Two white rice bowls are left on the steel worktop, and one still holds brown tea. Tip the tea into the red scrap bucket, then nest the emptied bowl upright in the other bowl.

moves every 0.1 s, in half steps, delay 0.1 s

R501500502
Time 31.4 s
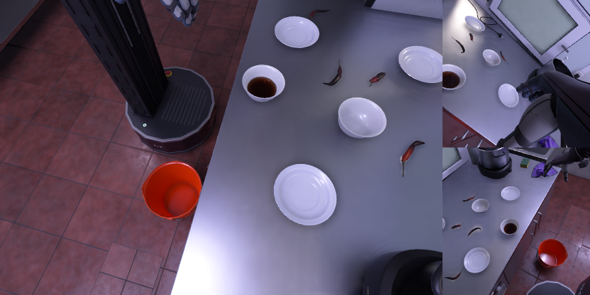C566 R478548323500600500597500475081t513490603i518589604m503590605r489590602l476588586e396534334

R503502501
R504508495499502498500
R509520488495506496500
R515536478492510493500e494518506
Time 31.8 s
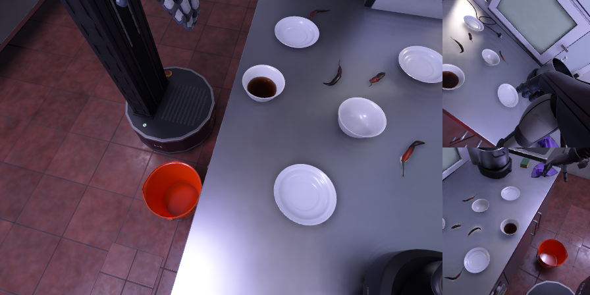C566 R479550322501600500597499474081t513490603i518589604m503590605r489590602l476588586e396535335

R520550470489512488500e493526508
R522562466485512486500e488532511
R523574468482508485500e483536515
R525584476480504482500e485542518
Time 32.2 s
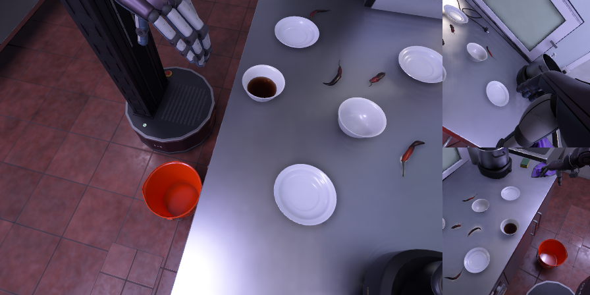C566 R483561315509599490594488467081t513490603i518589604m503590605r489590602l476588586e395539336

R527588491479498480500e484546521
R530592512478492478500e488550523
R533594534480484477500
R536588558483476475500
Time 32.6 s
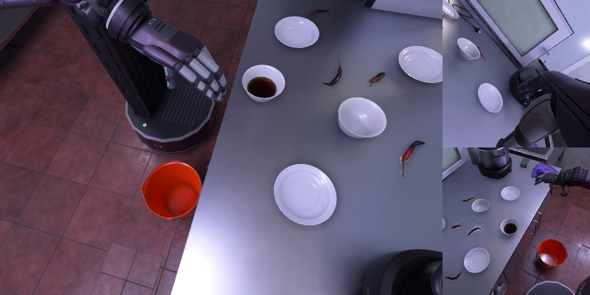C566 R489579314523594477591471472081t513490603i518589604m503590605r489590602l476588586e392548340

R537580580487470473500e493552527
R537568599489464474500e496546525
R530558612492462475500e498540524
R525546615496462477500e499536522
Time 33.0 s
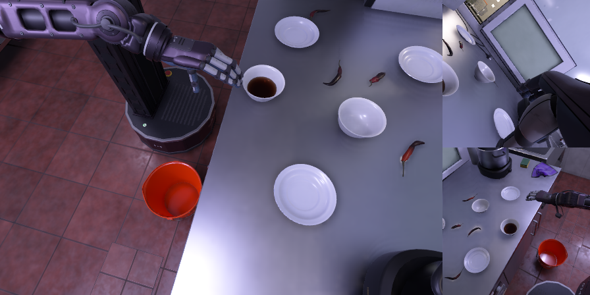C566 R496594328543587475589454493081t513490603i518589604m503590605r489590602l476588586e391559345

R517534606500466479500e500526516
R512524588502470483500e503520512
R505514564503478489500e501512509
R503506537501488495500e502506503
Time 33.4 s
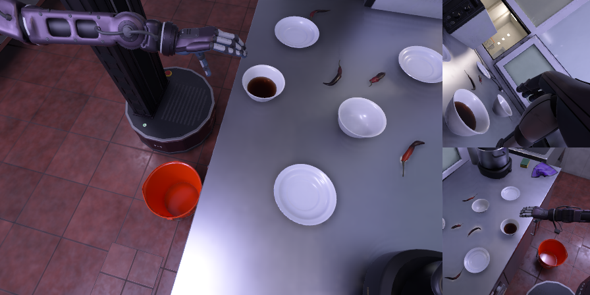C566 R501601350560579486580442514081t513490603i518589604m503590605r489590602l476588586e391566350

hold
hold
hold
R503504501t500508501i500492501m500492500r500492500l500494503
R505508501t500512501i500488501m500488500r500488500l500491504
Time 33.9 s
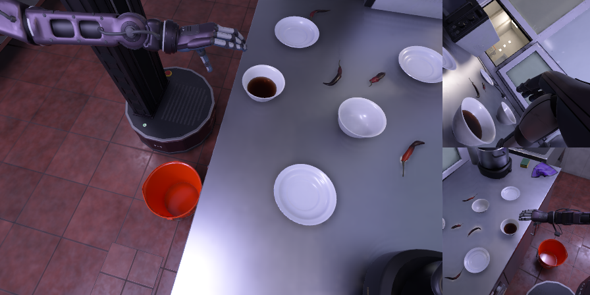C566 R501602355563577490578440518081t513490603i518589604m503590605r489590602l476588586e391567350

R508514502t500512501i500487501m500488500r500488500l500492504
R511520503t500512500i500489500m500488500r500488500l500494503
R515528503t500512500i500489500m500488500r500488500l501485502
R519534505t500512500i500490500m500488500r500488500l501490502
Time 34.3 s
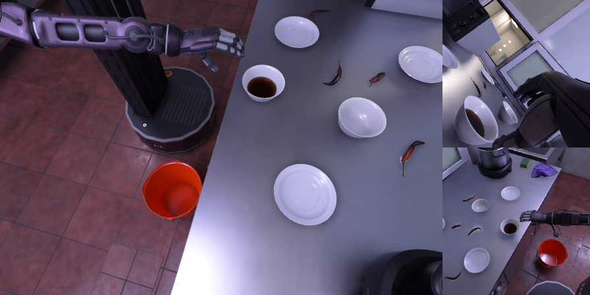C566 R502605355563577490578440518060t513503605i518574606m503576605r490576602l476579590e393569351

R521540504t500512500i500489500m500488500r500488500l500488500
R521540504t500505500i500497500m500499500r500495500l500496500
R521538504t501520496i500490498m500495499r500495500l500494500
R520536502t500502499i500497499m500498499r500498500l500497500
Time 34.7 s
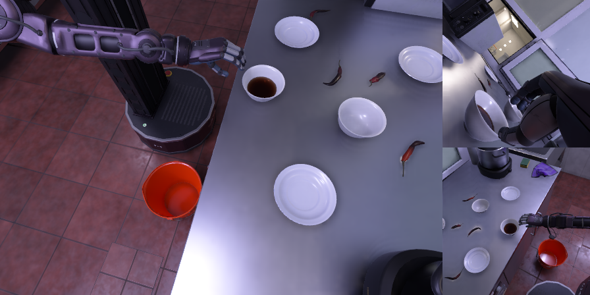C566 R506613355563577490578439518034t513516605i518562606m503563605r490562602l477565592e397575353

R518534503t501517495i500487497m500492498
R515532503t500493502i500502501m500498501
R515528503t500494502i500503501
R515526503
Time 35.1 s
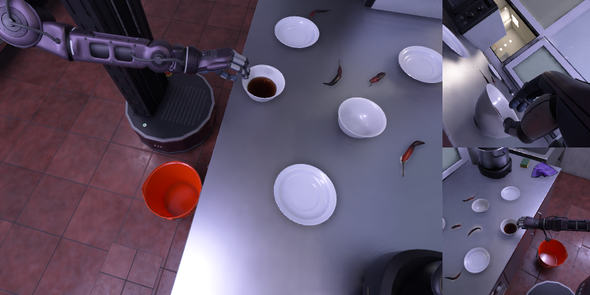C566 R510620355563577490578439518015t513528602i518554604m503558604r490560602l477562592e402579355

R514524504
R511520503
R511516503
R508514502
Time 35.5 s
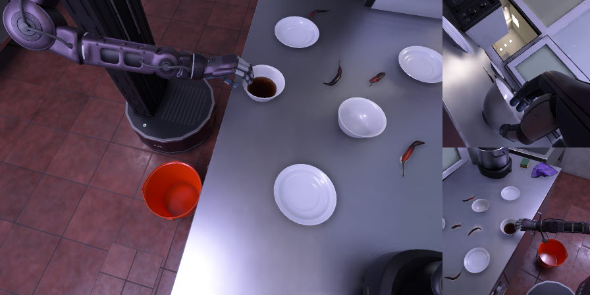C566 R513625356563577490578439518028t513519605i518560605m503560606r490560602l477562592e405582356

R505510501
R504506502
hold
R501502502
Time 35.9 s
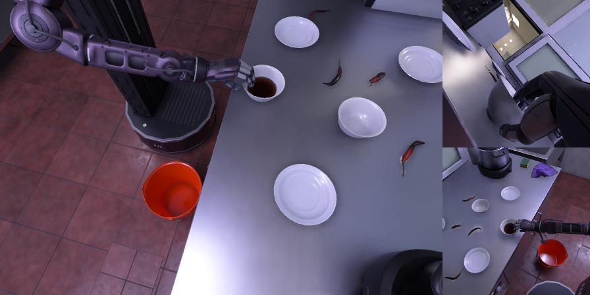C566 R514627356563577490578440518028t513519605i518560605m503560606r490560602l477562592e407584357

hold
hold
Rt500506500i500495500m500494500r500495500l500496500
hold
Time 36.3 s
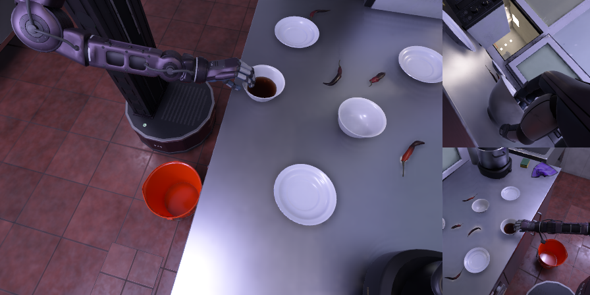C566 R514628356563577490578440518028t513519605i518560605m503560606r490560602l477562592e407584357

Rt500506500i500495500m500494500r500495500l500495500
Rt500506500i500495500m500494500r500494500l500495500
Rt500505500i500495500m500494500r500495500l500495500
Rt500505500i500495500m500494500r500494500l500494500
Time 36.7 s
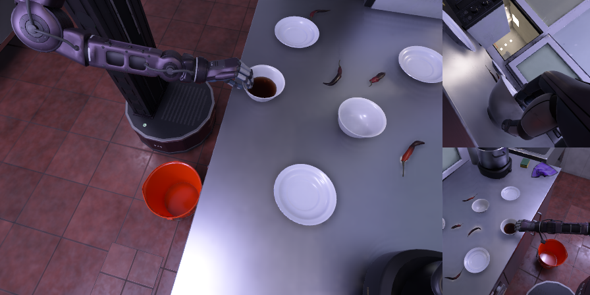C566 R514628356563577490578440518013t513527605i518553605m503552606r490553602l477555592e407584357

Rt500505500i500495500m500494500r500494500l500494500
Rt500506500i500498500m500494500r500494500l500494500
Rt500506499i500500499m500495499r500494500l500494500
Rt500508497i500495498m500497498r500494500l500495500
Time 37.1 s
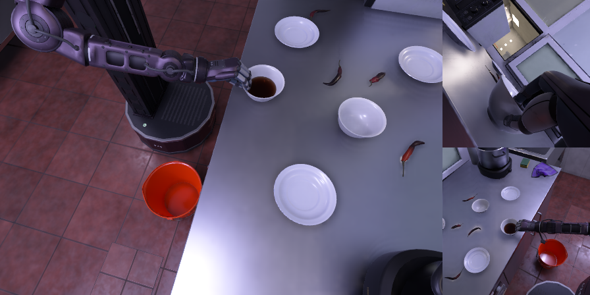C566 R514628356563577490578440518003t513532605i518549606m503545606r489546603l476549592e407584357

Rt503525487i499485494m501493495l501498499
Rt505538475i498477489m501489493r501494497l501497499
R501498502t506540470i498475487m501487493r501492496
R501496502
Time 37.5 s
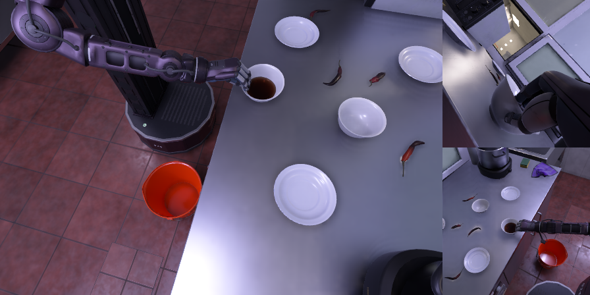C566 R514628356562577490578440518000t514535604i518548605m505544605r489543603l477545592e407584357

R501492502t505538472
R501484502i498474486
R501476502497500499500t504537472m501489493l500499500
R500464504496500500500r502496498
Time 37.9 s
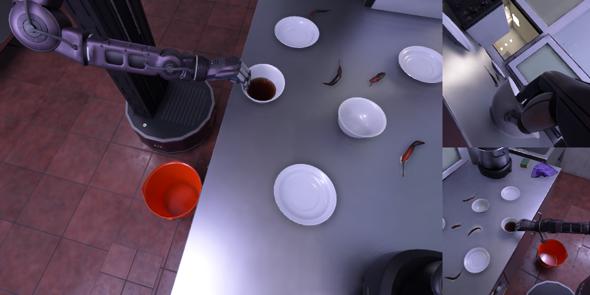C566 R514626356562578490578440518000t516536603i517548605m503542605r489540602l477543591e407583357

R501456506493500500500
R501456506493500500500
R501462506493500500500t502537473r501495498l500499500
R500472504494500501500
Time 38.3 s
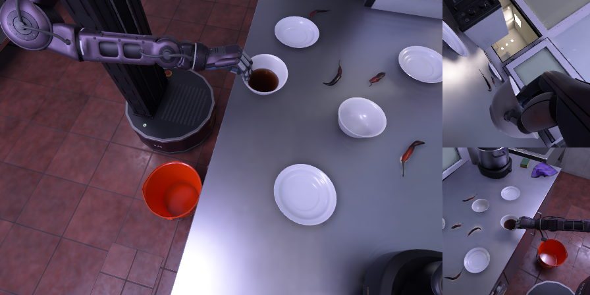C566 R514618356562577486578441521000t516536603i517548605m506543605r490540602l477543591e405581355

R501480502
R501490502
R501496502499500498500
hold
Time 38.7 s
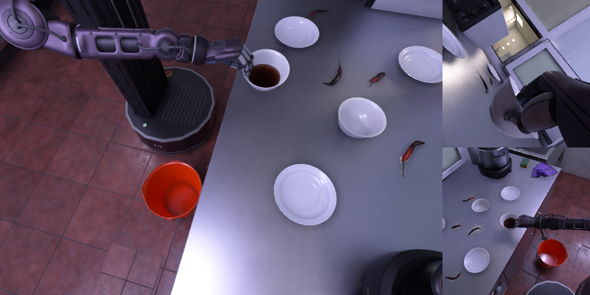C566 R514614356561578485579442522000t516536603i517548605m506543605r490540602l477542591e404579353

Rt501536474r501494497l500499500
hold
hold
R502498503
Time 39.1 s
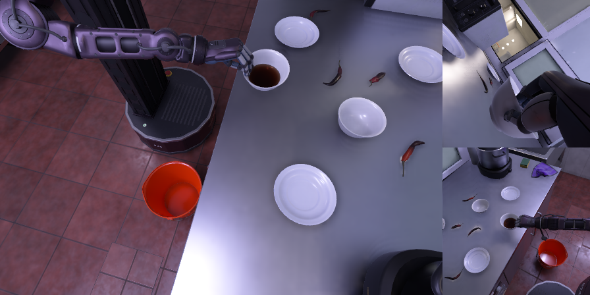C566 R514614356562577484578442522000t516536603i517548605m506543605r490540602l477541591e404579354

hold
R500498504
Rt500536474
hold
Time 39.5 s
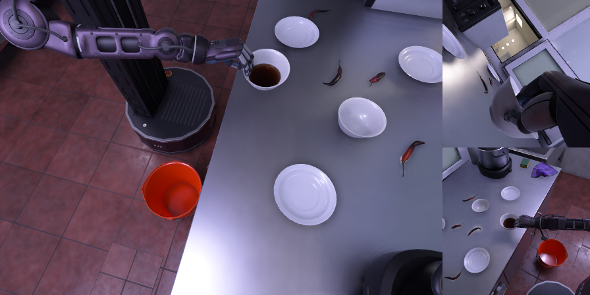C566 R514614357562577484578442522000t516536603i517548605m506543605r490540602l477541591e405579354

hold
R493498500500502500500
R485496497498502501500
R472494495496504500500
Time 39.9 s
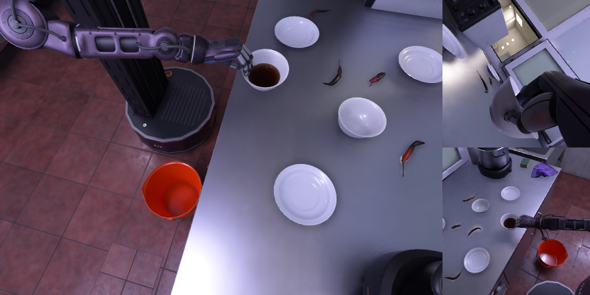C566 R513614357561577484579442521000t516536603i517548605m506543605r490540602l477541591e404579354

R458494492494506501500
R442494487495508503500t499536474i498474485
R431492485493512504500
R415492480493516504500
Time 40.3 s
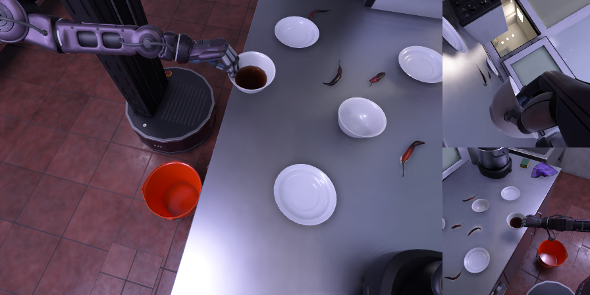C566 R503613354559578479581444520000t516536603i518548605m506543605r490540602l477541591e396577356

R404492477493518504500
R398494476495522503500
R397496474495526503500
R400506475495528503500
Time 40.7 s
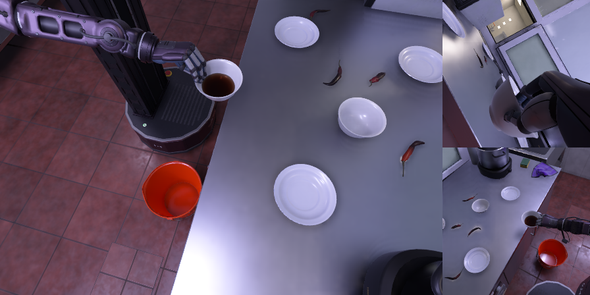C566 R483612348553579468584447510000t516536603i518548605m506543605r490540602l477541591e379572366

R404516475497530502500
R412530475498530501500t498536474i498475486r501493496
R417542476500528500500
R424558477500526500500
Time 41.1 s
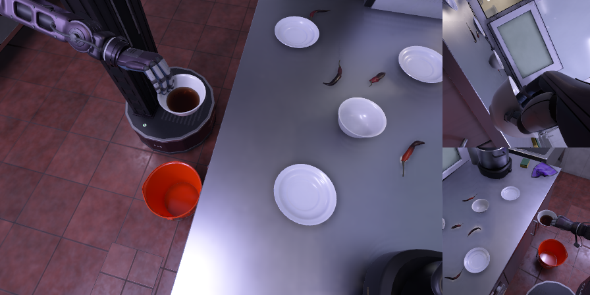C566 R465615343545579457586449496000t516536603i518548605m506543605r490540602l477541591e367569385

R432568479500524500500
R440580480500524500500t498536475i498474486r500494496l501500500
R442586480500522500500
R444592479498520501500
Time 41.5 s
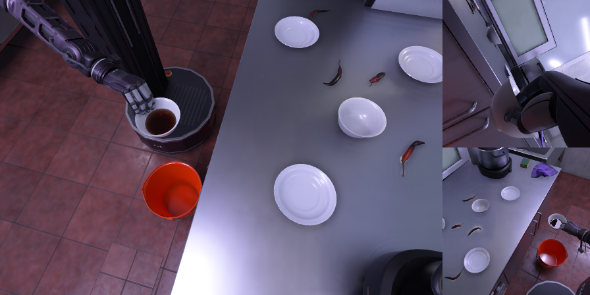C566 R448632337536579450583448478000t515536603i518548605m506543605r490540602l477541591e368575399

R447592480498520501500r502493496l502499499
R447592480500520500500
R450586481500520500500
R452578481498518501500
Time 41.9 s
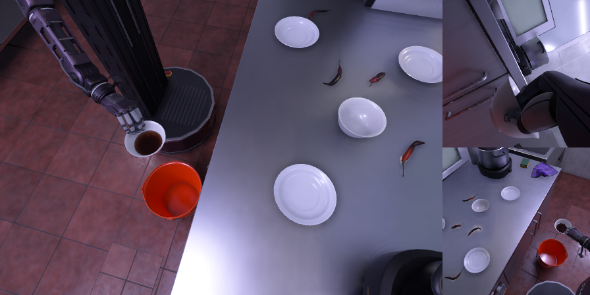C566 R436651332529579445579448467000t515535603i518548605m506543605r489540601l478541591e377584405

R460568484498516501500
R470554488501512502500
R476540491501510502500
R483526494500508500500
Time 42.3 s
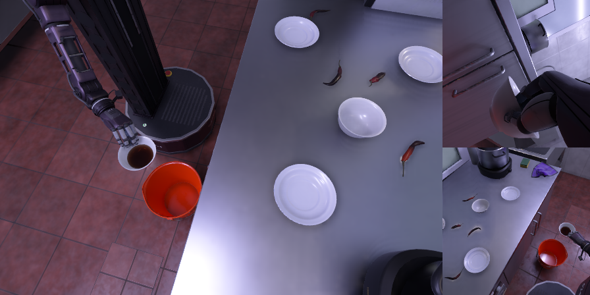C566 R428665328523579442575448459000t515535603i518548605m506543605r490540601l478541591e386591403

R489516497
R496508498
hold
hold
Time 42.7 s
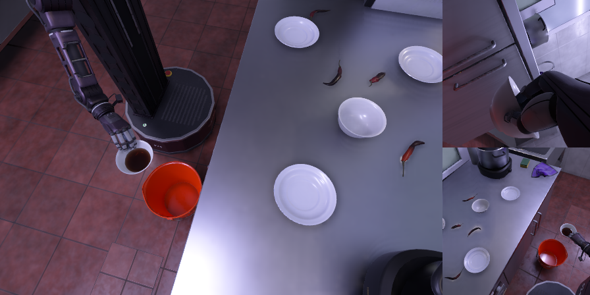C566 R425668327521579442574448457000t515535603i518548605m506543605r490540601l478541591e389593401

hold
R502500503
R501504502e504510507
R501512502498500501500e504518507
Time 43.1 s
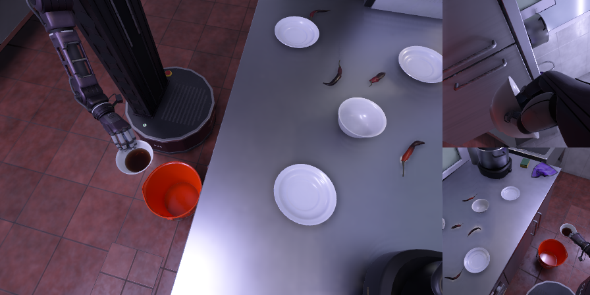C566 R425668327521579442574448457000t515535603i518548605m506543605r490540601l478541591e389593401

R503522501e501524502
R503528501e500530500
R503536501e498538501
R501542502e500544500
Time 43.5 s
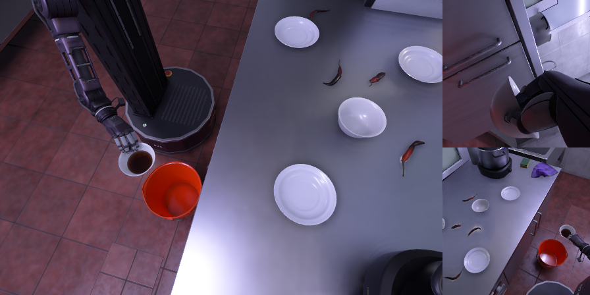C566 R426674327521578442574448457000t515535603i518548605m506543605r490540601l478541591e390598401

R501548502t497537474l499500500e504546495
R501552502e509548492
R503548501e507546496
R501544502l501499500e502544499
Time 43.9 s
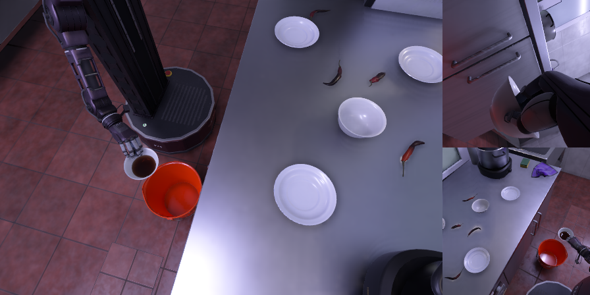C566 R425685327521578442574448457000t515535603i518548605m506543605r490540602l477541591e391608401

R501540502e498542501
R500540500e500542500
R502540499e498542501
R503544501e500544500
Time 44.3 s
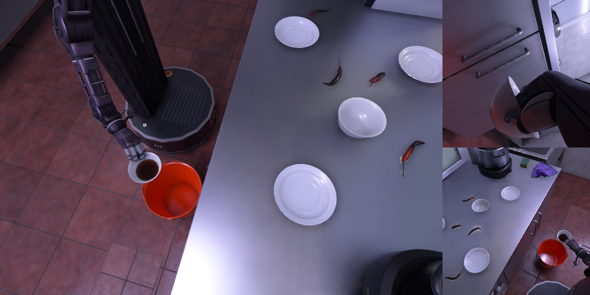C566 R425694327521578442574448457000t515535604i518548605m506543605r490540601l478540591e391617400

R501546502e500546500
R501542502e499544503
R501540502l502499499e499544503
R501544502e502544499
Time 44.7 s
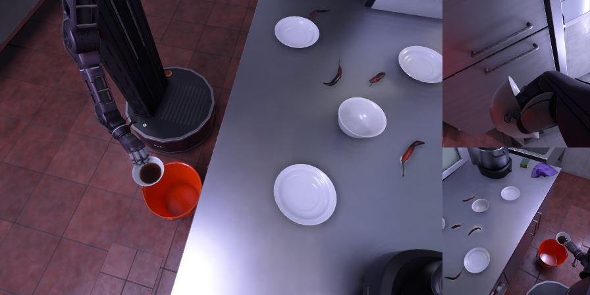C566 R426703327521578442574449457000t515535604i518548605m506543605r490540602l478540591e391627400

R501544502e500544500
R503542501e500544500
R501540502e499544503
R501542502e500544500
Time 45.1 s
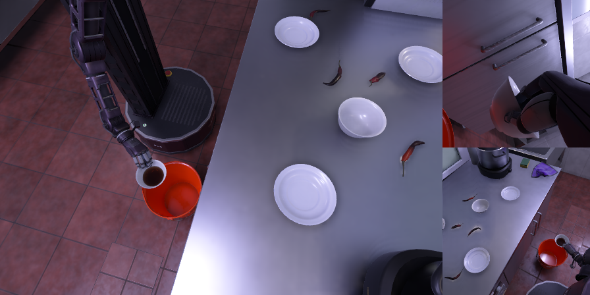C566 R426713327521578442574448457000t515535604i518548605m506543605r490540601l478540591e391636400

R500540500e498542501
R502542499e500544500
R501542502e500544500
R501542502e500544500
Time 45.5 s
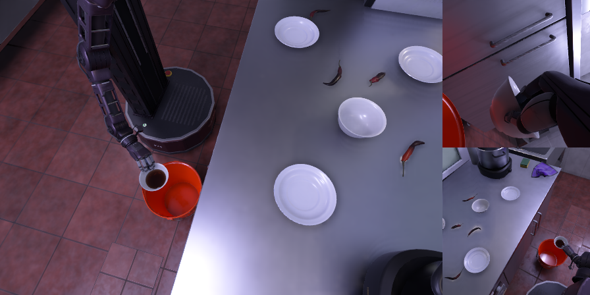C566 R426722327521578442574449457000t515535604i518548605m506543605r490540601l478540591e391645401

R501542502e498542501
R501544502e500544500
R501540502e498544501
R502542499e502544499
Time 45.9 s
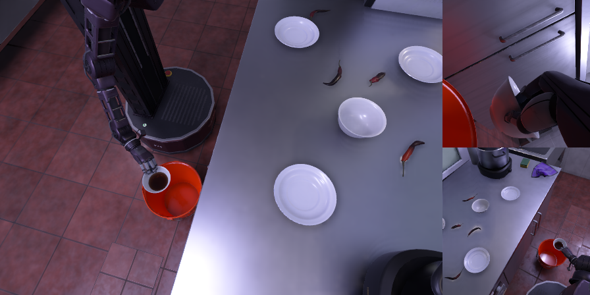C566 R426732327521578442574448457000t515535604i518548605m506543605r490540601l478540591e391655401

R500542500e500544500
R500544500e502544499
R501542502i498474485r502492496l500499500e501542502
R503540501e499542503
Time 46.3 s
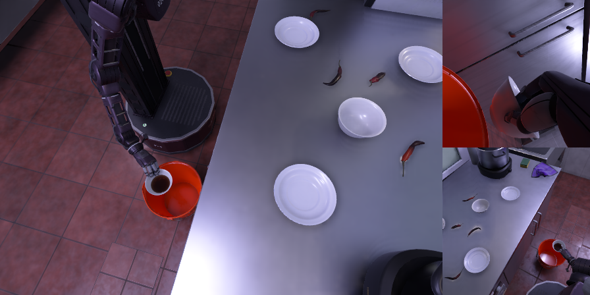C566 R425741327521578442574449457000t515535604i518548605m506543605r490540601l478540591e391664400

R501534502e494540506
R501528502r501494496e489536509
R500520500e492528507
R500512500r500495497e498516501
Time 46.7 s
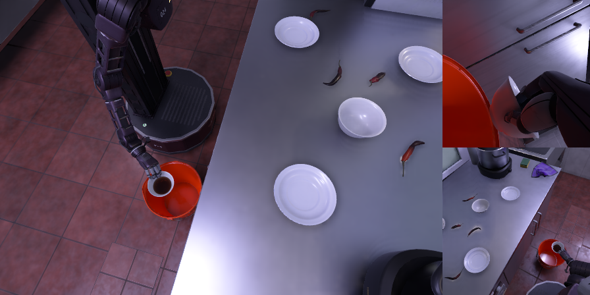C566 R426748327521578442574449457000t515535603i518548605m506543605r491540602l478540591e390672401

hold
hold
R503500501
Rr501493496l502499499
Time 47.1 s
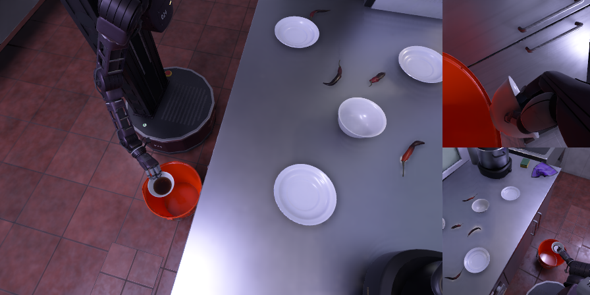C566 R425749327521578442574448457000t515535603i518548605m506543605r490540602l477540591e389674402

hold
hold
R501502502499500503500r502492496
R501504502501500506500
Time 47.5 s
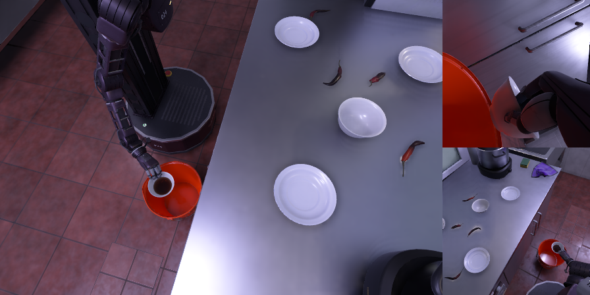C566 R426749327521578442574449457000t515535604i517548605m506543605r489540601l478540590e390674402

R499510503503500512500
R499514503504500519500r501494496
R499520503503500526500
R499524503505500529500
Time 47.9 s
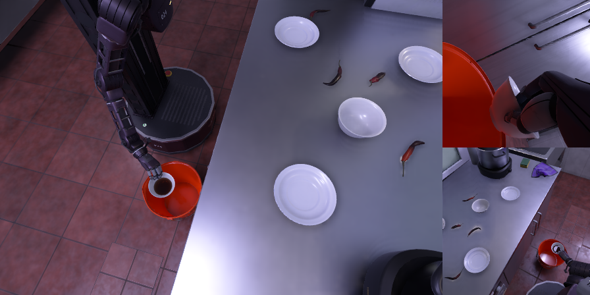C566 R425752328512582443579458456000t515535603i517548605m506543605r490540601l478540590e390674402

R500526504505500532500
R500526504506500534500
R502524503506500534500
R503522501507500533500
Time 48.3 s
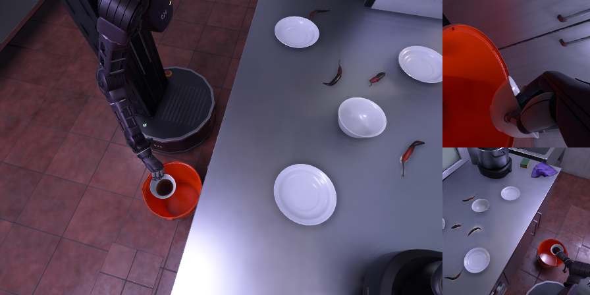C566 R424758328492584447587479455000t515535603i517548605m506543605r490540601l478540590e391675402

R504520500507500533500
R506516499506500534500
R504510500506500534500
R504504500506500534500
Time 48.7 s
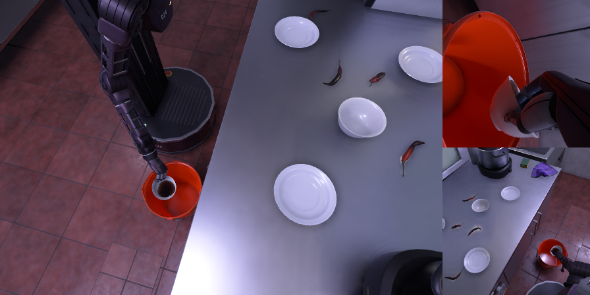C566 R424762328472583451589503454000t515535603i517548605m506543605r490540601l478540590e394677401

R504500500506500534500
R507494500506502534500
R507492500507500535500
R509490499507500533500
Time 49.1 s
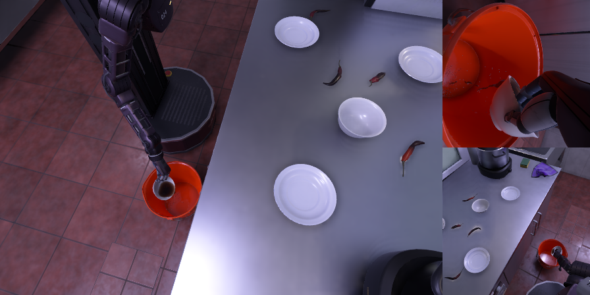C566 R424762328452575455585527454000t515535603i517548605m506543605r490540601l478540590e396678399

R511490498507500533500e515504470
R513488499507500533500e517502465
R515488498506500534500e525506467
R517488497506500534500
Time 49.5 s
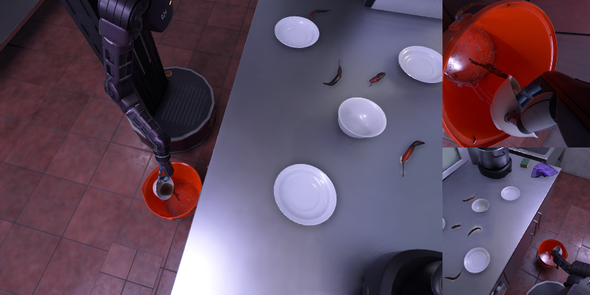C566 R426759328435564458576549457000t515535603i517548605m506543605r490540601l478540590e399678394

R519486496506500534500
R519486496507500535500e551514484
R521486497507500535500e556512486
R524486498508502534500e559510482
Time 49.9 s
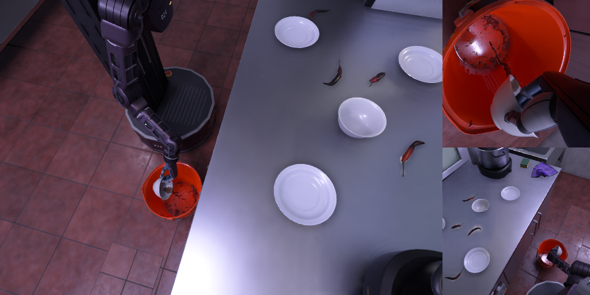C566 R429756327421548461561568460000t515535603i517548605m506543605r490540601l478540590e407680389

R523484496507500533500
R523484496506500531500
R519486496504500528500
R517488497504500523500
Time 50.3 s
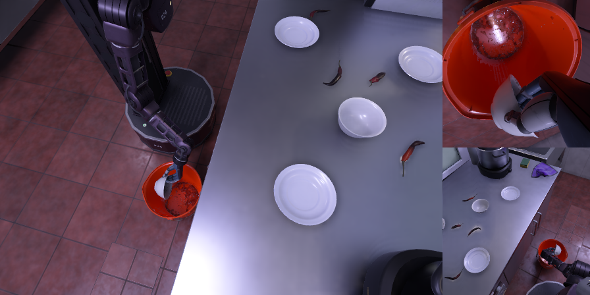C566 R434753326412530463544582463000t515535603i517547605m506543605r490540601l478540590e419682385

R511492498503500517500
R509494499503500512500
hold
hold
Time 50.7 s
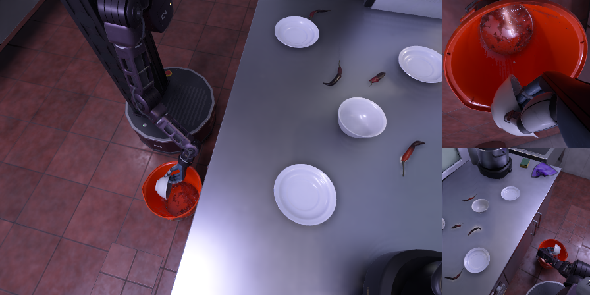C566 R435751326409520463534588465000t515535603i517547605m506543605r490540601l478540590e426682383

hold
hold
hold
hold
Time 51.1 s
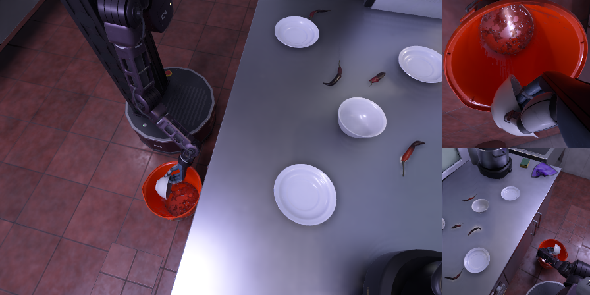C566 R435751326409520463534588465000t515535603i517547605m506543605r490540601l478540590e427682382

hold
hold
Rt498536475m499488493r501494497
hold
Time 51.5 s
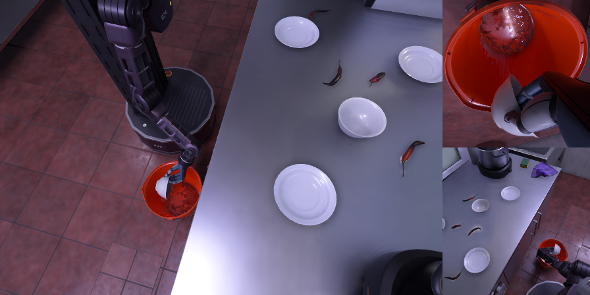C566 R436751326409521463534587465000t515535603i517547605m506543605r490540601l478540590e427682383

Rm499490494
Rm501495498
R498496501498500497500m501494497r501495497
R495490503494502490500m499489494e478504518
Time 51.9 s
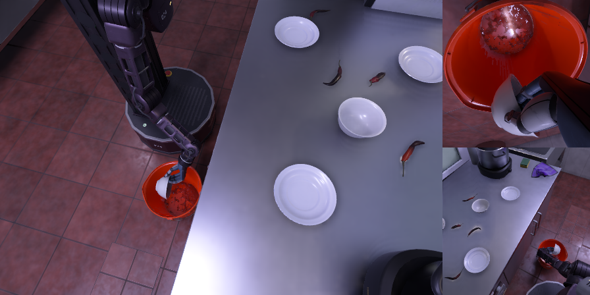C566 R436751326409521463534587465000t514536603i517548605m505543605r490541602l478540590e427682383

R490484503493502483500m500490495e464504526
R486480504491502477500
R483476503490502471500m500491495r500496497
R481470504487502466500m502495497l501499500
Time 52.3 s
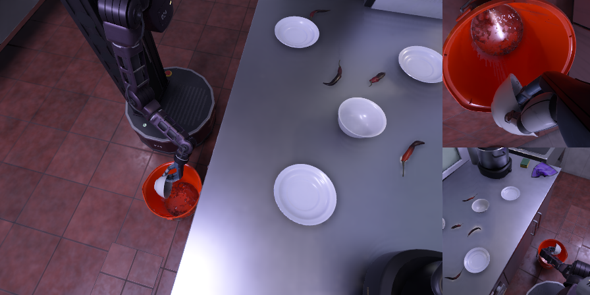C566 R433748326412532463545580461000t514536603i517548605m502543605r491541602l478540590e419682387

R480468505486502464500
R479468503486502464500m501493496e427482526
R479468503488504463500m501491495l501498499e420474509
R480468505488504463500e420468505
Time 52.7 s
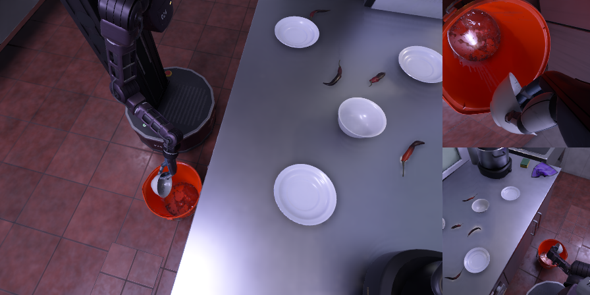C566 R430742327423550461564561453000t514536603i517548605m503544605r490542601l478540591e404680393

R481468504488502463500e424464505
R483464503487502461500m500490494l501499500e429460509
R486462504488502463500e439464519
R490458503491500464500e444464519
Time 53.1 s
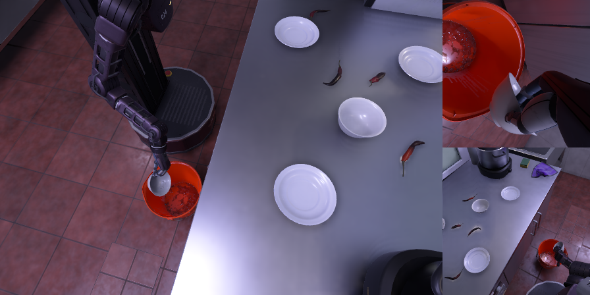C566 R426736328439567458577537448000t514536603i517547605m502543605r490542601l477540591e388673394

R494454501490500462500m503495497l501500500e442458511
R496448500491500461500
R498446501491498461500
R500446500492498463500m501490495
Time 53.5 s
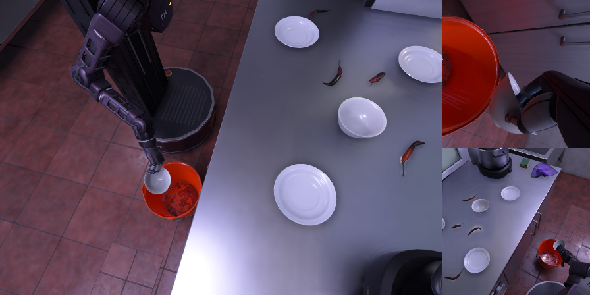C566 R426726328459579453584512446000t514536603i517547605m503544605r490543602l477540591e376664397

R500446500492498463500
R500446500491498461500
R500448500491498461500
R500448500491498461500m502492496l501499499
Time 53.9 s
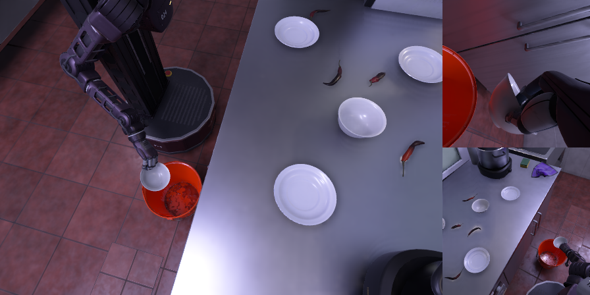C566 R426715328483584449584485448000t514536603i517547605m502543605r490543602l477540591e369657403

R500448500492498463500
R500448500492498463500
R500458500494498469500m501490494l501498499
R501478502497500483500
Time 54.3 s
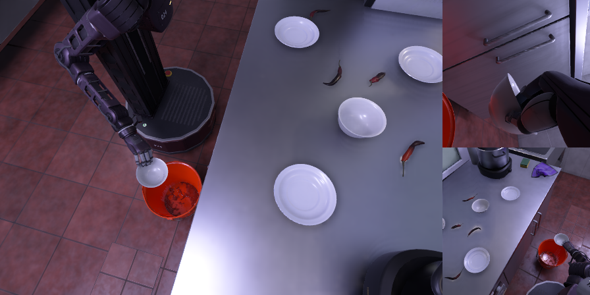C566 R427705327507583445577460450000t514536603i517547605m504544606r490543602l477540591e365652409

hold
Rt499536476m499488493
hold
hold
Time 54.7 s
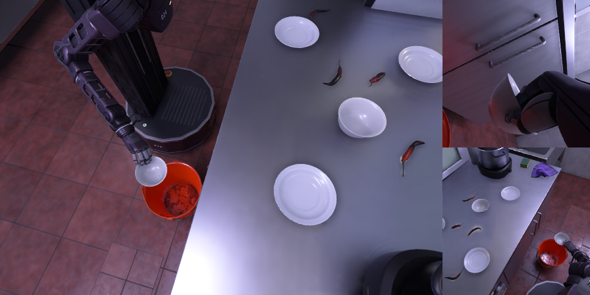C566 R427703327511582444575457450000t514535604i518547605m506543605r490542602l477539591e365652411

Rt499536475m499487492
hold
Ri498476486m499488493
Rm501492495r500495498
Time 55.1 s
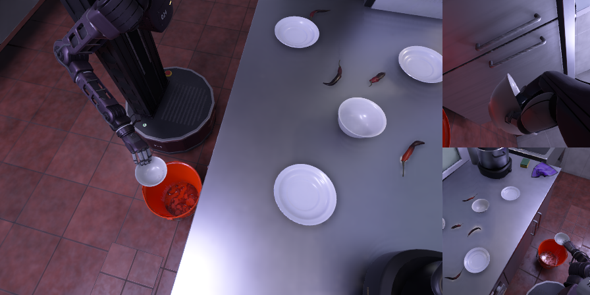C566 R427703327511582444575457450000t514535604i518547605m503543605r490542601l477539590e365652411

hold
Rm500491494l502499500
Rm501491495r501493497
Rm502492496
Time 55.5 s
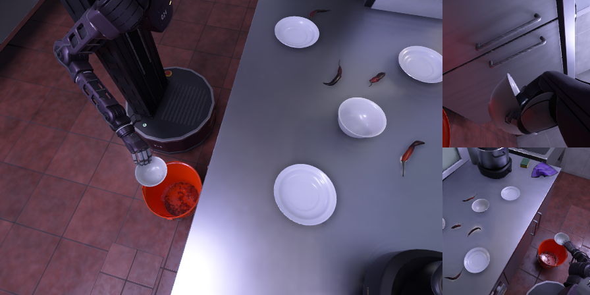C566 R427703327511582444575457450000t513535604i518547605m501543605r489542602l477540591e365652411

Rm503494497r502492496
Ri498475485m501491495l502500499
Rm500490494
Rr500494497l502499499
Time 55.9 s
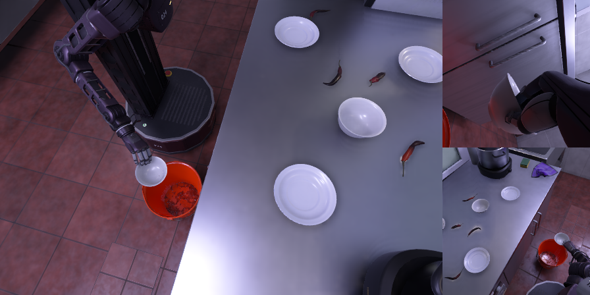C566 R427703327511582444575457450000t513535604i518547605m503543605r491542602l477540591e365652411

Rm501492495r500495497
Rm503494497r500495497
Rr501493497
hold
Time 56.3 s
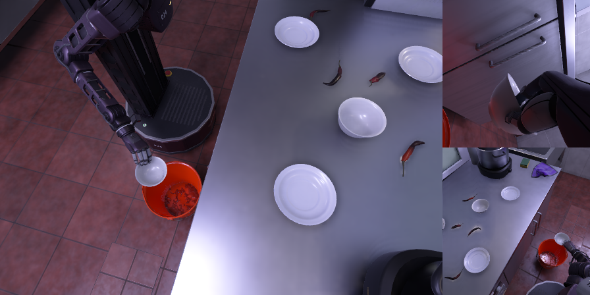C566 R427703327511582444575457450000t513535604i518547605m502543605r490542602l477540590e365652411

Rm501491495
Rm501490494r502492496
hold
Rm500489493l500499500
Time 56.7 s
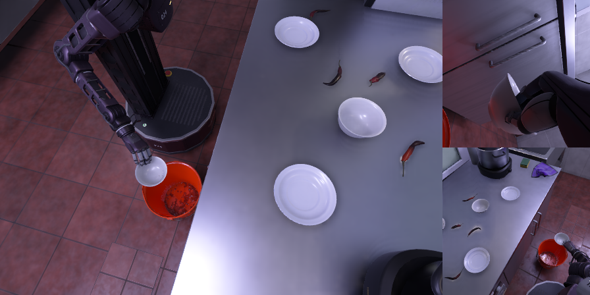C566 R427703327511582444575457450000t514535604i518547605m506543605r490542602l478539590e365652411

Ri498476486m497486491r501494497
Rm499487492r500494497
Rm502493497l500501500
hold
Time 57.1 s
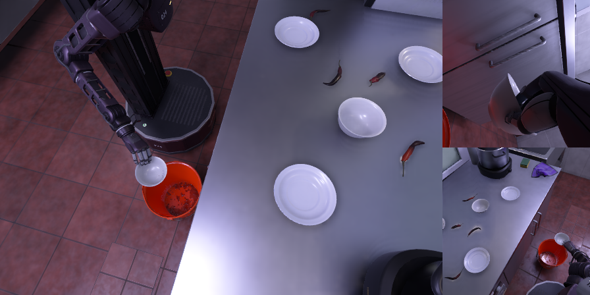C566 R427703327511582444575457450000t513535604i517547605m502543605r490542602l478539590e365652411

Rm501492496r501493496
Rm500490494r502492496l500499500
hold
Rm502493496
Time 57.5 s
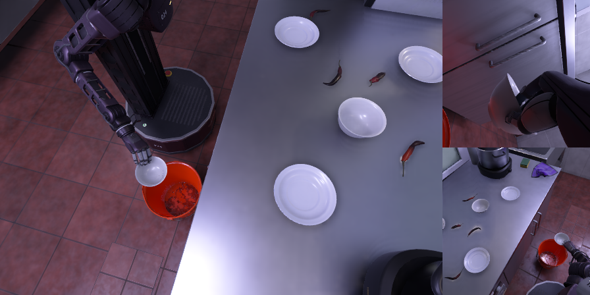C566 R427703327511582444575457450000t513535604i517547605m501543605r490542602l477539591e365652411

Rm503494497r500494497
hold
Rm502492495l500501500
Rm501490494r501492496
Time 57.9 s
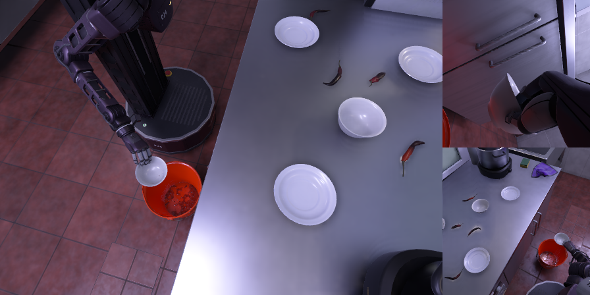C566 R427703327511582444575457450000t513535604i517547605m504544605r490542602l477539591e365652411

hold
Rm499488493r502491495l500501501
Rm498487492
hold
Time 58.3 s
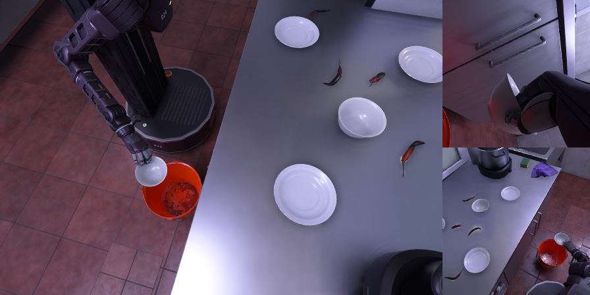C566 R427703327511582444575457450000t513535604i518547605m506543605r490542602l477540591e365652411

Rm499488493r501493496l500501500
Rm500490495r500494497
hold
Rm501492496l501500500
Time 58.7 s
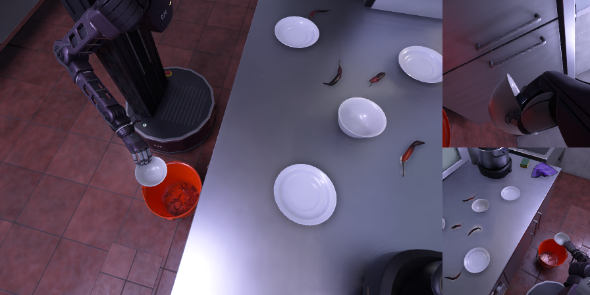C566 R427703327511582444575457450000t513535604i517547605m502543605r490542602l477541591e365652411

Rm502493496r502492496
hold
hold
Rt500536476m501491495r500493496l500499499
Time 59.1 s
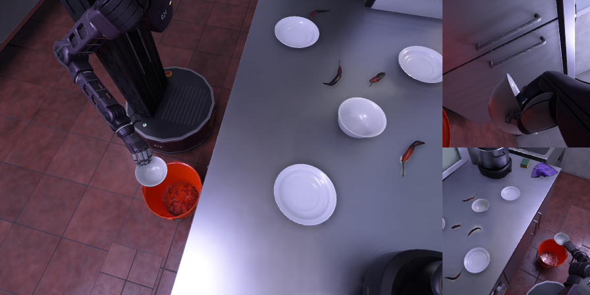C566 R427703327511582444575457450000t513535604i517547605m503543605r491542602l477541592e365652411

hold
hold
Rm502493496r502492496
hold
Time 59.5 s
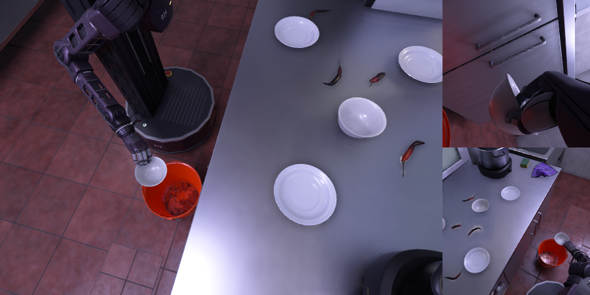C566 R427703327511582444575457450000t513535604i517547605m501543605r489542602l477541591e365652411

hold
Rr501493497l499500500
hold
hold
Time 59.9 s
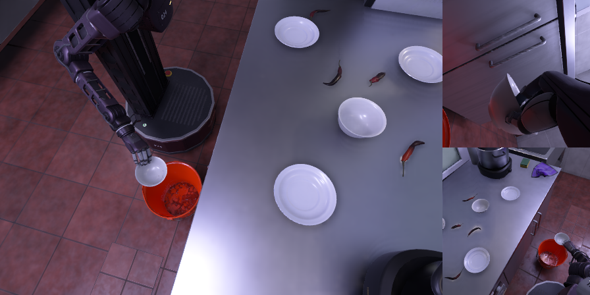C566 R427703327511582444575457450000t513535604i517547605m501543605r490542602l476541591e365652411

Rr501492496l501500500
hold
hold
hold
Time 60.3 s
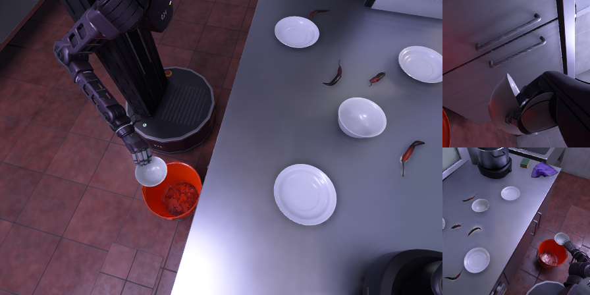C566 R427703327511582444575457450000t513535604i517547605m501543605r489542602l477541591e365652411

hold
Rm503492495
hold
hold
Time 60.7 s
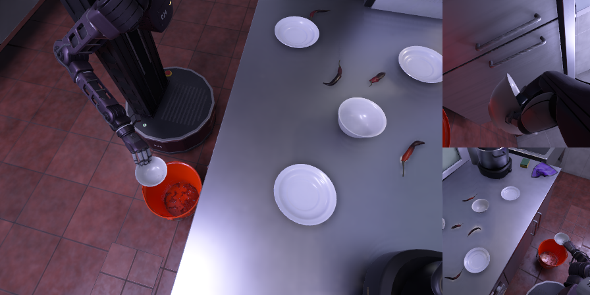C566 R427703327511582444575457450000t513535604i517547605m503543605r489542602l477541591e365652411

Rm500489494r502491495
hold
hold
Rm501491495r501493496
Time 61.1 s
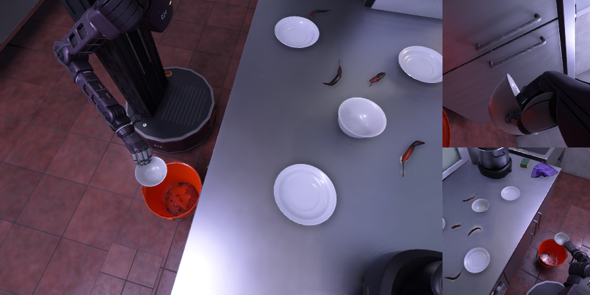C566 R427703327511582444575457450000t513535604i517547605m502543605r490542602l477541591e365652411

hold
hold
Rm502492496
hold
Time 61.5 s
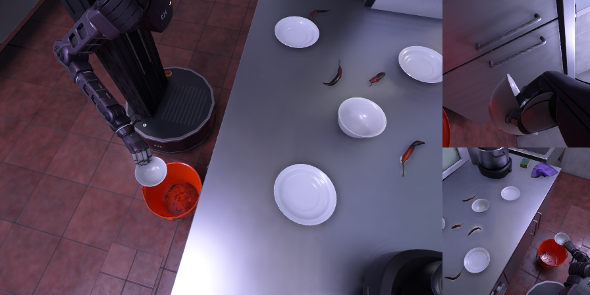C566 R427703327511582444575457450000t513535604i517547605m501543605r490542602l477541591e365652411

hold
hold
hold
hold
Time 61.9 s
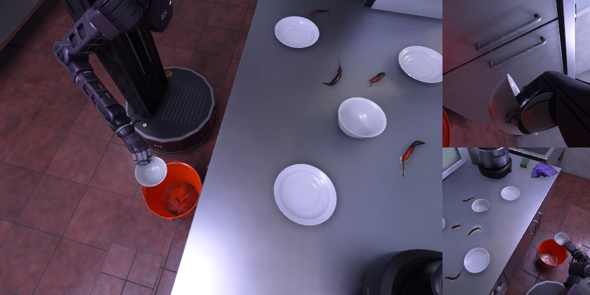C566 R427703327511582444575457450000t513535604i517547605m501543605r490542602l477541591e365652411

hold
hold
hold
hold
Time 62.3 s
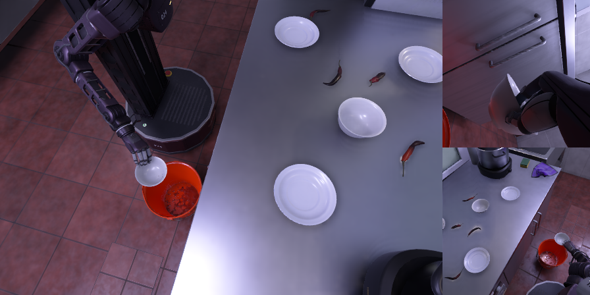C566 R427703327511582444575457450000t513535604i517547605m501543605r490542602l477541591e365652411

hold
Rm503492495l499500500
hold
Ri498475485m503491494l501500500
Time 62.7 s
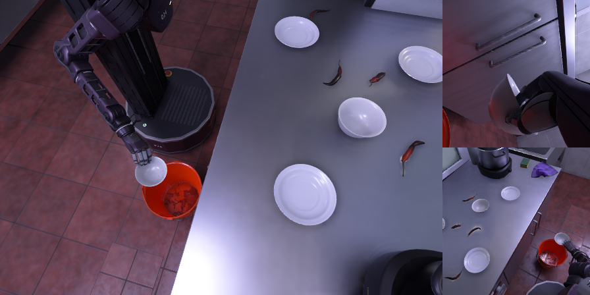C566 R427703327511582444575457450000t513535604i517547605m502543605r490542602l476541591e365652411

hold
hold
Ri498476486m498489493
hold
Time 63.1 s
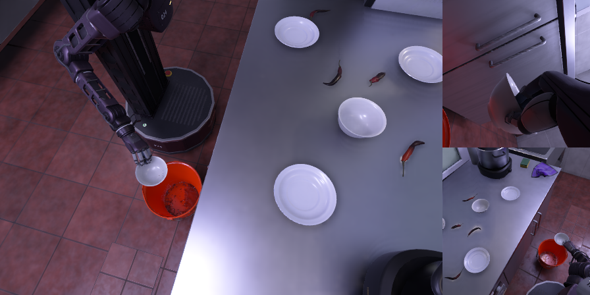C566 R427703327511582444575457450000t513535604i518547605m507543605r490542602l478541591e365652411

hold
Rm502491496l499500500
R500494500
R500486500e499484498
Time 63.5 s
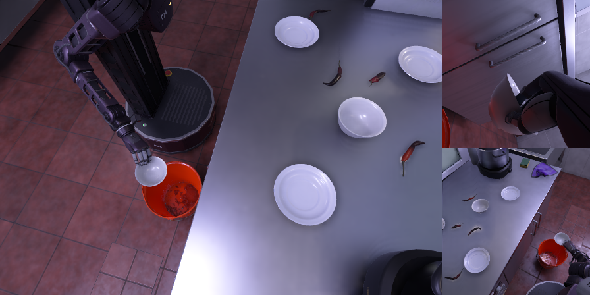C566 R427703327511582444575457450000t513535604i517547605m503543605r490542602l477541591e365652411

R501474502e499472498
R503466501m500490494l501500500e502464499
R503458501e500460500
R501450502e497454499
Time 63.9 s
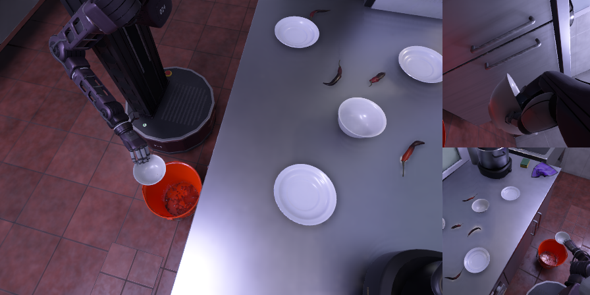C566 R427697327511582444575457450000t513535604i517547605m502543605r490542602l477541591e365647410

R501446502m503492496l499500500e496452500
R501448502e497452499
R503454501i498475485m502491495l501500500e500456500
R503456501e500458500
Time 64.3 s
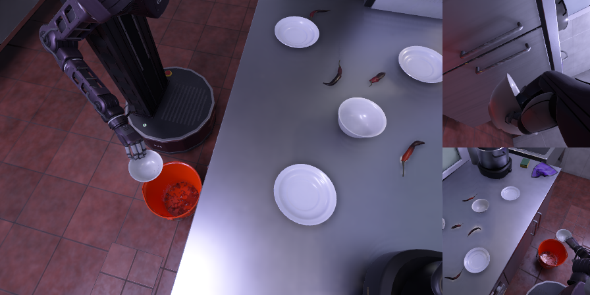C566 R427687327511582444575457450000t513535604i517547605m503543605r490542602l476541591e364637410

R503458501499500498500e500460500
R501456502l499500500e500458500
R501458502e501460502
R501460502e503460501
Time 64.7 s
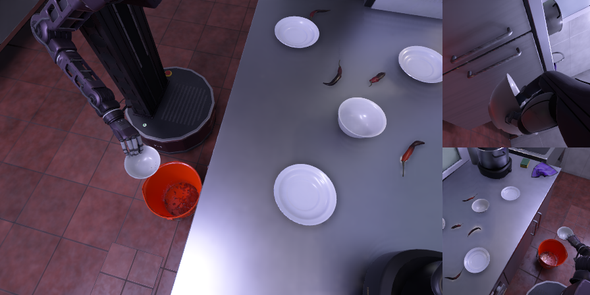C566 R427678327511582444575456450000t513535604i518547605m501543605r490542602l477541591e364628410

R503458501l501499500e502458499
R503454501e500456500
R503456501e500458500
R501456502r501494497l499500500e500458500
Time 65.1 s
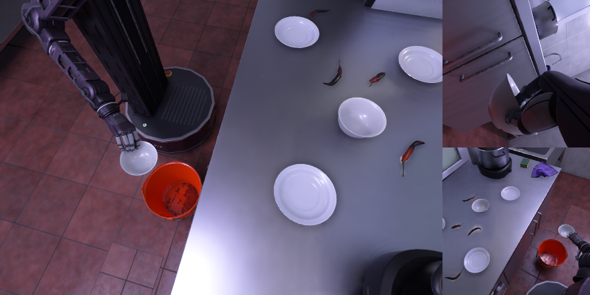C566 R427669327511582444575456450000t513535604i518547605m501543605r490542602l477541591e364619410

R501456502e500458500
R501456502e500458500
R503456501t500537475r502493497l501501500e500460500
R503458501e502460499
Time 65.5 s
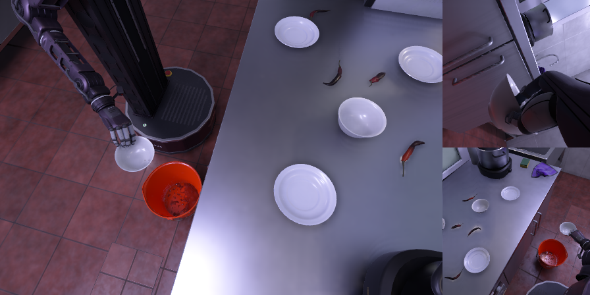C566 R427660327511582444575456450000t513535604i518547605m501543605r489542602l476541591e364610410

R501458502e502460499
R501458502e500458500
R501458502e500458500
R503458501e502460499
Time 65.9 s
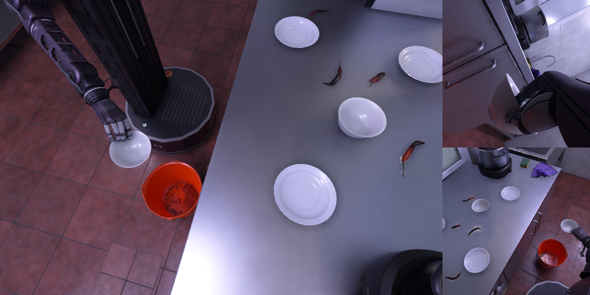C566 R427651327511582444575456450000t513535604i518547605m501543605r490542602l477541591e364601410

R503456501e500458500
R501460502m503490494r500493496l501499500e503460501
R501466502e505464501
R503478501e505474501
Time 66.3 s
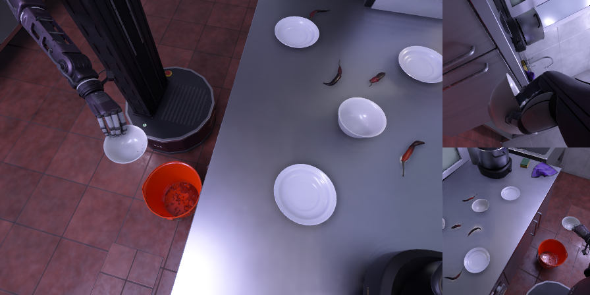C566 R427644327511582444575456450000t513535604i518547605m501543605r490542602l477541591e364592410

R503488501l499499500e502486499
Re500496500
R501496502
Rl499501500
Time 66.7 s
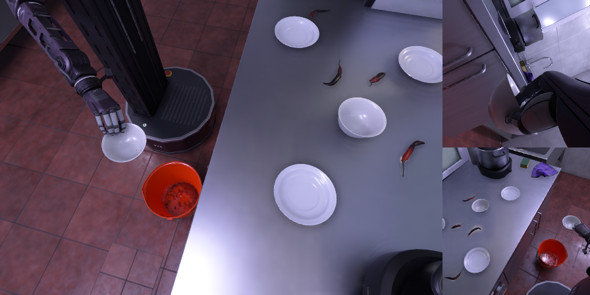C566 R427641327511582444575456450000t513535604i518547605m501543605r489542602l476540591e365589410

hold
Rl501501500
hold
hold
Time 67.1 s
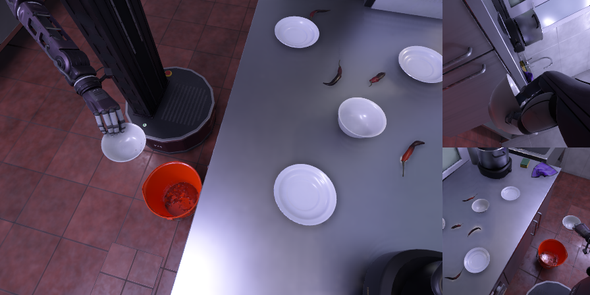C566 R427641327511582444575456450000t513535604i518547605m501543605r489542602l476541591e365589410

hold
hold
hold
hold
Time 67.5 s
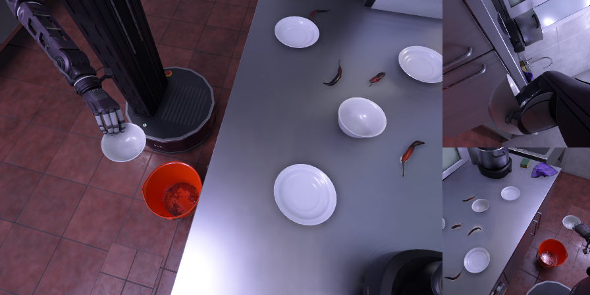C566 R427641327511582444575456450000t513535604i518547605m501543605r489542602l477541591e365589410

hold
R507492500499498498500
R515486498498498497500
R527476494498498492500
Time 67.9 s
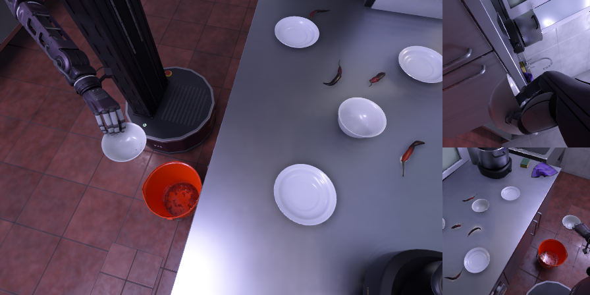C566 R428640327512582444575455451000t513535604i518547605m501543605r489542602l477541591e365589410

R537466492498498489500
R550454490497498488500
R560442488496496486500m503489494l501499500
R571432487497496483500
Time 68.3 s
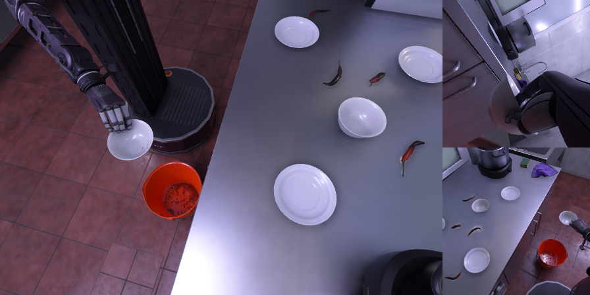C566 R436632325519580443572449453000t513535604i518547605m501543605r489542602l477541591e365590407

R577430485498494485500
R583432487497494490500m501490494l498500500
R586436489497494495500
R590448492499494498500m500491495l500501500
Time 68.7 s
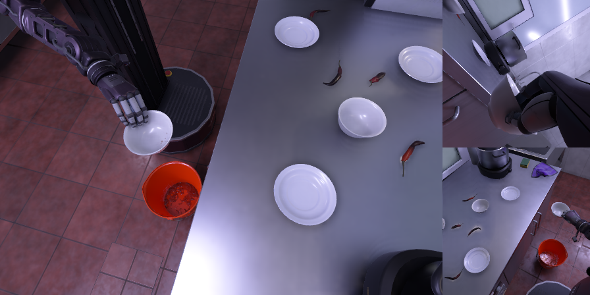C566 R452618322528577443569443456000t513535604i518547605m505543605r489542602l476541591e368593397

R596456495499492498500m498492496
R605468497499490498500
R606480499500490500500m500490494l501499500
R610486499500492500500
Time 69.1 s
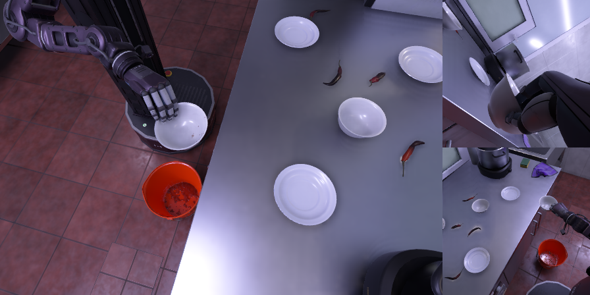C566 R473610321532577445571442460000t513535604i518547605m503543605r489542602l477542591e379600382

R611490500500492500500
R612492502500490500500m503489493l498500500
R612492502500490500500
R610492506499490498500
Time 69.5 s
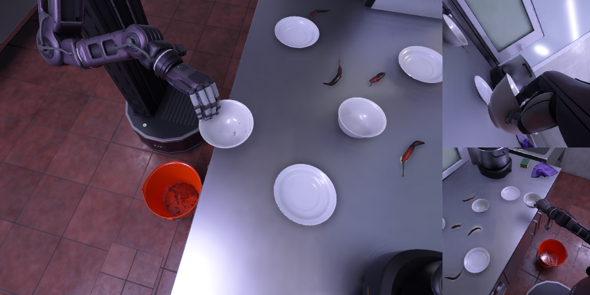C566 R496608321535577447574442465000t513535604i518547605m502543605r489542602l476541592e398607369

R609492508499490498500m502490494l501501500
R609492513500490500500
R608492518500490500500
R608492523499490498500m503489494l501499500
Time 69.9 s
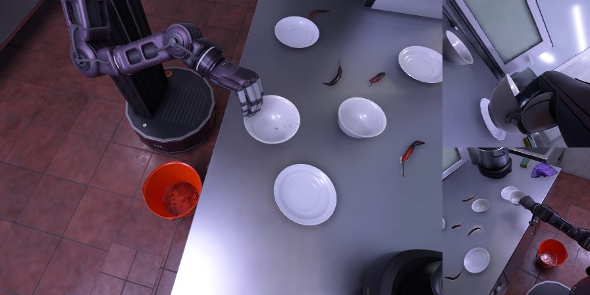C566 R519607322538577450576442470000t513535604i518547605m501543605r489542602l476542592e419609362

R606494527499490498500
R609492532502490499500
R608492535502490499500m501490494
R607492533499490498500
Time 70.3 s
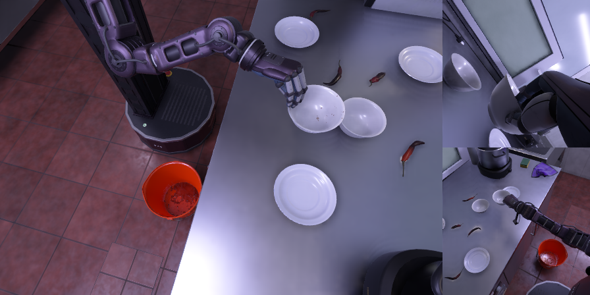C566 R542605328541578452578443474000t513535604i518547605m504543605r489542602l477541592e440609362

R605494534499490498500l499500500
R598494533501492497500
R587494530501492497500
R571496526500492500500l501501500
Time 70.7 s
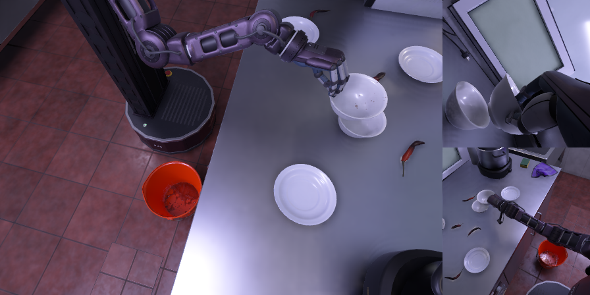C566 R563604334544577454579442479000t513535604i518547605m503543605r489542602l476541592e460605366

R554496522500494500500
R537498516
R523498512501498497500
R511498507l501499499
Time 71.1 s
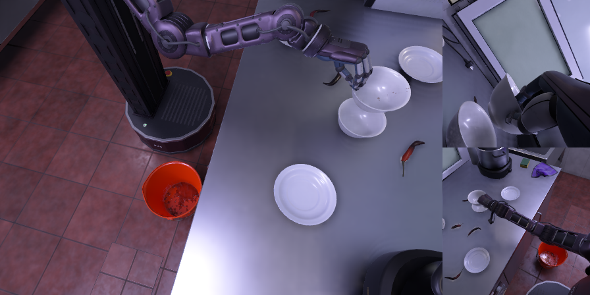C566 R574604337545577456580443481000t513535604i518547605m503543605r489542602l477542592e470600370

hold
hold
Rl498500500
hold
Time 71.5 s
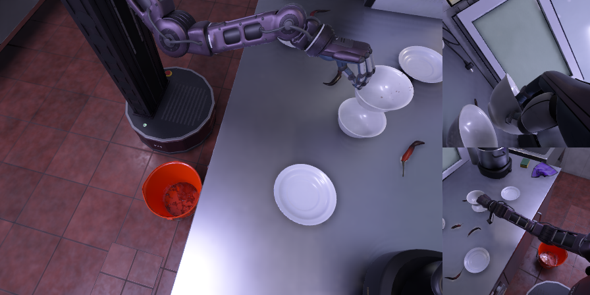C566 R575604337546577456579442481000t513535604i518547605m503543605r489542602l478541591e472599370

Rl500500501
R498496504
R495496503
hold
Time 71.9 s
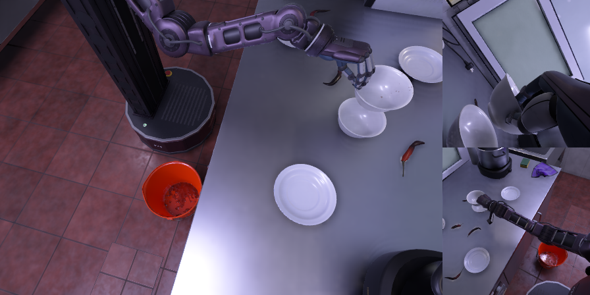C566 R575604337546577456579442481000t513535604i518547605m503543605r489542602l477541592e472599370

Rl498500500
hold
Rr502492496l501500500
hold
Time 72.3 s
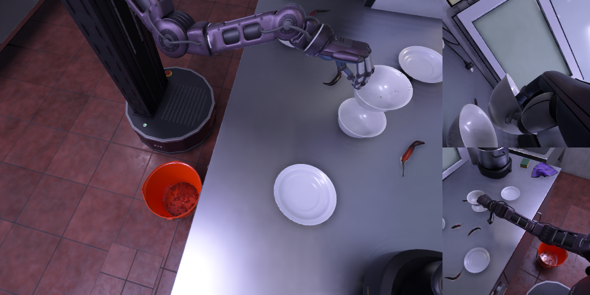C566 R575604337546577456579442481000t513535604i518547605m503543605r489542602l475541592e471600370

hold
hold
Rr502493496l498500500
hold
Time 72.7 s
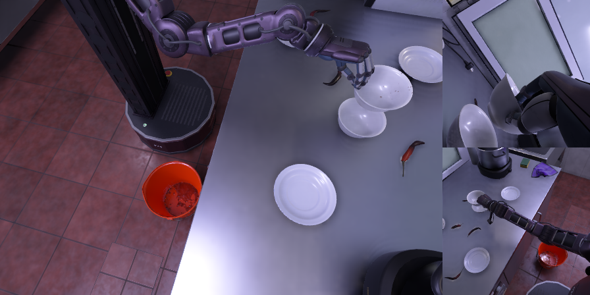C566 R575604337546577456579442481000t513535604i518547605m503543605r489542602l477541592e471600370

hold
Rr500494496l501501500
hold
hold
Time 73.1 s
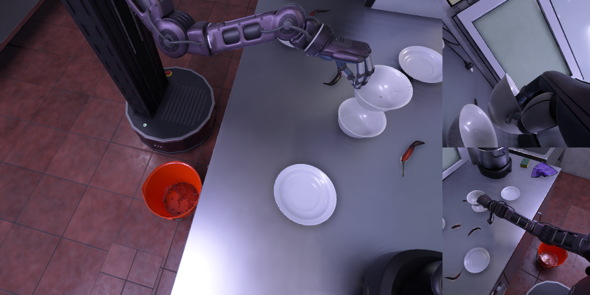C566 R575604337546577456579442481000t513535604i518547605m503543605r490543601l476542592e471600370

Rt501536476r501494497l499499500
hold
Rl501499499
R499502503500500504500
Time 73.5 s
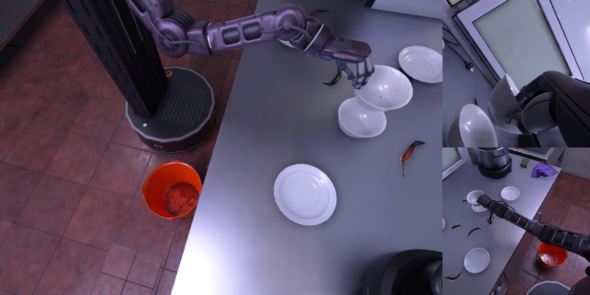C566 R575604337546577456579442481000t513535604i518547605m503543605r490543601l475541592e471600370

R500508500502500508500l500501500
R501518495505502513500
R504530491507504519500l498500500
R506536490507504524500l502499500
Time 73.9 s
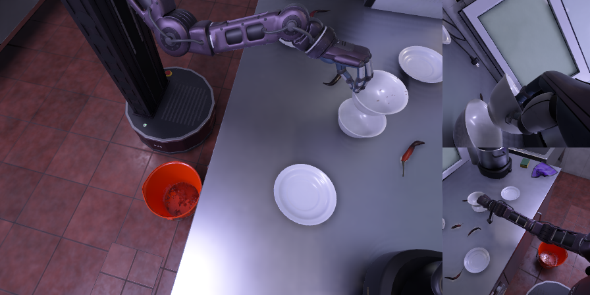C566 R575607336540582458583449479000t513535604i518547605m503543605r490543601l475542592e473598370

R505536493508504521500
R502532496505502516500
R500528500503502510500l499500500
R498522501
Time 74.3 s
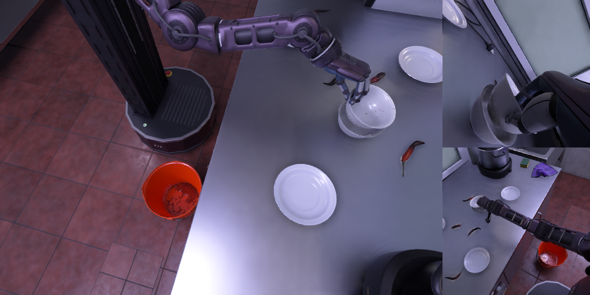C566 R576615335527588461589462475000t513535604i518547605m503543605r490543601l476541592e477594370

R498518501500500500500
R498514501
R499510503l502500500
hold
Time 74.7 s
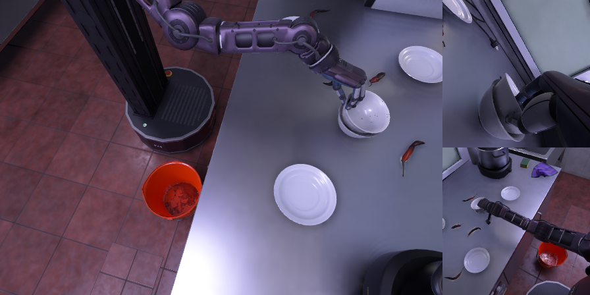C566 R576619334526589462589463475000t513535604i518547605m503543605r490543601l475541592e478594370

hold
Rl498499500
hold
hold
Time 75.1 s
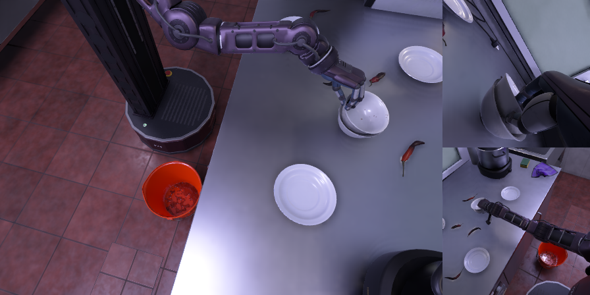C566 R576620334526589462589463475000t513535604i518547605m503543605r490543601l475541592e478594371

Rl502501500
hold
hold
Rl498499499
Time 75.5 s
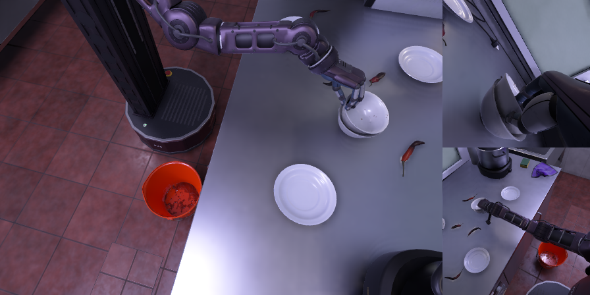C566 R576620334526589462589463475000t513535604i518547605m503543605r490543601l476542592e478594371

hold
Rl501499499
hold
R498498501t500527485i498481490m501492496r501496498
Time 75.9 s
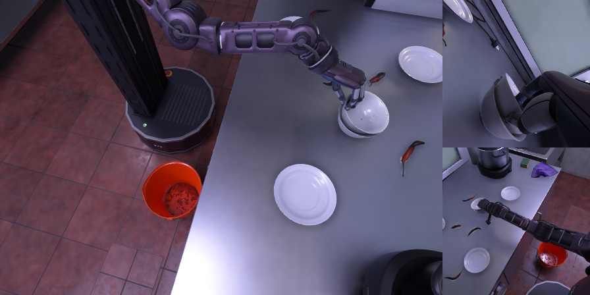C566 R576620334526589462589463475000t513535604i518547605m503543605r490543601l476541591e478594371

Rt499509497i500494498m500498499r500499499l499500500
Rt500499500i500501500m500501500r500501500l498501500
Rt499497500i500504500m499503500r500503500l498504500
Rt499495500i500505500m500507500r500505500l499506500
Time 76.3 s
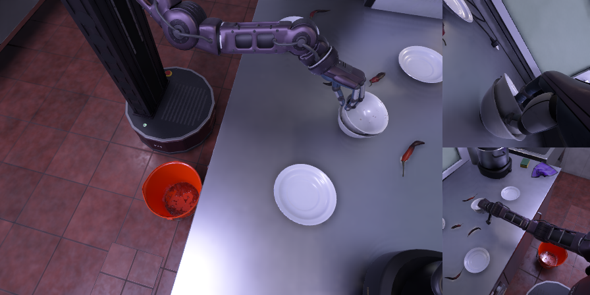C566 R576620334526589462589463475001t514532604i518548605m503545606r490544602l475542591e478594371

Rt499485499i500515499m500515499r500515500l500517501
Rt499484499i499513500
Rt500490500i499506500m500509500l502511501
Rt500498500l501506500
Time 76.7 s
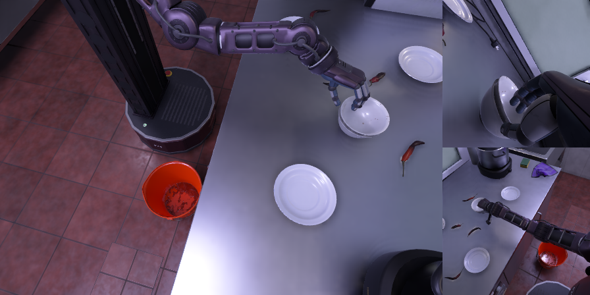C566 R576620334526589462589463475029t512519604i518561605m503558605r490558602l475557592e478594371

Rl502503500
hold
R498498504l501501500
R498496504t500500501
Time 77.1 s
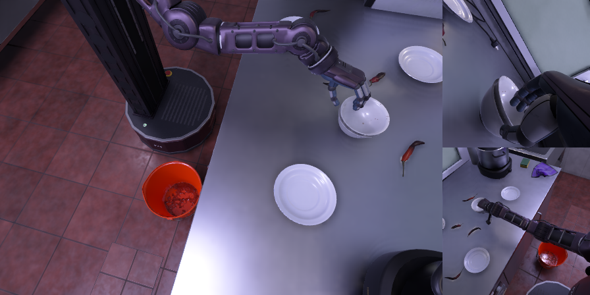C566 R576620334526589462589463475028t513519604i517560605m503560605r490560602l477561592e478594371

hold
R497496502
R495494503
R495492503
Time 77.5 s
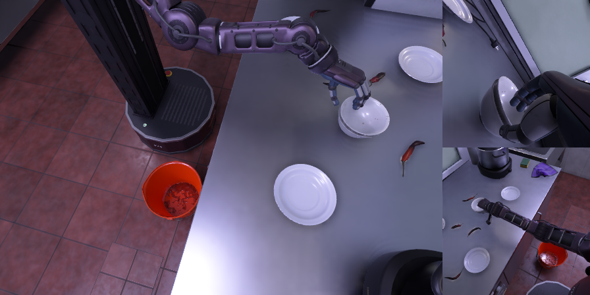C566 R576619334526588461589463475028t513519605i517560605m503560605r490560602l477562592e478594371

R493486504
R491476508
R484462512498500497500
R476450514496500493500
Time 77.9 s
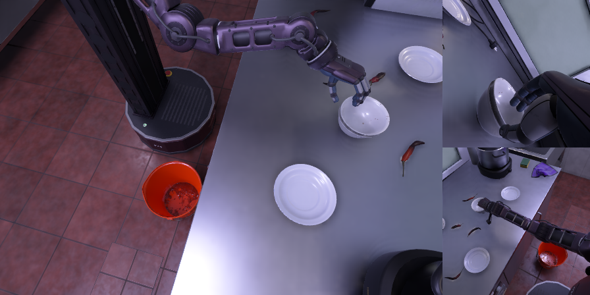C566 R574616335526588461589462475028t513519605i517560605m503560605r490560602l477562592e476595370

R467438519493500488500e466520485
R462426522490500483500
R460426523488500479500
R462432522488500479500
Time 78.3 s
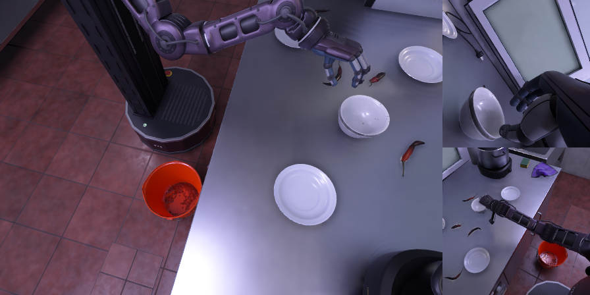C566 R567602339535583457585452477028t513519605i517560605m503560605r490560602l477562592e470599368

R472448519490500483500
R483466510494500490500
R491484505497500495500
R498494504
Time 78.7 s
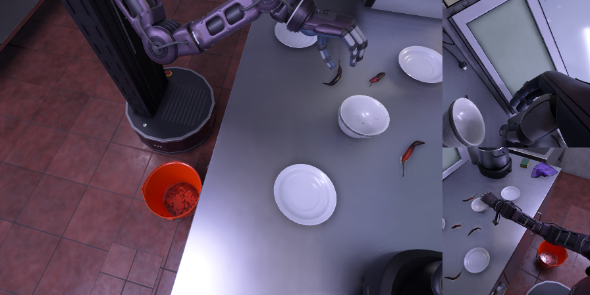C566 R562592341544576452579442481028t513519605i517560605m503560605r490560602l477562592e465603367

hold
hold
hold
hold
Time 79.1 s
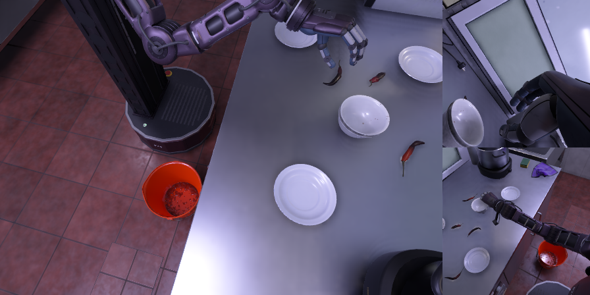C566 R562592342544576452579442481028t513519605i517560605m503560605r490560602l477562592e464603367

hold
hold
hold
hold
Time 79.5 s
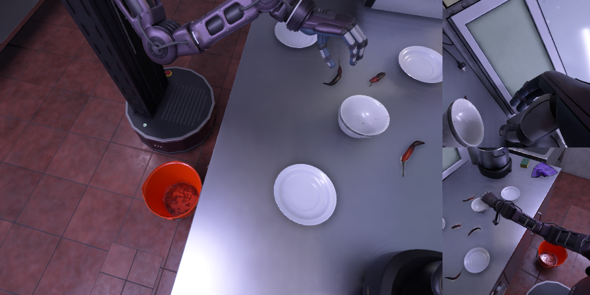C566 R562592342544576452579442481028t513519605i517560605m503560605r490560602l477562592e464603367

hold
hold
hold
hold
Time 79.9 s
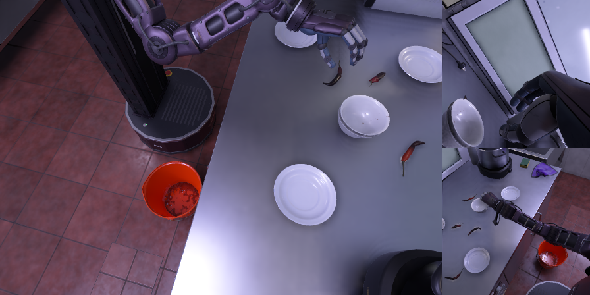C566 R562592342544576452579442481028t513519605i517560605m503560605r490560602l477562592e464603367

hold
hold
hold
hold
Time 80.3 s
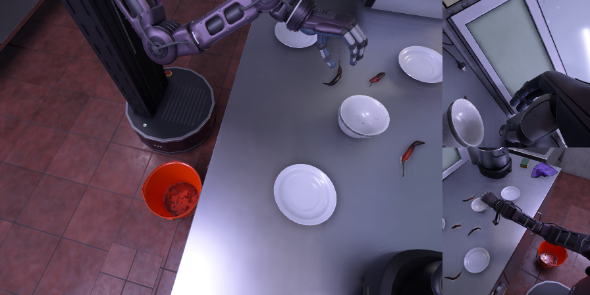C566 R562592342544576452579442481028t513519605i517560605m503560605r490560602l477562592e464603367

hold
hold
hold
hold
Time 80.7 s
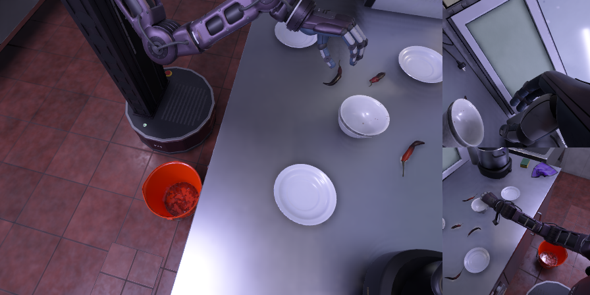C566 R562592342544576452579442481028t513519605i517560605m503560605r490560602l477562592e464603367

hold
hold
hold
hold
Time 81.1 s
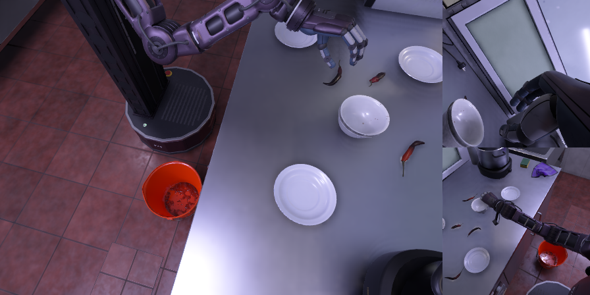C566 R562592342544576452579442481028t513519605i517560605m503560605r490560602l477562592e464603367

hold
hold
hold
hold
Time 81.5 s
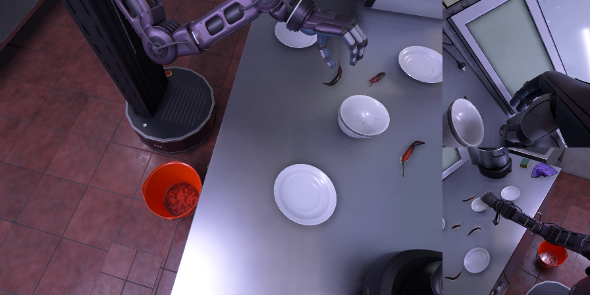C566 R562592342544576452579442481028t513519605i517560605m503560605r490560602l477562592e464603367

hold
hold
hold
hold
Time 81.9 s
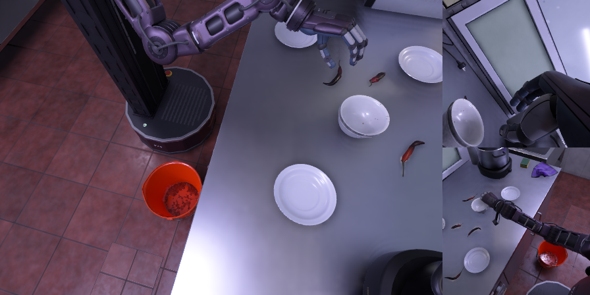C566 R562592342544576452579442481028t513519605i517560605m503560605r490560602l477562592e464603367

hold
hold
hold
hold
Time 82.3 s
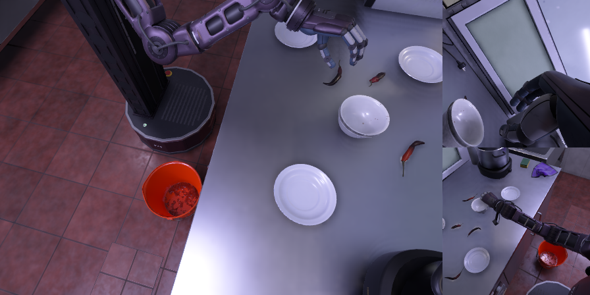C566 R562592342544576452579442481028t513519605i517560605m503560605r490560602l477562592e464603367

hold
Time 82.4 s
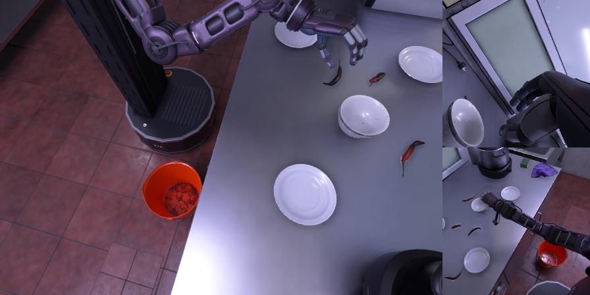C566 R562592342544576452579442481028t513519605i517560605m503560605r490560602l477562592e464603367

hold
hold
hold
hold
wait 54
done
